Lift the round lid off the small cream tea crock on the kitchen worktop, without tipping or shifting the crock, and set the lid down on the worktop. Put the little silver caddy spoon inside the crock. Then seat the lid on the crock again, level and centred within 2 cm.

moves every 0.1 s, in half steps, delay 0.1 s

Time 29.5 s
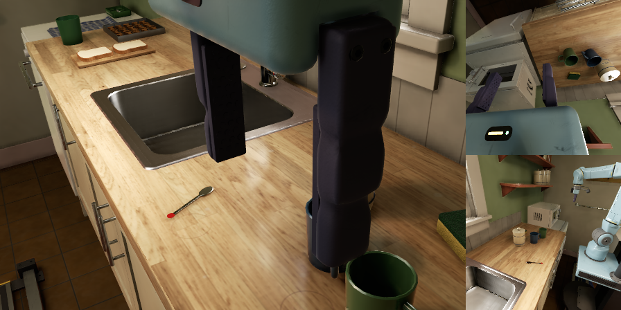C529 R499525297500600501453499588072e418474285

hold
R502504507
R505508521500498500500
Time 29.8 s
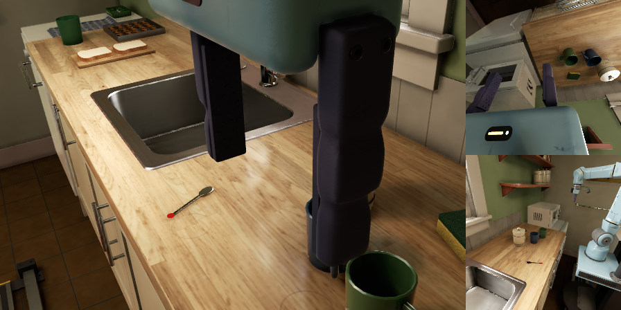C529 R499525298500600501453499588072e418474285

R513514545501496498500
R520522570501494496471
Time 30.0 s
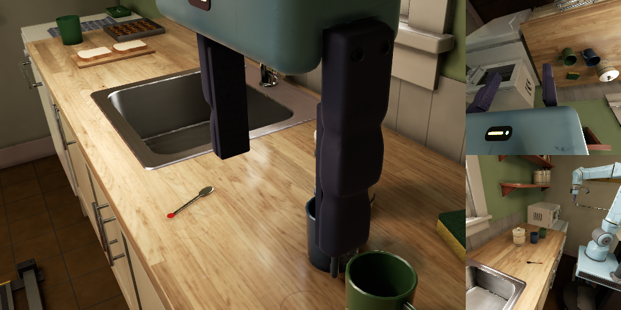C529 R500527302500600501452499588072e420474286

R525530587501492496500
R526532594503490497500
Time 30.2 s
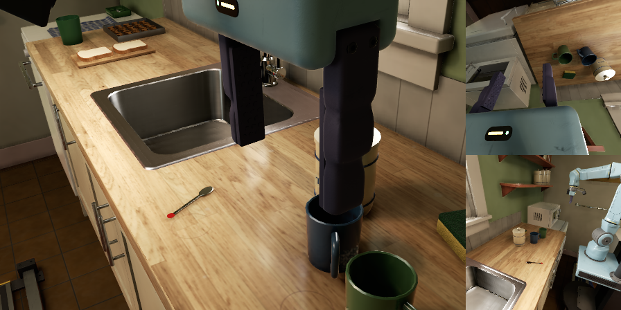C529 R503530312502600501449500586053e423474290

R528530596503490497500
R529530599504490495500
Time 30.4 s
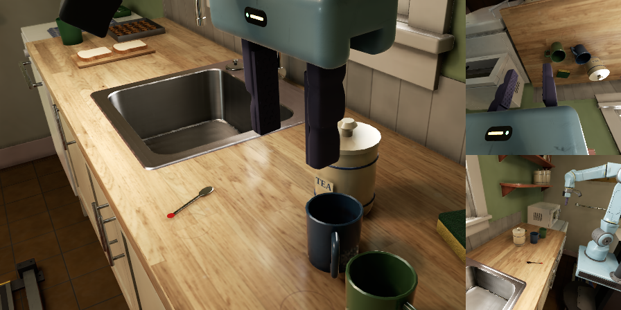C529 R506533322503600502446499584043e427473296

R529532599504490495500
R527532598503490497500
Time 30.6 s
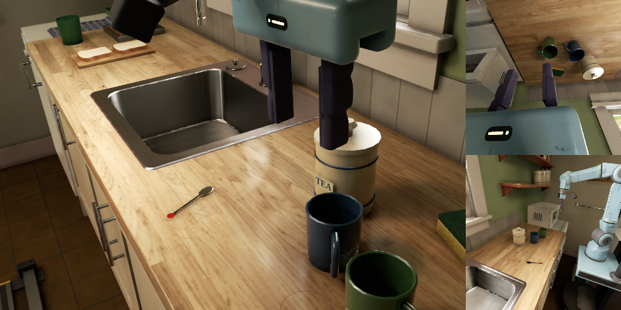C529 R509537333504600504442499582043e432474302

R527532598501492496500
R528532596502492494500
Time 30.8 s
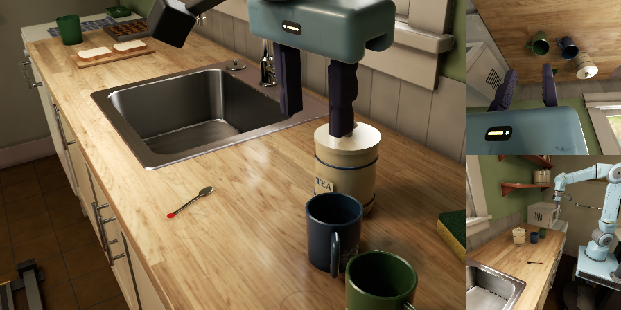C529 R512541344505600504440500580043e436475309

R528530596504490495500
R529532599503490497500
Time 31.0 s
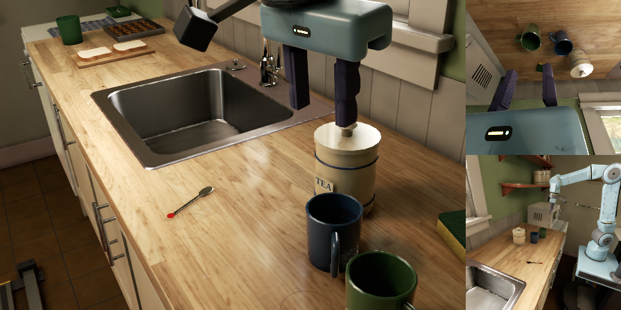C529 R515544355507600506437500577043e440476316

R529532597503490497500
R528532596504490495500
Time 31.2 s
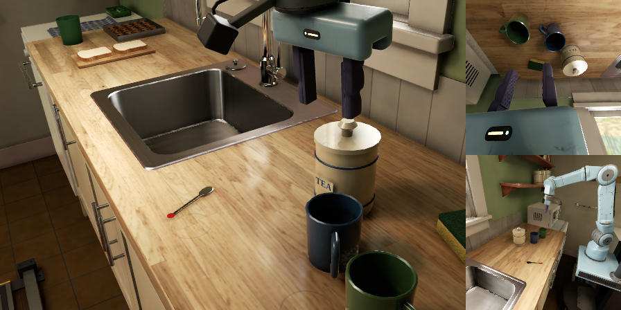C529 R519548366507600507434500575043e445479324

R528532596504492495500
R527534598505492498500
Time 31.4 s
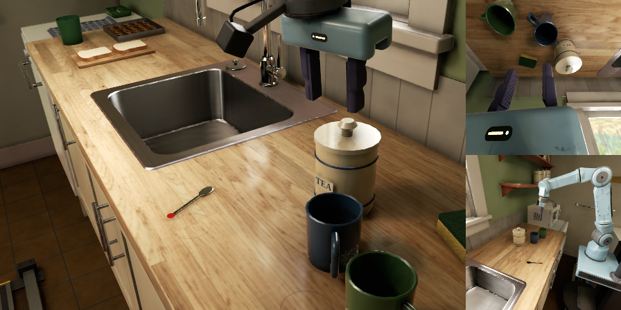C529 R522551377509599508431500572043e449482331

R528534594503490497500
R528534594504490495500e534542569
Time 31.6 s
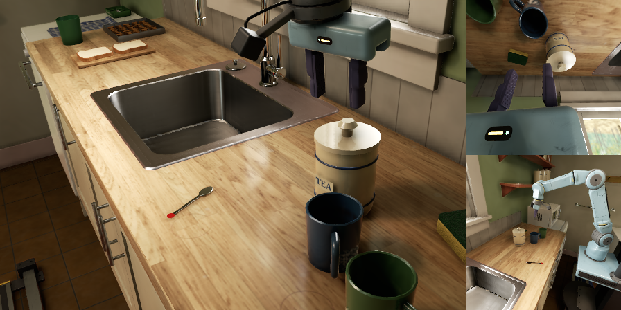C529 R525555387509599510428500570043e453486338

R528536594504490495500e532546568
R527536587503492497500
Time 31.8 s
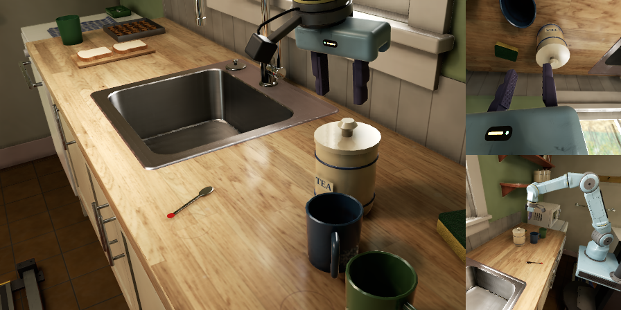C529 R528559398510599511426500567043e457491346

R521530568503494497500
R514524542503496499500
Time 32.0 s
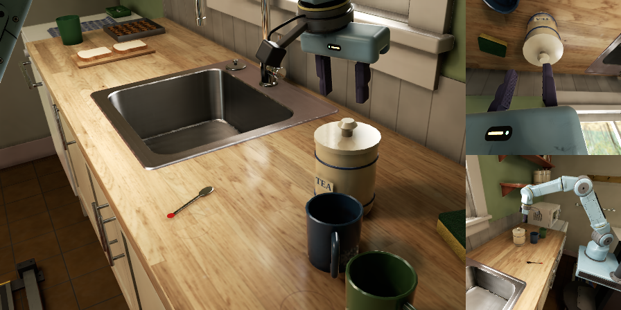C529 R530563406511599512424500565043e460496351

R506514519
R504506506
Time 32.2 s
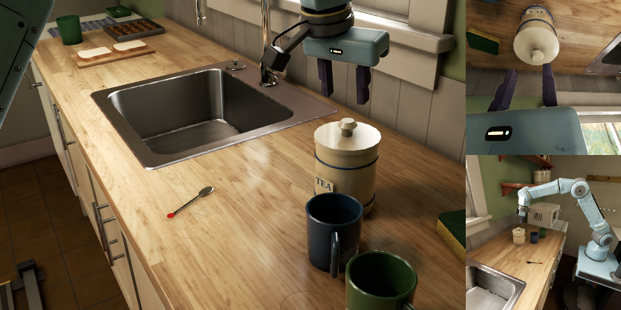C529 R531565408511599513423500564043e462498353

hold
hold
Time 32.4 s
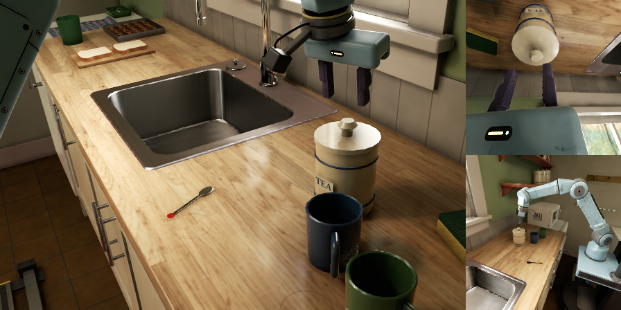C529 R531565409511599513423500564043e462498353

hold
R500500500
R501508503
R503518508
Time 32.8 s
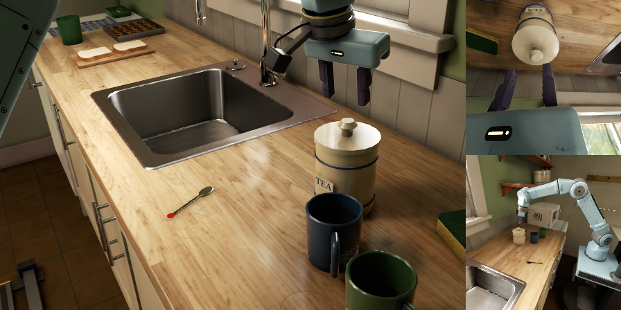C529 R531565409511599513424500564043e462498353

R510534514
R511546517
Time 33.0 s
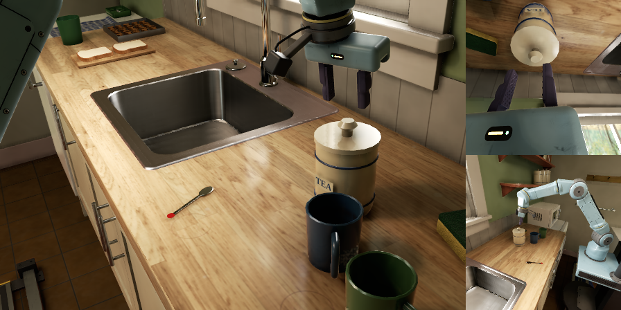C529 R531568410511599513424500564043e463500355

R510550512
R508542507
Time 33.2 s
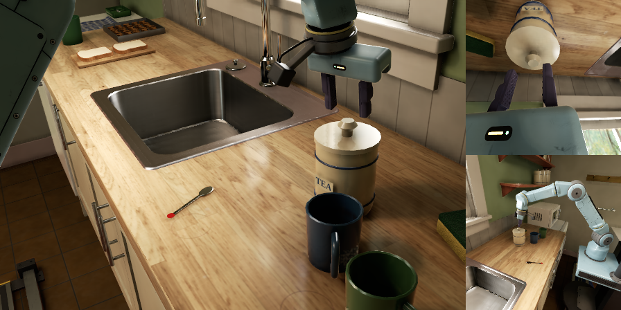C529 R533573412511599513423500564043e465503357

R505532504
R504522501
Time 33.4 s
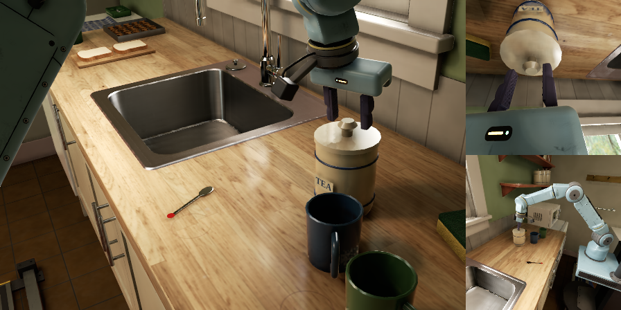C529 R534578412511599513423500564043e466504358

R502512501
hold
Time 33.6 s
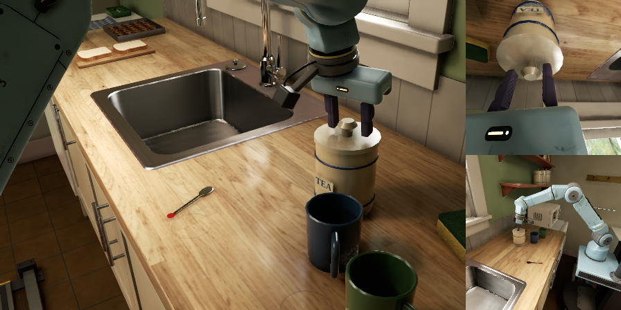C529 R534580412511599513423500564043e466505358

hold
hold
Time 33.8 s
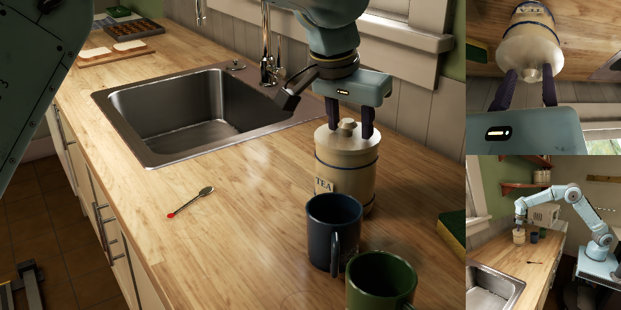C529 R534580412511599513423500564043e466505358

R501500498500500500460
R503500497500500500460
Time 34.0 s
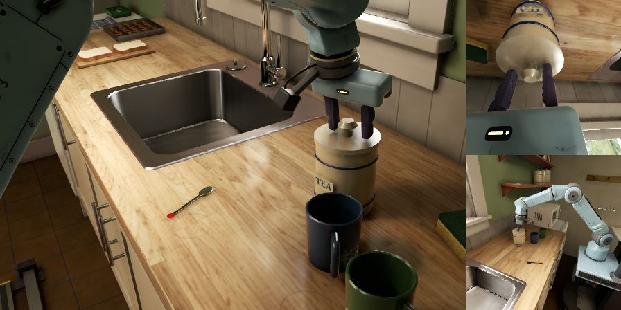C529 R534580412511599513423500564039e466505358

R503498497500500500460
hold
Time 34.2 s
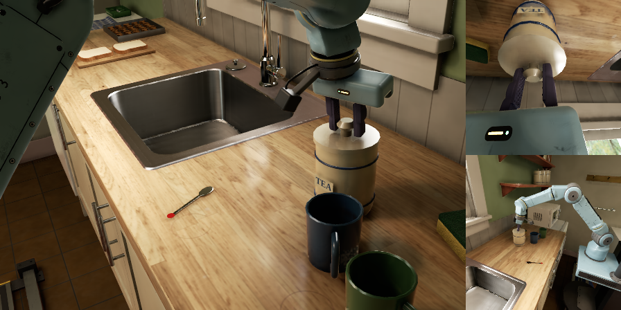C529 R534580412511599513423500564029e467505358

hold
hold
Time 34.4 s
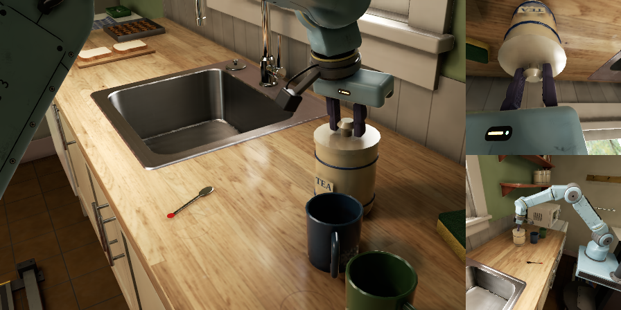C529 R534580412511599513423500564028e467505358

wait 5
R498484499
R490470498
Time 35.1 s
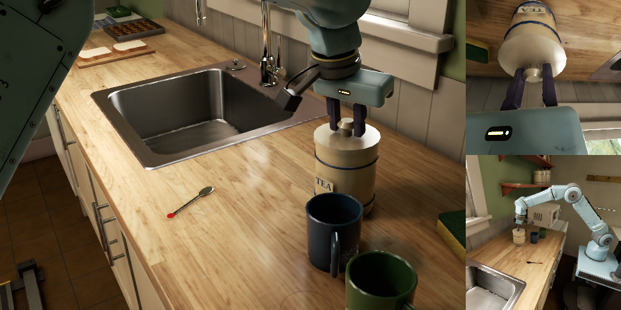C529 R534580412511599513423500564028e466504358

R464458495
R434454492
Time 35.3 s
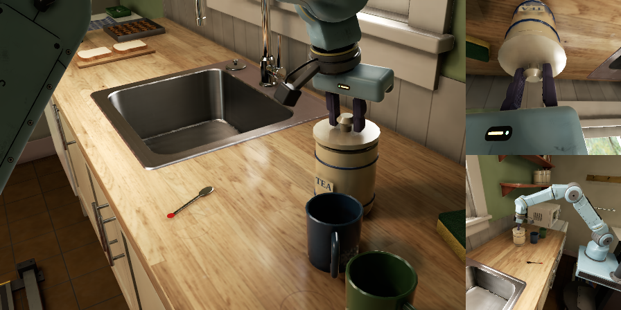C529 R533576412511599513424500564028e463501356

R412468490
R402494486
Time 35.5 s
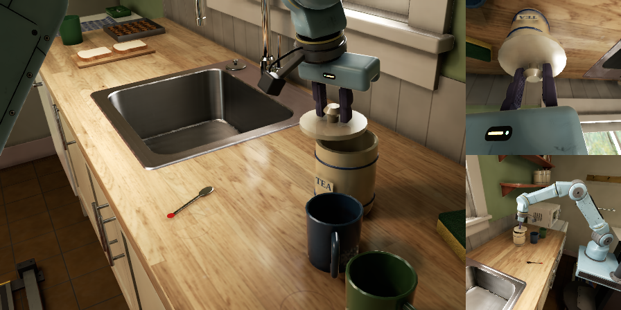C529 R524571411511598513424500565028e457496353

R406530488
R421560489e458486499
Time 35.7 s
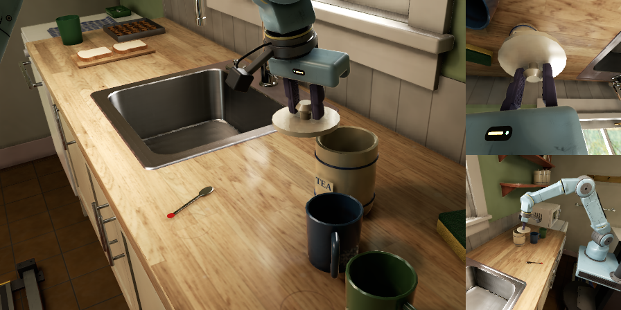C529 R514572409511598513424500565028e451492350

R443584493e477502517
R459596495e494516526
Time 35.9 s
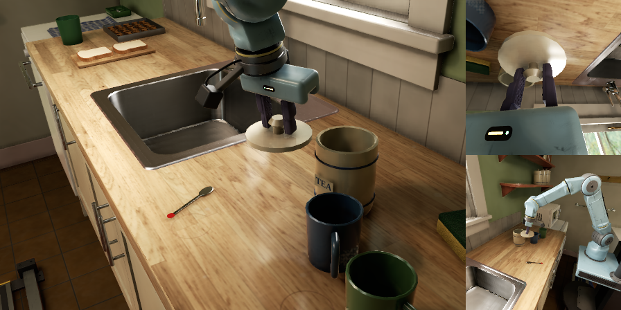C529 R506580408511599513424500565028e448492352

R476600495e509526531
R484598496e519532535
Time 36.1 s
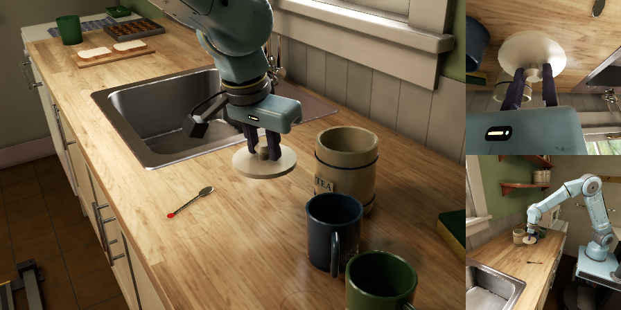C529 R502591408511599513424500564028e449495356

R492582499e520530531
R496562499e518526526
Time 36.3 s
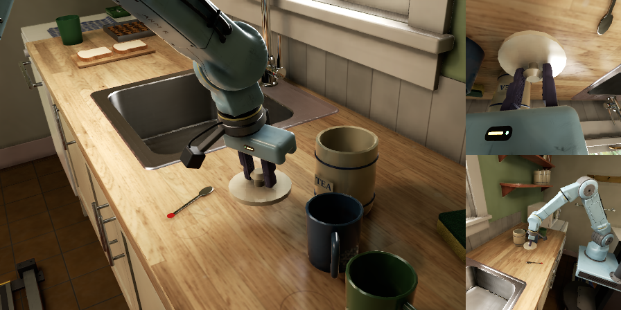C529 R501602408511599513424500565028e451498359

R498540499
R501524498
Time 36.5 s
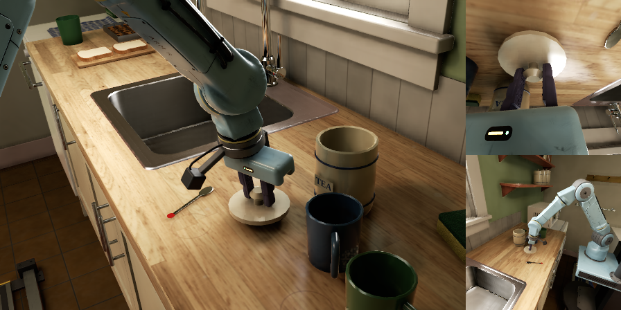C529 R501608408511599513424500565028e453501361

R501510498
hold
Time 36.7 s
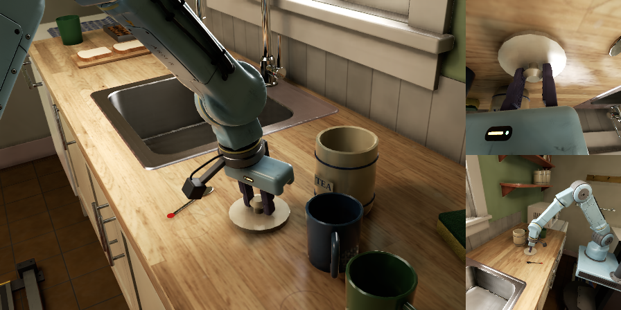C529 R501610408511599513424500565028e453501362

hold
hold
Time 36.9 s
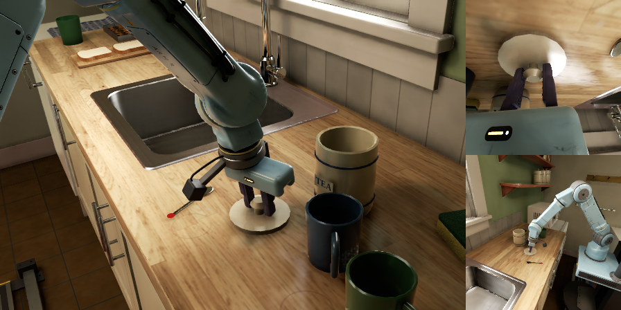C529 R501610408511599513424500565028e453501362

R499502502500500500511
R499500502500500500515
hold
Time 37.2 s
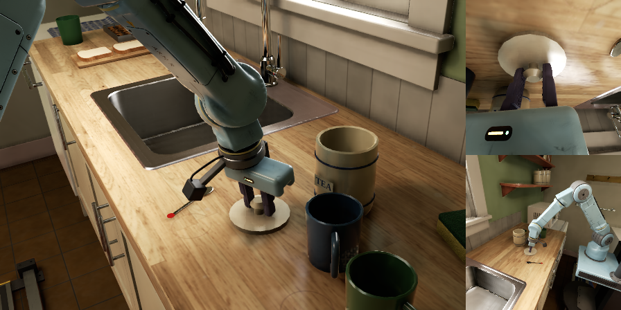C529 R501610408511599513424500565031e453501362

hold
hold
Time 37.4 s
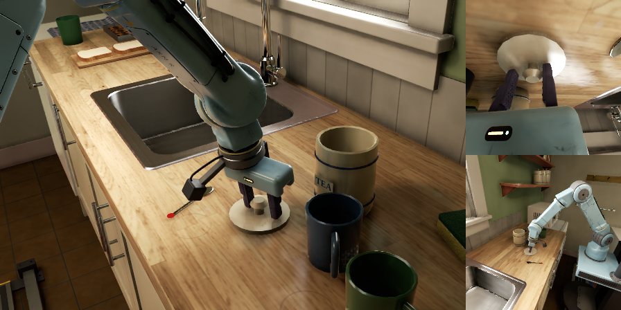C529 R501610408511599513424500565043e453501362

R500498500
R498488499
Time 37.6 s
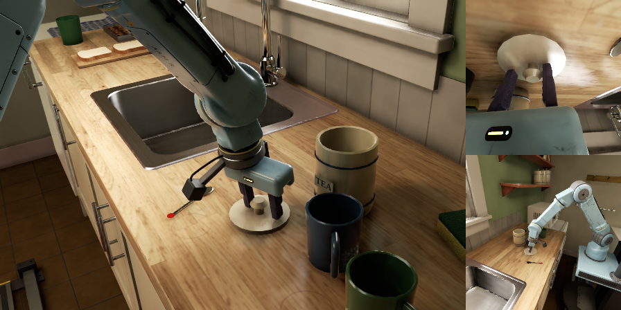C529 R501610408511599513424500565043e453501362

R494476500
R486468503491500507500
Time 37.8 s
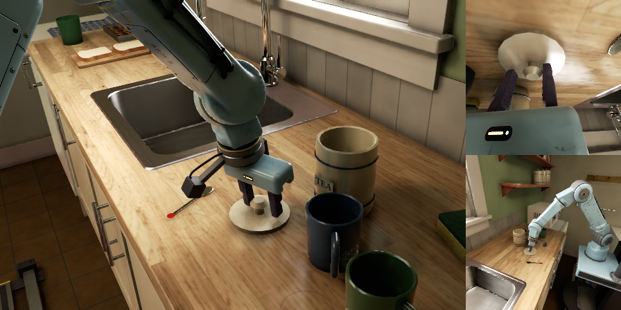C529 R500608408511599513424500565043e452500361

R481470510484500515500
R476478519478498519500
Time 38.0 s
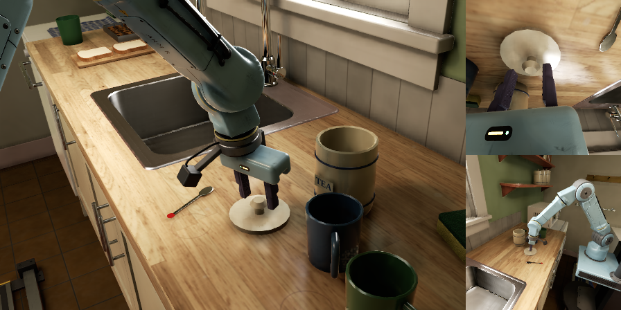C529 R498604409505600507424500565043e450500361

R473484520473498520500
R472488523472500522500
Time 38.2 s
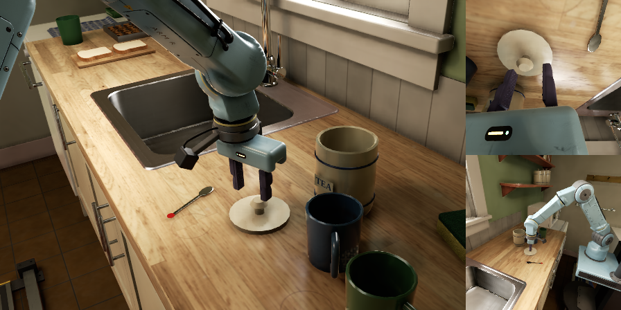C529 R495602411498600497423500564043e450502364

R472490523472502522500
R472492523472500522500
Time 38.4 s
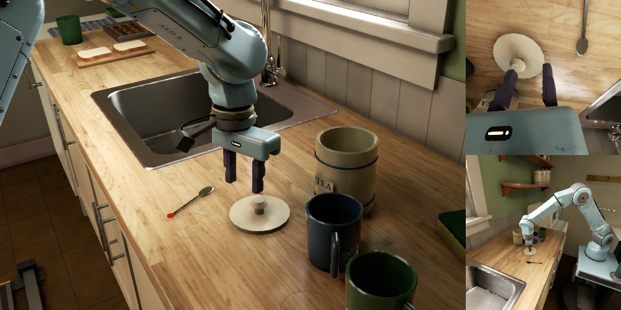C529 R492601414490599487424500565043e451506368

R467494524474500524497
R469496525474500524497
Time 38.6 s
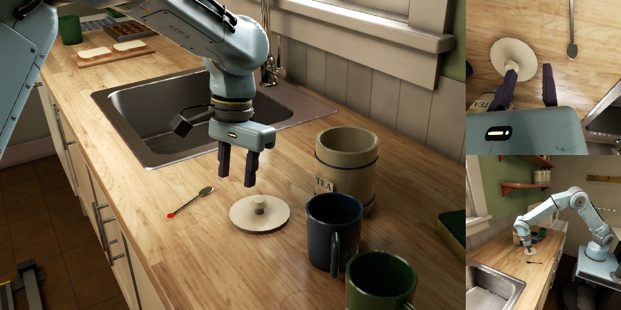C529 R488600416481596477423500564043e452511372

R469496525474500522500
R469496525472500522500
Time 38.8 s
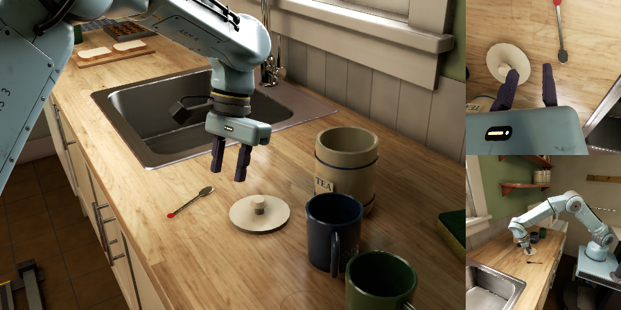C529 R485600419474591468423500564040e454517376

R469498525472500523500
R471502525472500523500
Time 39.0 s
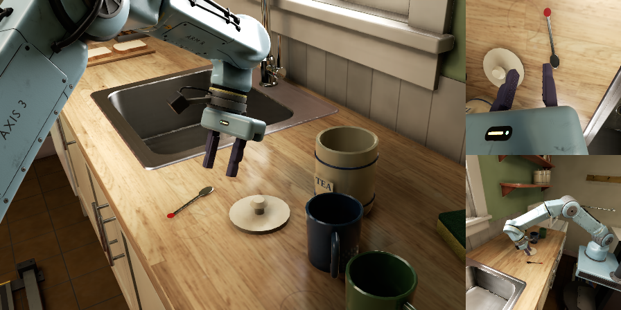C529 R481599422466584459423500564040e457524380

R472502523474500522500
R478506519480500520500
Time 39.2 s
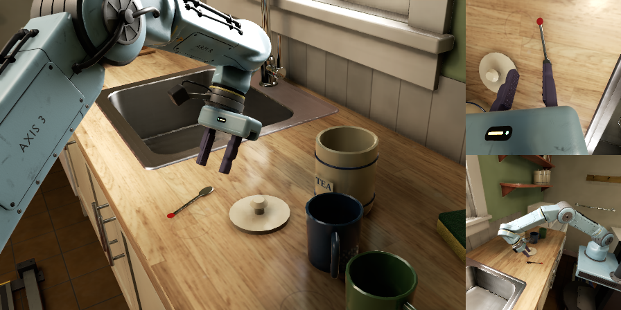C529 R478599425459577451423500564040e459532384

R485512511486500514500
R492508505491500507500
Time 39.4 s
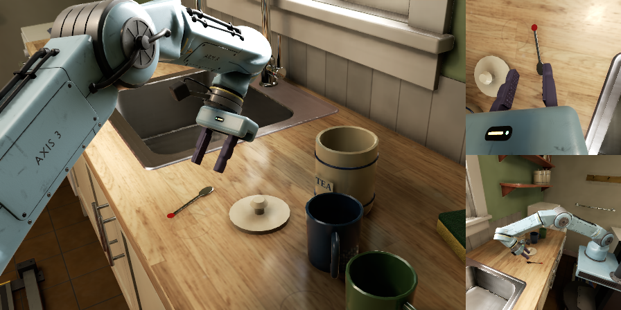C529 R476601426455572447423500564040e461538386

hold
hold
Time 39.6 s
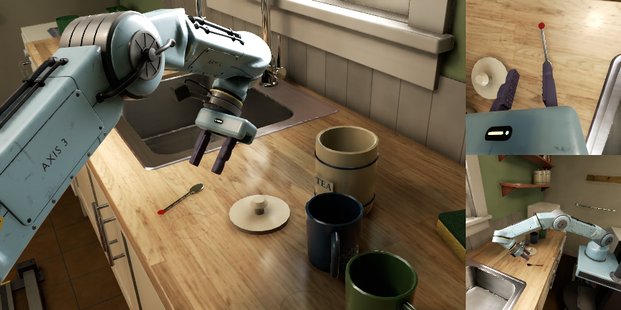C529 R476601426455570445423500564040e461540386

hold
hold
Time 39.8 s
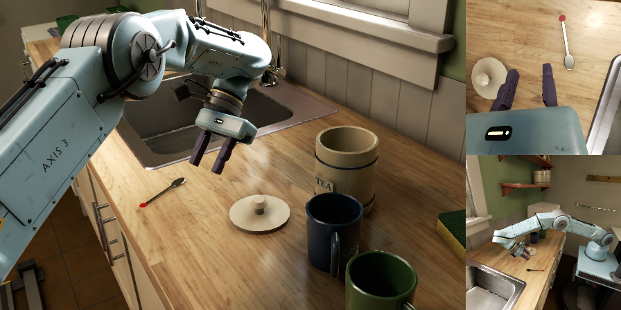C529 R476601426455570445423500564040e461540386

R487500506
R471500515
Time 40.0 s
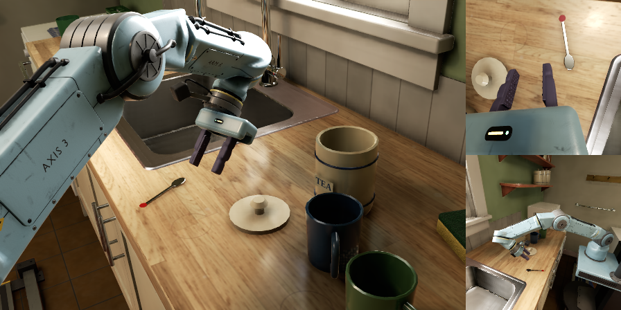C529 R475601427455570445423500564040e461540387

R451500528
R440500535500498500500
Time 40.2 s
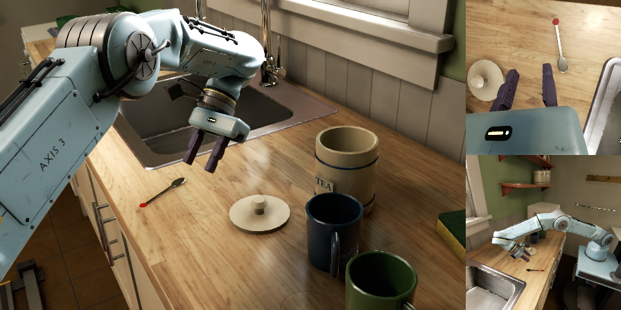C529 R470601430455570445423500564040e458540388

R448500529
R462500520
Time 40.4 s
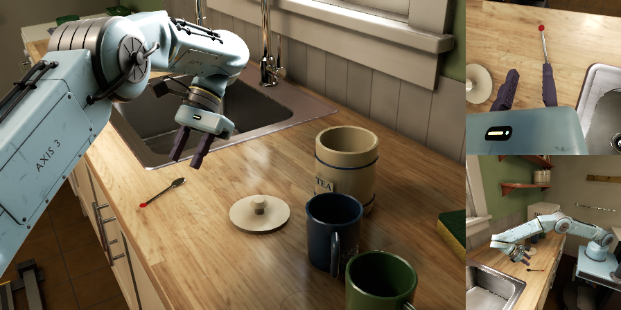C529 R464601433455570445422500563040e455542390

R481502510
hold
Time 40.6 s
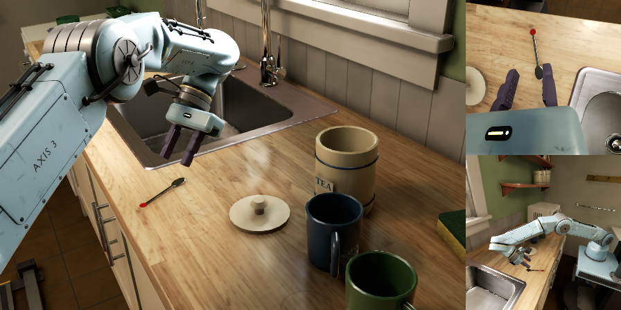C529 R461601434455570445422500563040e454542390

hold
hold
hold
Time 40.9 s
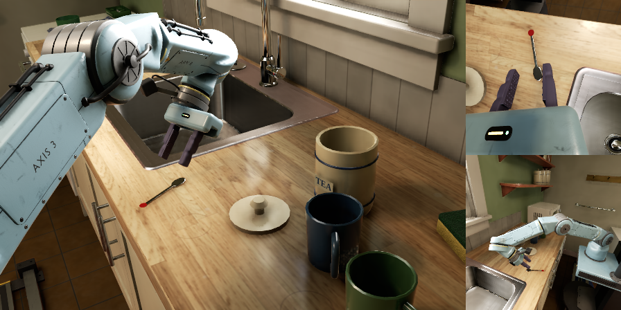C529 R461601434455570445423500563040e454542390

hold
hold
R502500501
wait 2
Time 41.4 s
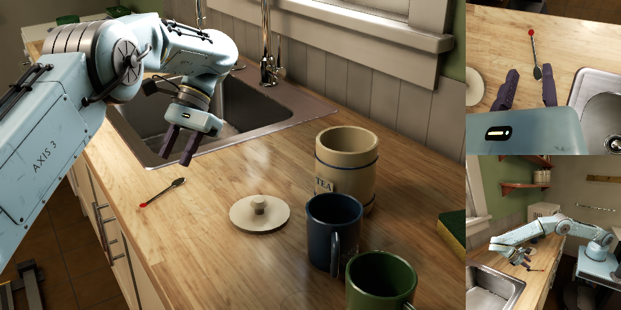C529 R462601435455570445423500563040e454543390

hold
R501514496500500500495
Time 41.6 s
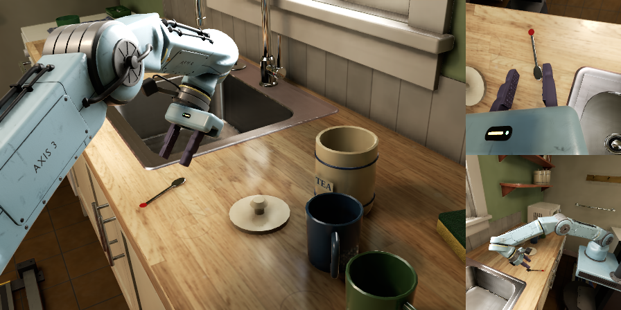C529 R462601435455570445423500563040e454543390

R505528493
R507540494
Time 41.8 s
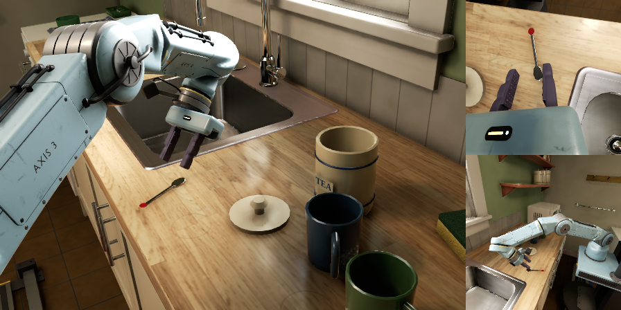C529 R462604434455570445422500563040e454543390

R507544494
R504536495
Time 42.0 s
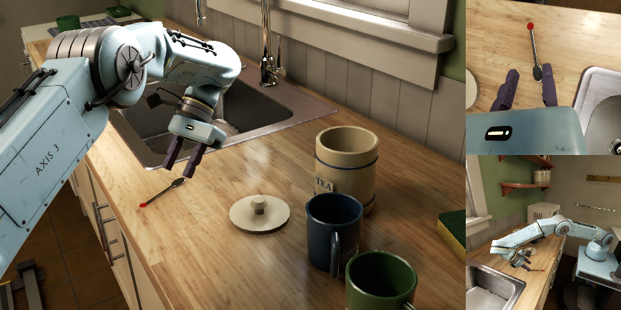C529 R463609433455570445422500563040e454545391

R503524497
R503510499
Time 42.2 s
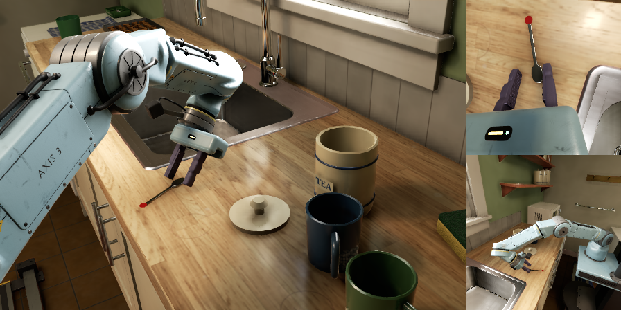C529 R463612433455570445423500563035e455547391

hold
hold
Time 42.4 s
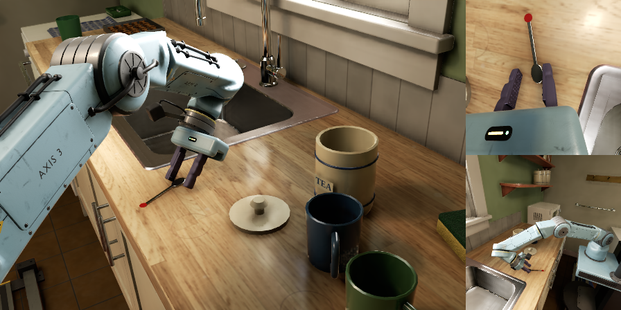C529 R463612433455570445423500563035e455547391

hold
hold
R500504500
R500508500
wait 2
R500504500500500500492
R500502500500500500465
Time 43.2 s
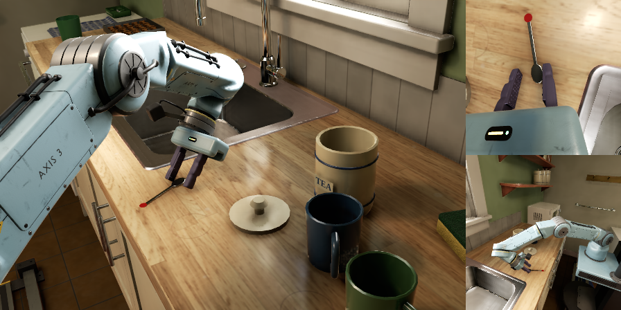C529 R463612433455570445423500563035e455547391

hold
hold
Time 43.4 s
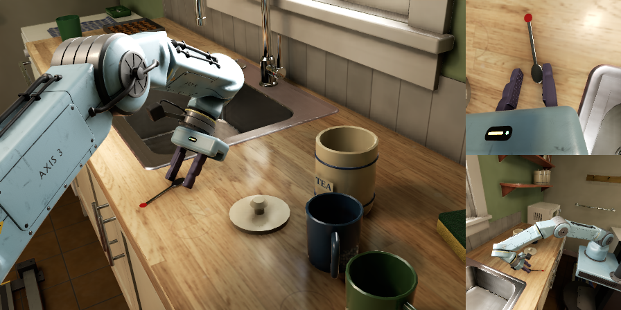C529 R463612433455570445423500563023e455547391

hold
hold
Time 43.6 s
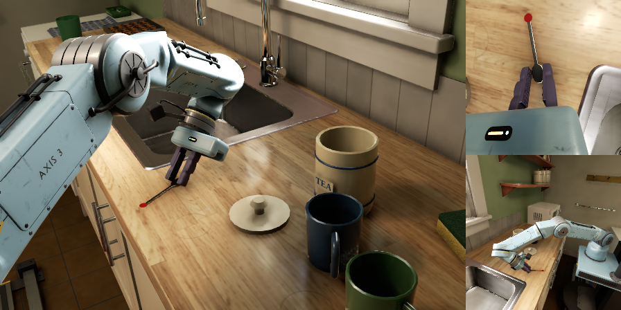C529 R463612433455570445423500563019e455547391

hold
hold
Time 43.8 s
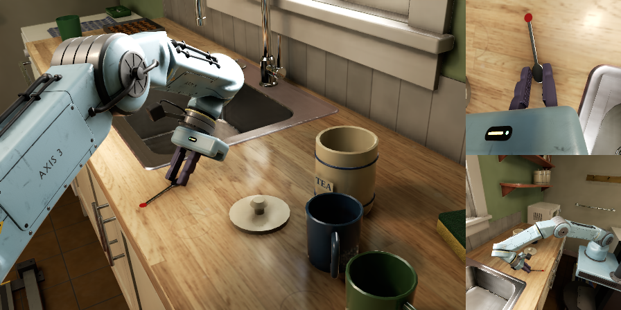C529 R463612433455570445423500563018e455547391

hold
R502488501503500499500
R507474498506500496500
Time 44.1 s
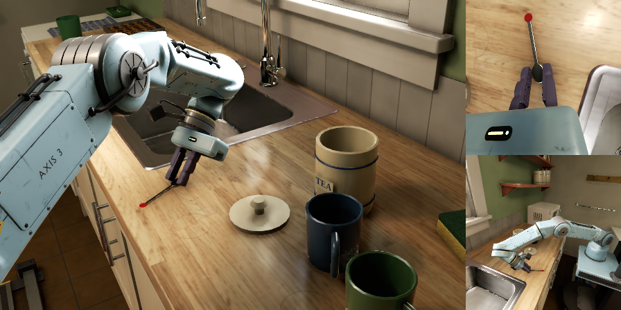C529 R463611433455571445423500563018e455546391

R529456492512500490500e491446484
R552444488519500484500
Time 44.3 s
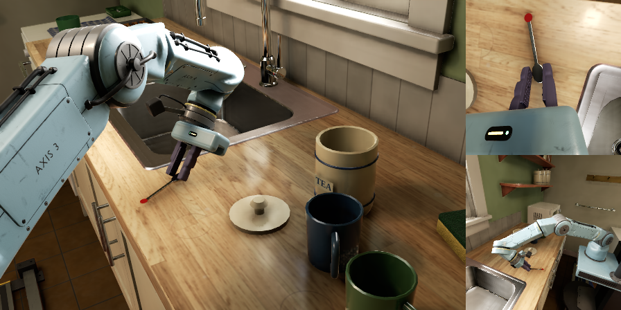C529 R466607432458575449423500563018e454540389

R567436483522500481500
R574436479526500478500
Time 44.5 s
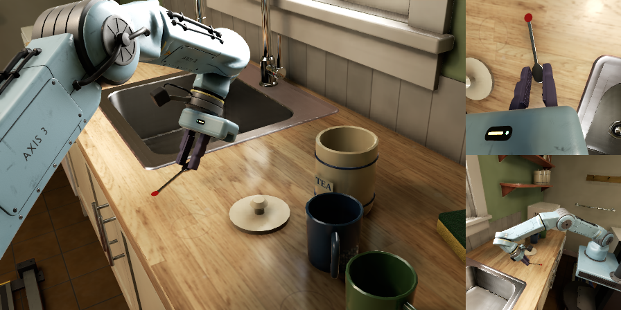C529 R473600430463581455423500563018e454532385

R581436479528500477500
R580436481528500478500
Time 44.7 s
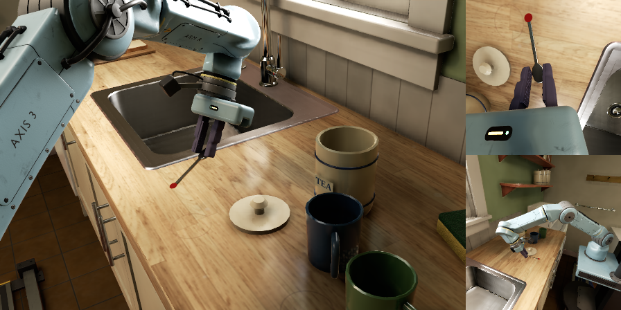C529 R482593428471589464423500563018e455523380

R583438480528500478500
R581440479528500478500
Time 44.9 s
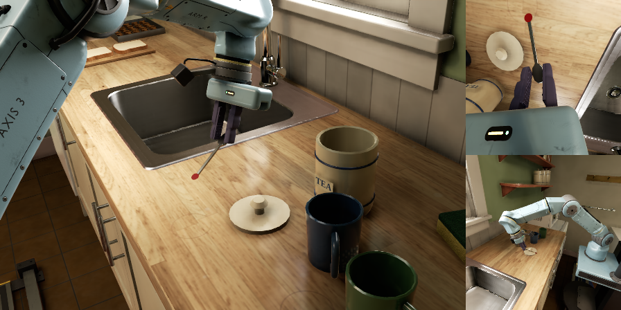C529 R491586426478594474423499563018e456516375

R584438481528500477500
R584442481526500476500
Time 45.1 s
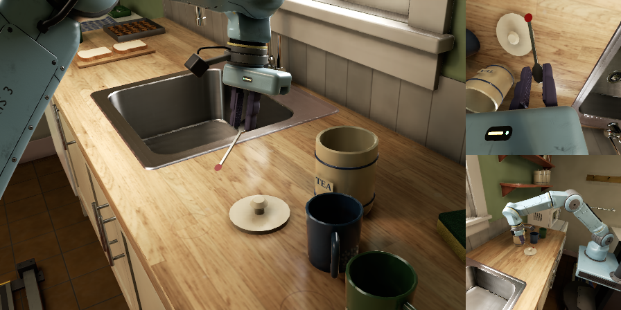C529 R500579423486598484423499563018e457510370

R587442480528500477500
R585444479528500478500
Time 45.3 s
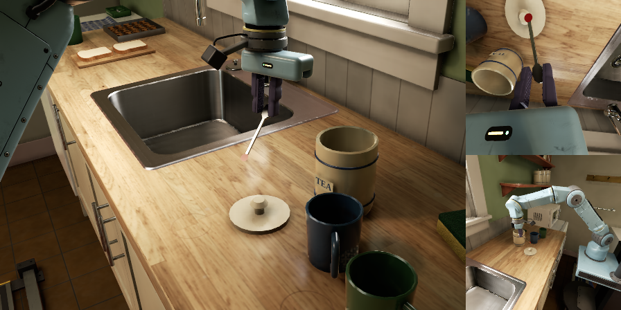C529 R510572421495600495422500563018e458505364

R588446478528500478500
R590450478528500478500
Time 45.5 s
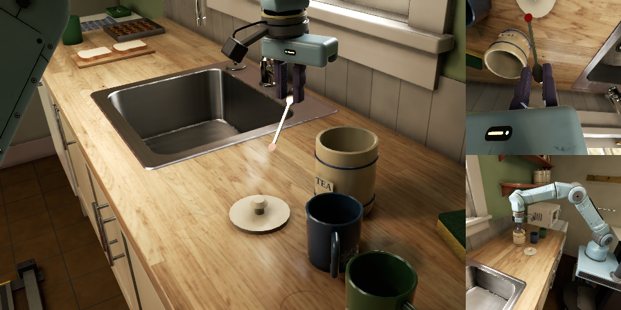C529 R520567419503600505422500563018e460502359

R588460478526502478500
R581476479522502481500
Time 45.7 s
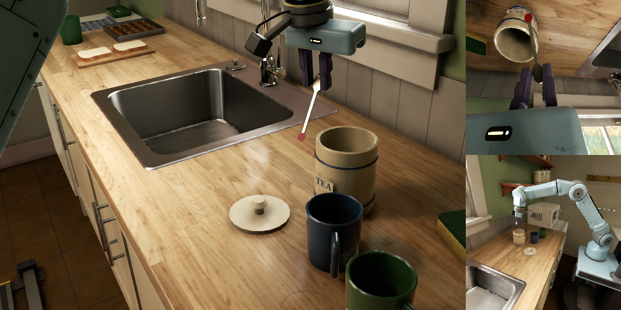C529 R530562416512598515423500563018e462500355

R552498488516500487500e510494485
R526514493509500493500e502498494
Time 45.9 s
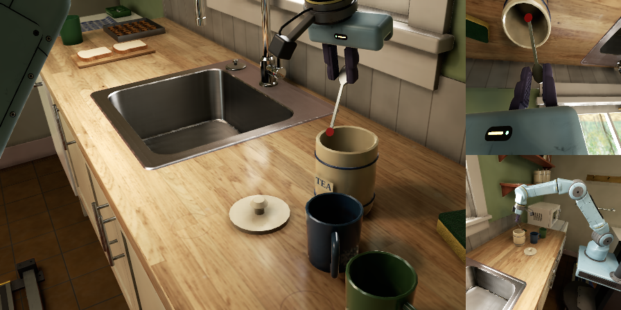C529 R536561414517596521423500563018e464499353

R507514498503500497500
hold
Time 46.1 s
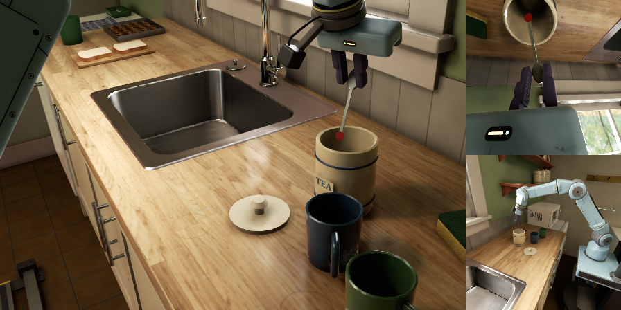C529 R537563414518596522423500563018e464499353

hold
hold
hold
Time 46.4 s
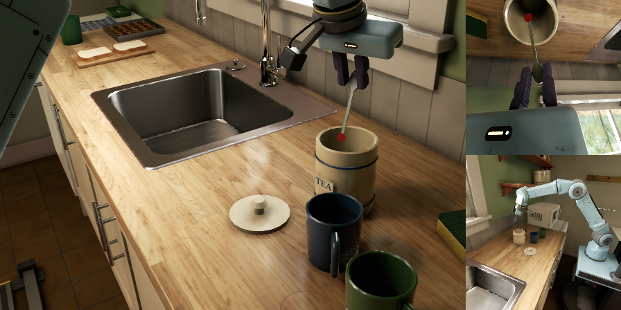C529 R537563414518596522423500563018e464499353

R498514499
R495530496
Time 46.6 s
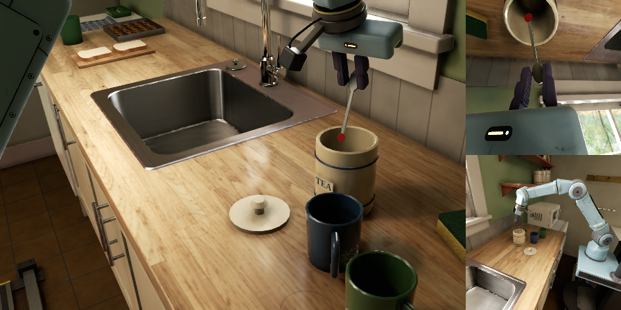C529 R537564414518596522423500563018e464499353

R494552493
R492568493
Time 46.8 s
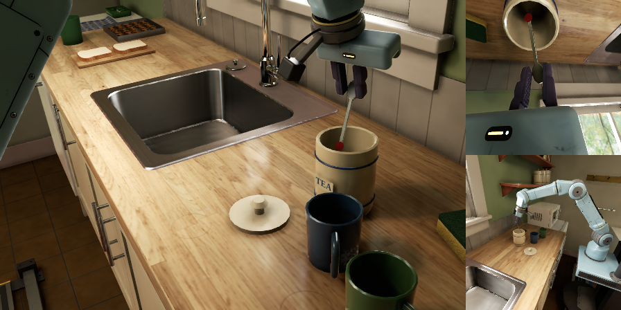C529 R536569413518596522423500563018e464499353

R493580495
R497580497
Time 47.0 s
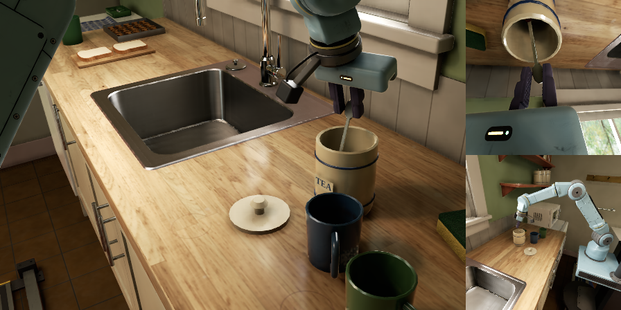C529 R536578412518596522423500563018e465501354

R499568497
R500554500
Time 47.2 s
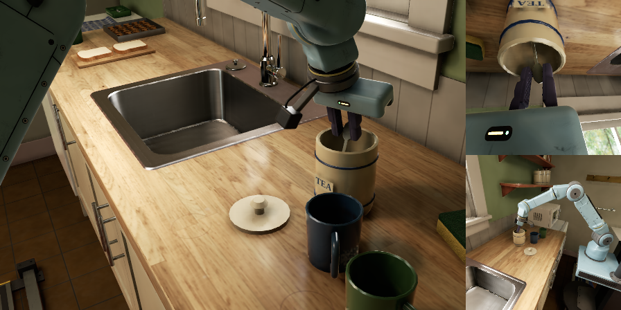C529 R536586412518596522423500563018e467503356

R500536500
R500522500
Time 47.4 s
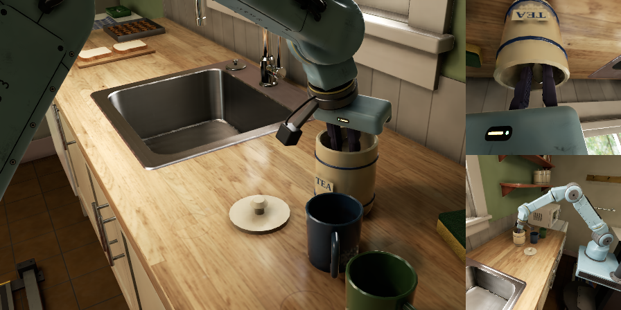C529 R536590412518596522423500563018e468504357

R498510499
hold
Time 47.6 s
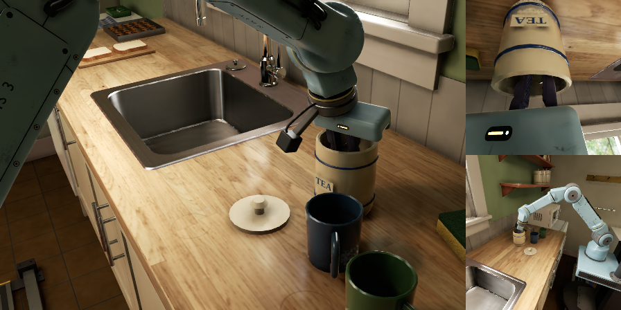C529 R536592412518596522423500564018e468505357

hold
hold
R502500501500500500510
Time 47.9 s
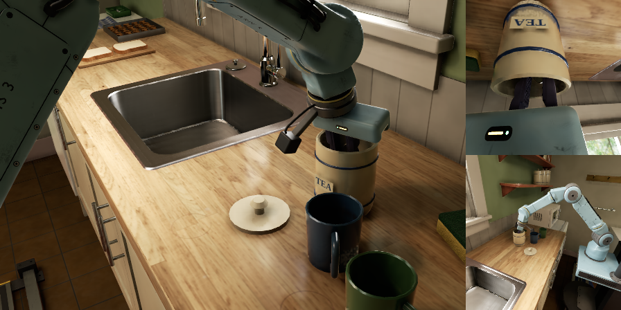C529 R535592412518596522423500564018e468505357

R502500501500500500506
hold
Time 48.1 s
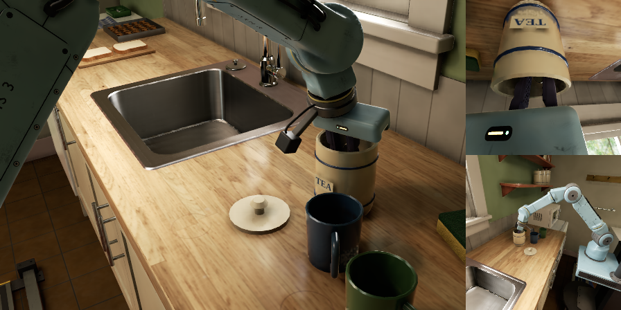C529 R536592412518596522423500564026e468505357

hold
R500500500500500500504
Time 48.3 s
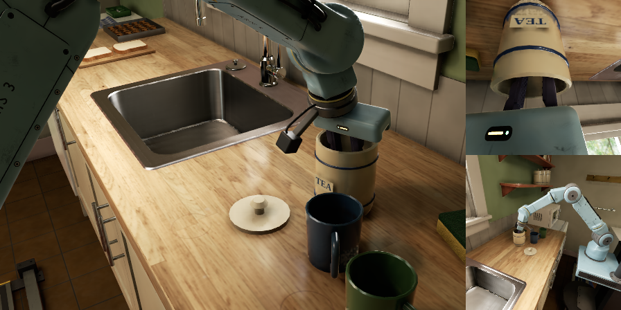C529 R536592412518596522423500564025e468505357

hold
hold
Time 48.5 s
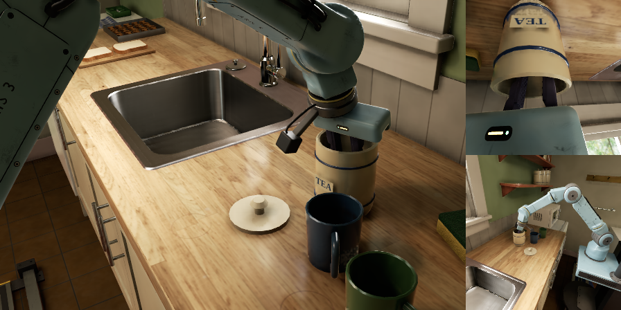C529 R536592412518596522423500564029e468505357

hold
R499492497
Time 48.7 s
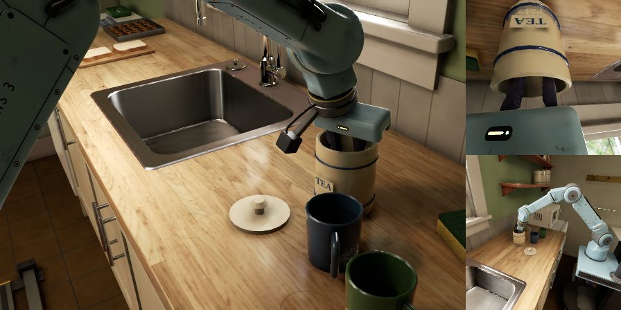C529 R536592412518596522423500564029e468505357

R497480497
R495464496
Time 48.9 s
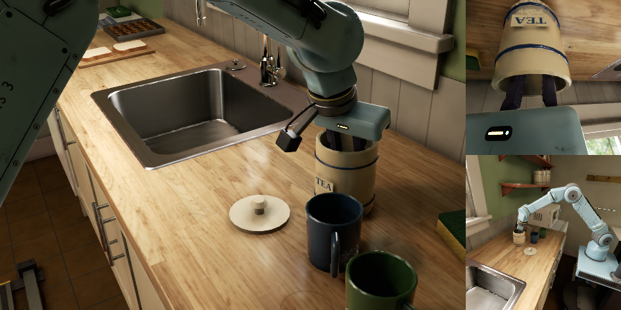C529 R535590412518596522423500564029e468504356

R491446496
R470442495
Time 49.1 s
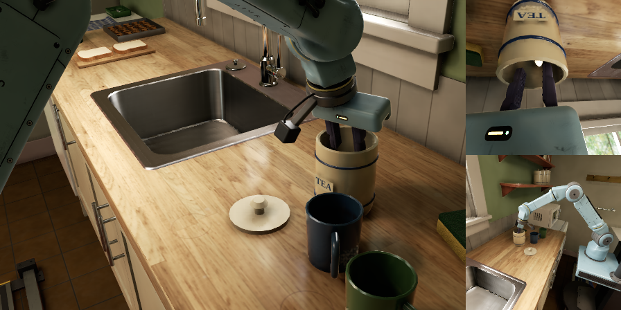C529 R535584412518596522423500564029e466501355

R438456494
R414478495494498504515
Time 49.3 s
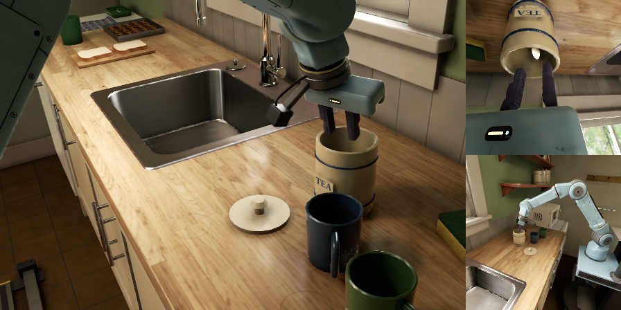C529 R528579411518596522423500564029e460497352

R402498493488500510500e444476500
R403522491482500514500e453490512
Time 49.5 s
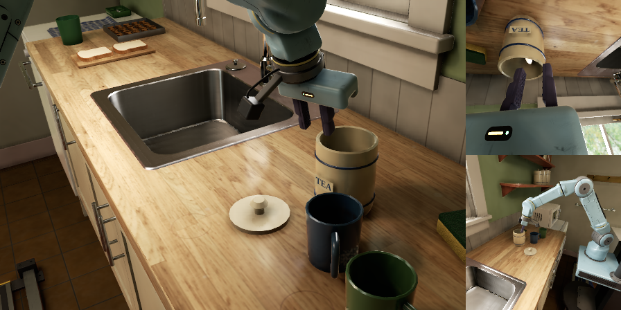C529 R518578410515597518423500564036e454494352

R409542491481500516500
R426560493481500516500
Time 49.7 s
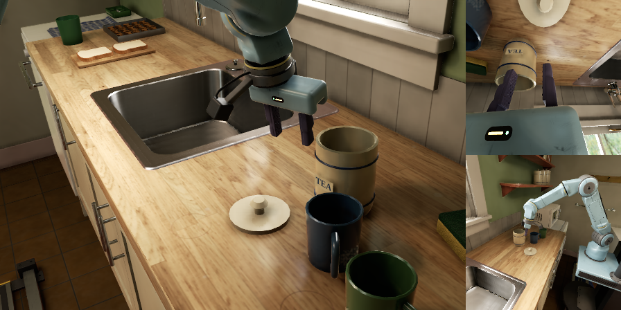C529 R507582409509599511423500564044e450494353

R445574494482500514500
R465568495485498511500
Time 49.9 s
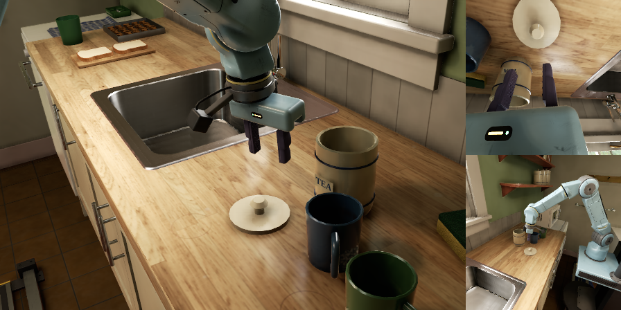C529 R501590409504600504423500564044e450496357

R484548496491500507500
R496526499496500505500
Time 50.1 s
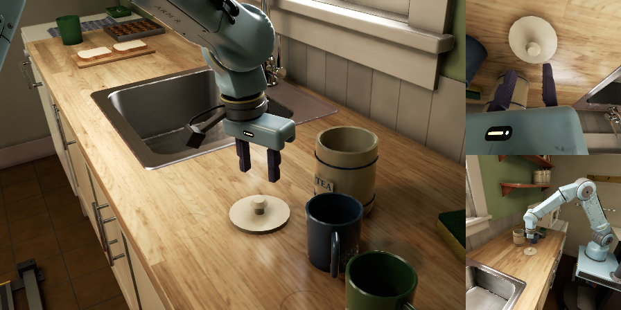C529 R499596408501600501423500563044e451499360

R500510500
R500502500500500500500
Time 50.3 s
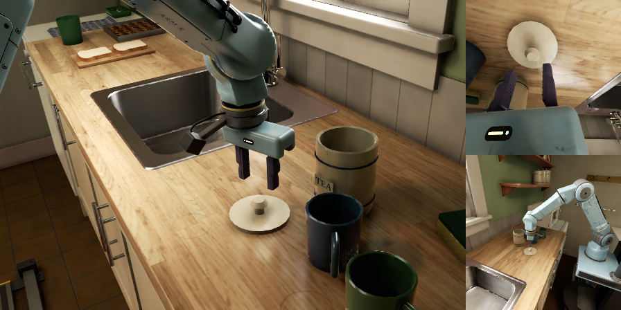C529 R499597408499600500423500563044e452499360

hold
hold
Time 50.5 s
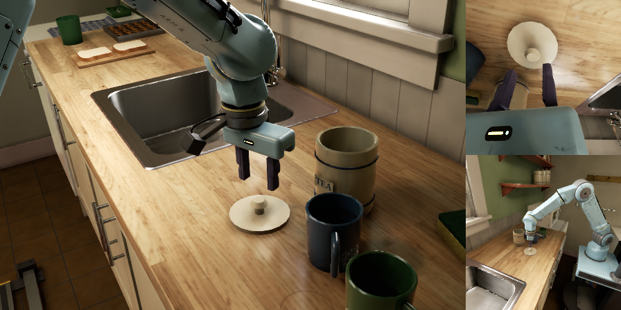C529 R499597408500600500423500563044e451499361

R500514500
R501528498
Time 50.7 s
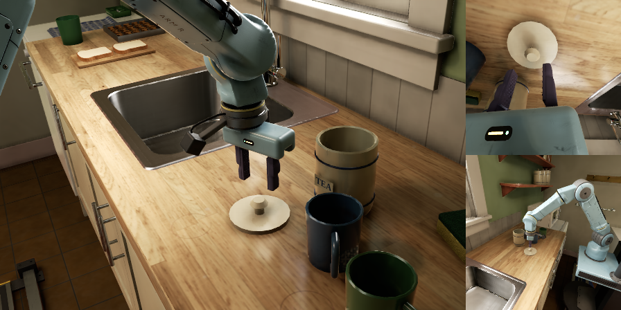C529 R499598408500600500423500563044e452500361

R501544498
R501550498
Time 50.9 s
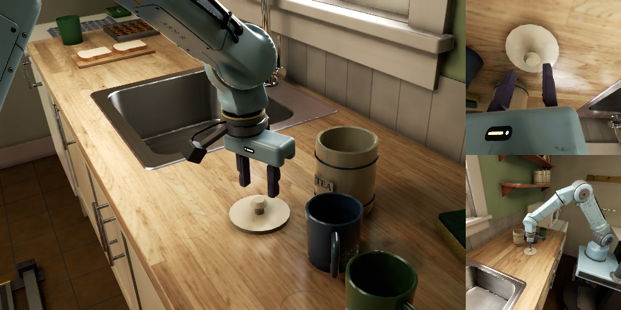C529 R499603408500600500423500563044e453502362

R501546498
R503530497
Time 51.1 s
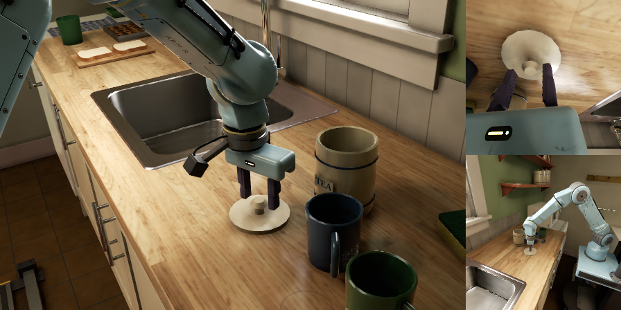C529 R499609408500600500423500563044e454504364

R503514497
hold
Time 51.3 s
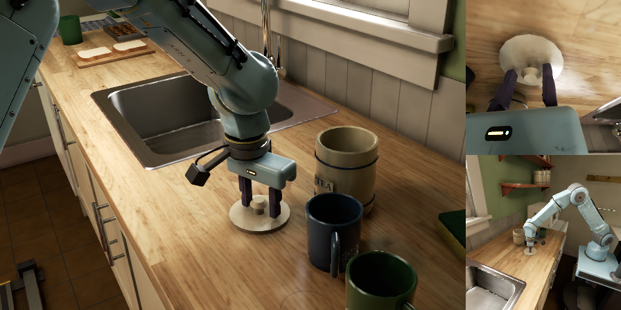C529 R500610407500600500423500563044e455505365

hold
hold
hold
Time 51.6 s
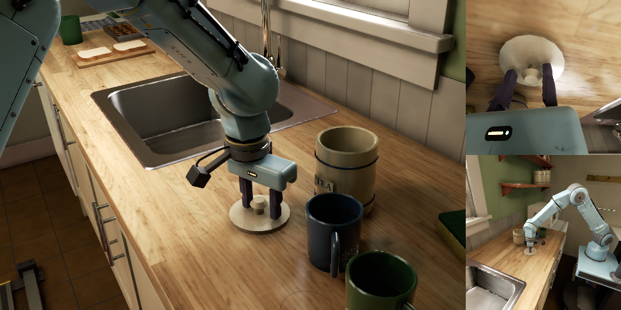C529 R500610407500600500423500563044e455505365

R503500499500500500460
R503500499500500500460
R503500499500500500460
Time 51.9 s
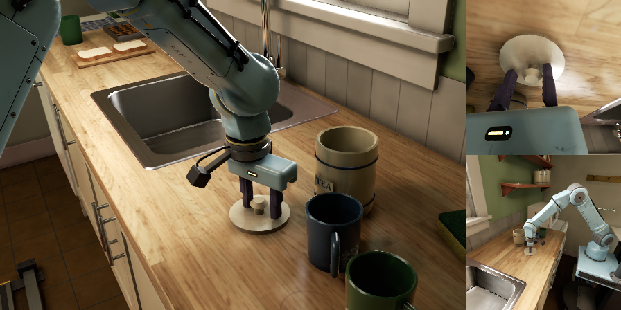C529 R500610407500600500423500563036e455505365

R500500500500500500464
hold
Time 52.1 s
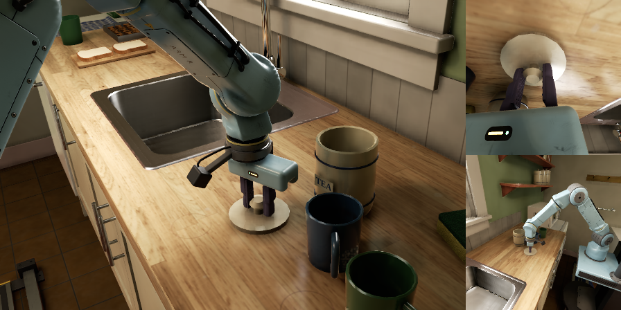C529 R500610407500600500423500563029e456505365

R500500500
hold
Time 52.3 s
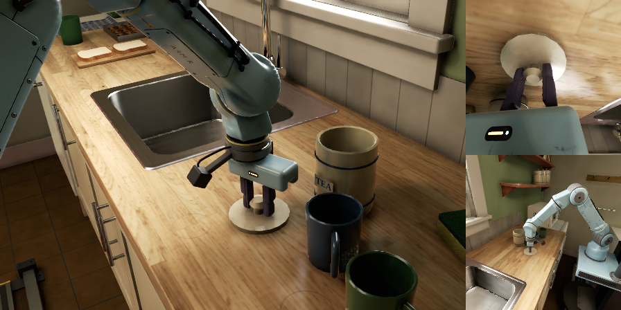C529 R500610407500600500423500563028e456505365

hold
R500488500
R502472501
R502446501
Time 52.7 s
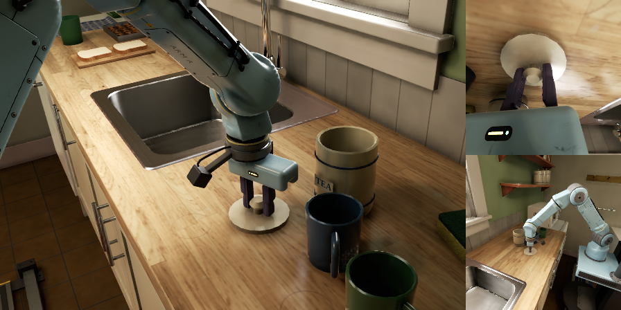C529 R500609407500600500423500563028e455504364

R504424500
R508408501
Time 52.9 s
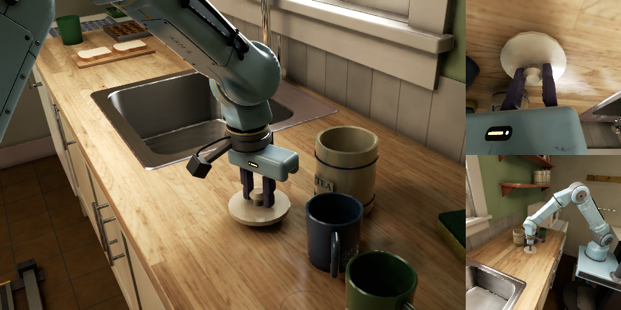C529 R500602407500600500423500563028e453500361

R516404502
R525406503e491480479
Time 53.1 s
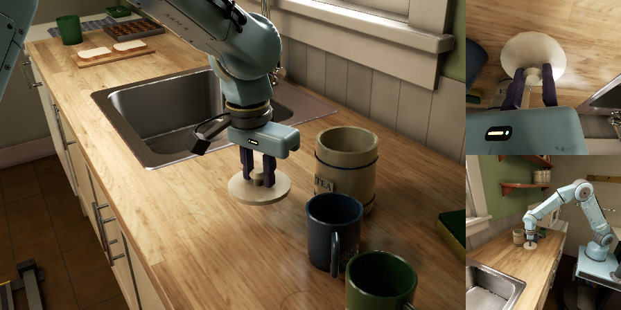C529 R501592407500600500423500563028e452497357

R535410505
R548420508
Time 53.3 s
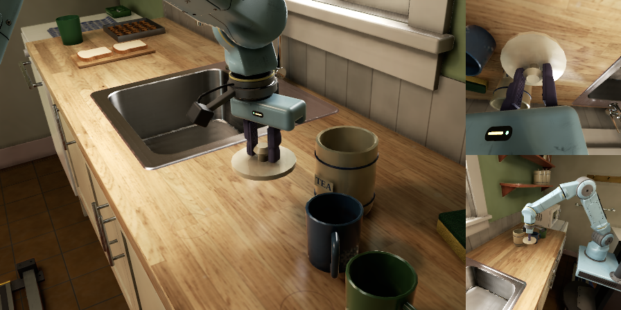C529 R504581408500600500423500563028e451495355

R568432507
R582456510
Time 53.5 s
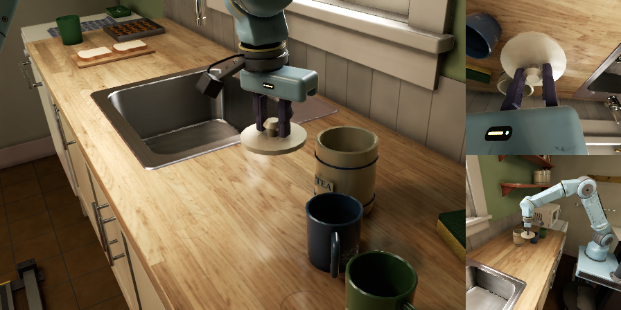C529 R510573409500600500423500563028e455496355

R589480513
R586508511
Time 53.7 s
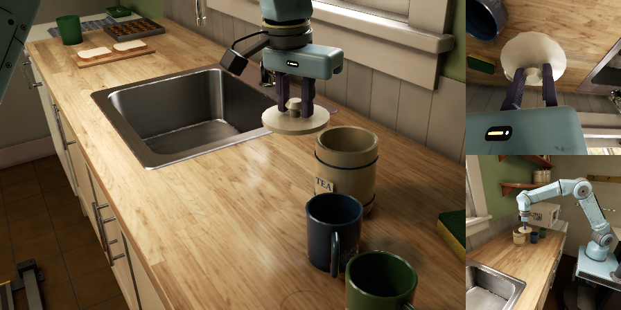C529 R520569410500600500423500563028e462501357

R576524510
R549528506
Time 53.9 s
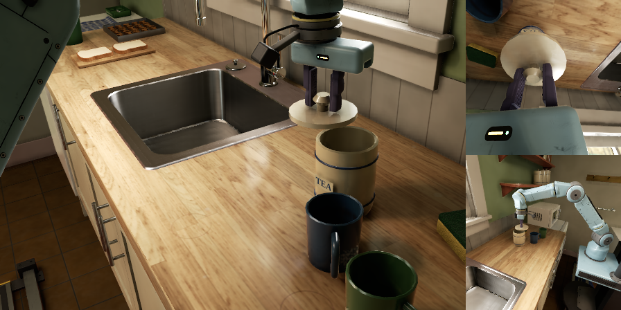C529 R529570411499600500422500563028e468507360

R526524504
R508512501
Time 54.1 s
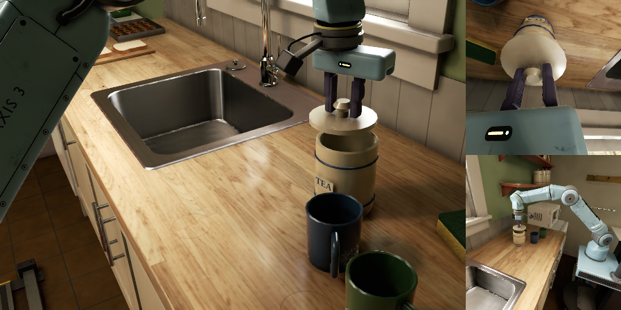C529 R533574411499600500422499563028e471510361

hold
hold
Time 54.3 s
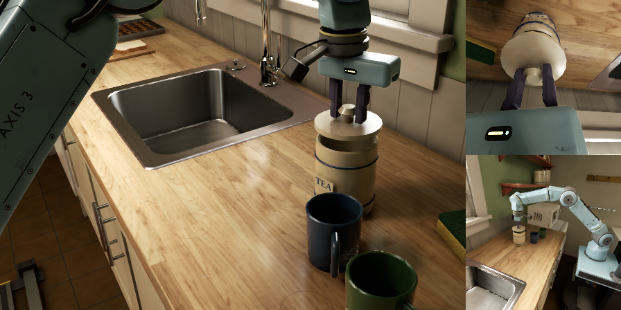C529 R534575411500600500422500563028e471510361

R500498500
hold
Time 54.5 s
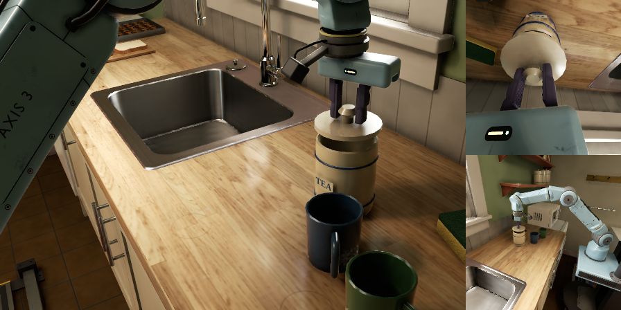C529 R534575411500600500422500563028e471510361

R500506500
R500514500
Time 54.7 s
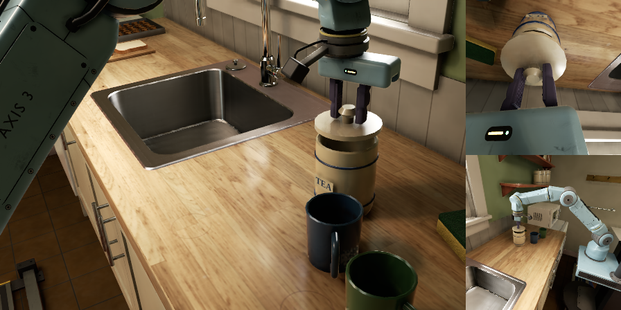C529 R534575411500600500422500563028e471510361

R500520500
R500520500
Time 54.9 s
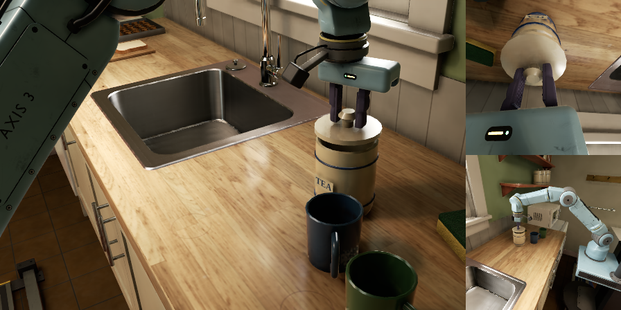C529 R534578411500600500422500563028e471511361

R498518499
R498514499
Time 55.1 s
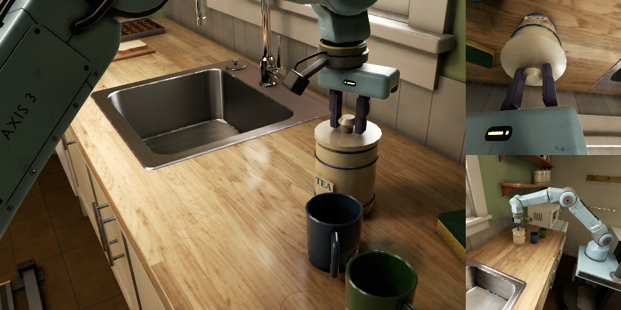C529 R534580411500600500422500563028e471511362

hold
hold
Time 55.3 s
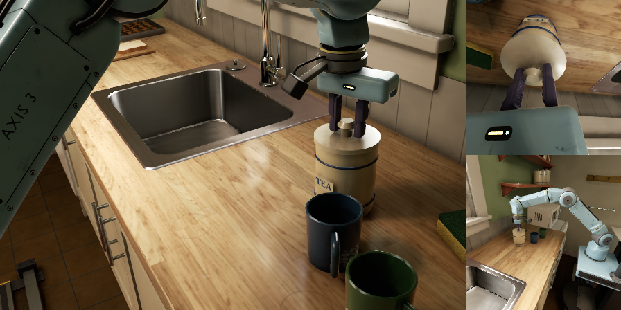C529 R534580411500600500423500563028e471511362

R502504501500500500511
R502502501500500500515
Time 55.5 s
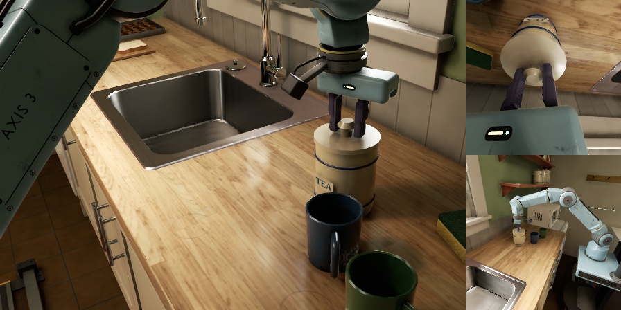C529 R534580411500600500423500563031e471511362

hold
hold
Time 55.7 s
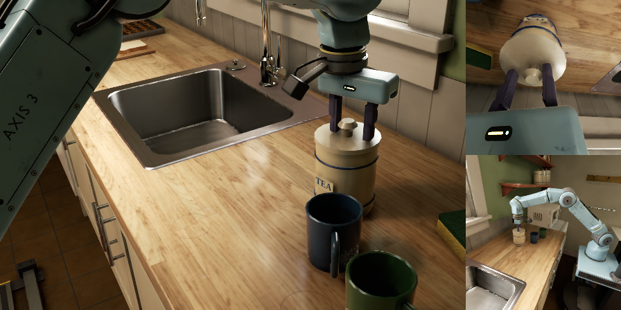C529 R534581411500600500423500563043e472511362

hold
R500498500
R497486501
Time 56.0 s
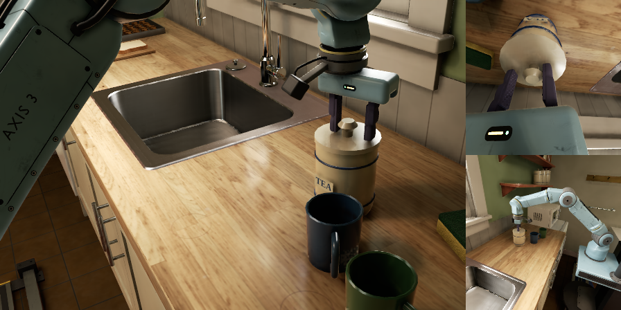C529 R534580411500600500423500563043e472511362

R495472502
R489456496
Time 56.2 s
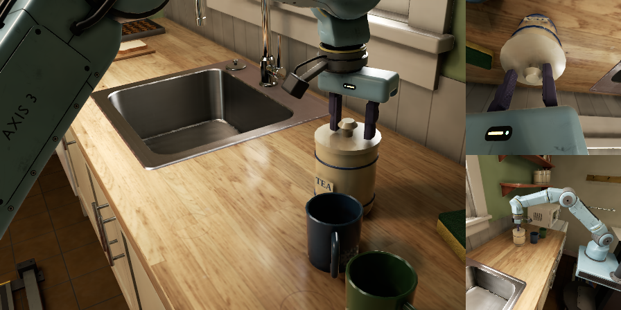C529 R534578412500600500423500563043e471510361

R482444485500500500529
R469434469
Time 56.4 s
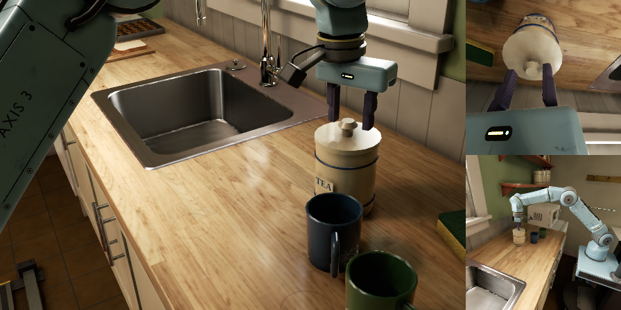C529 R532573411500600500423500563043e469507359

R462438460
R469454464
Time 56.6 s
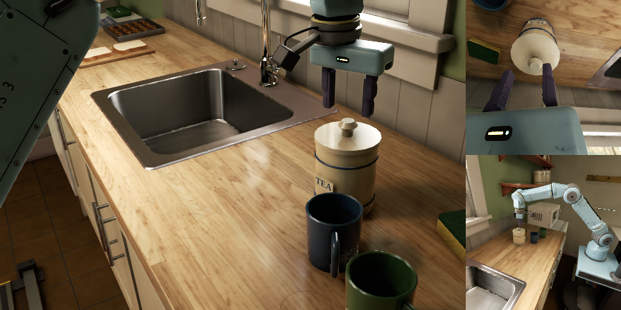C529 R529566407500600501423499563061e464501355

R483472477
R493488491
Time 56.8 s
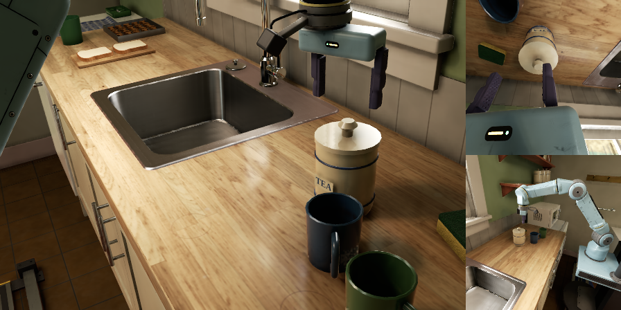C529 R526562403500600501423500563072e462498352

hold
hold
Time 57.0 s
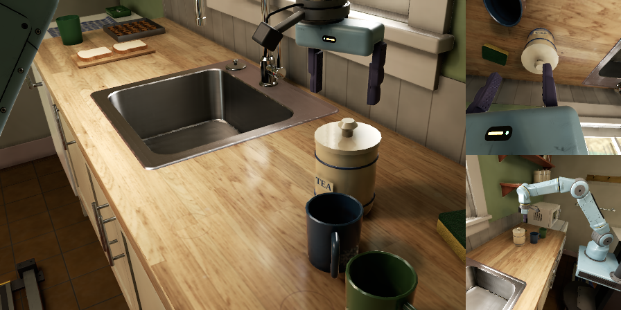C529 R525560403500600501423499563072e462497352

hold
R500500500
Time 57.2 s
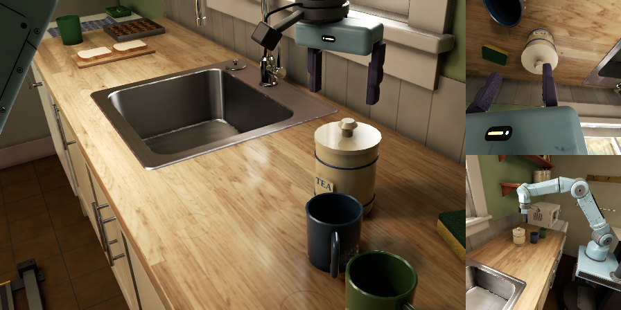C529 R525560403500600500423499563072e462497352

hold
hold
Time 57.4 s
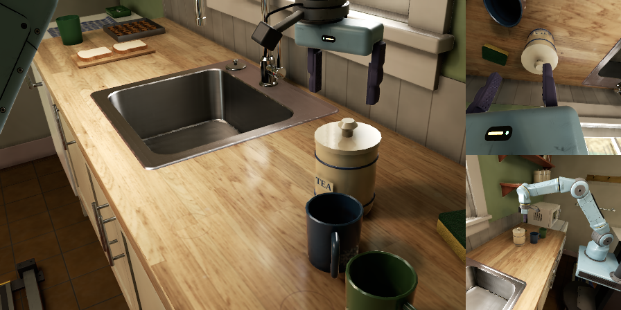C529 R525560403500600500423499563072e462497352

hold
hold
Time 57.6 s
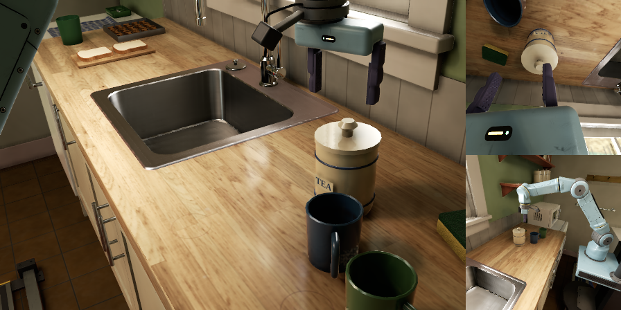C529 R525560403500600500423499563072e462497352

hold
hold
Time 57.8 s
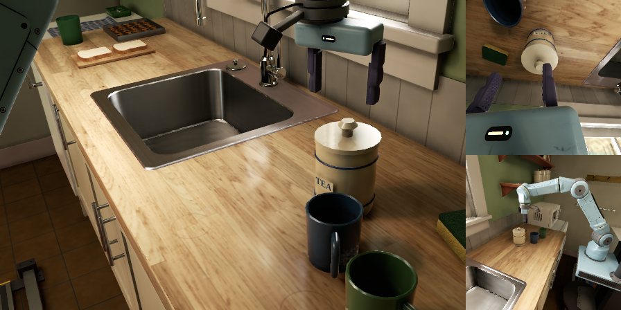C529 R525560403500600500423499563072e462497352

done
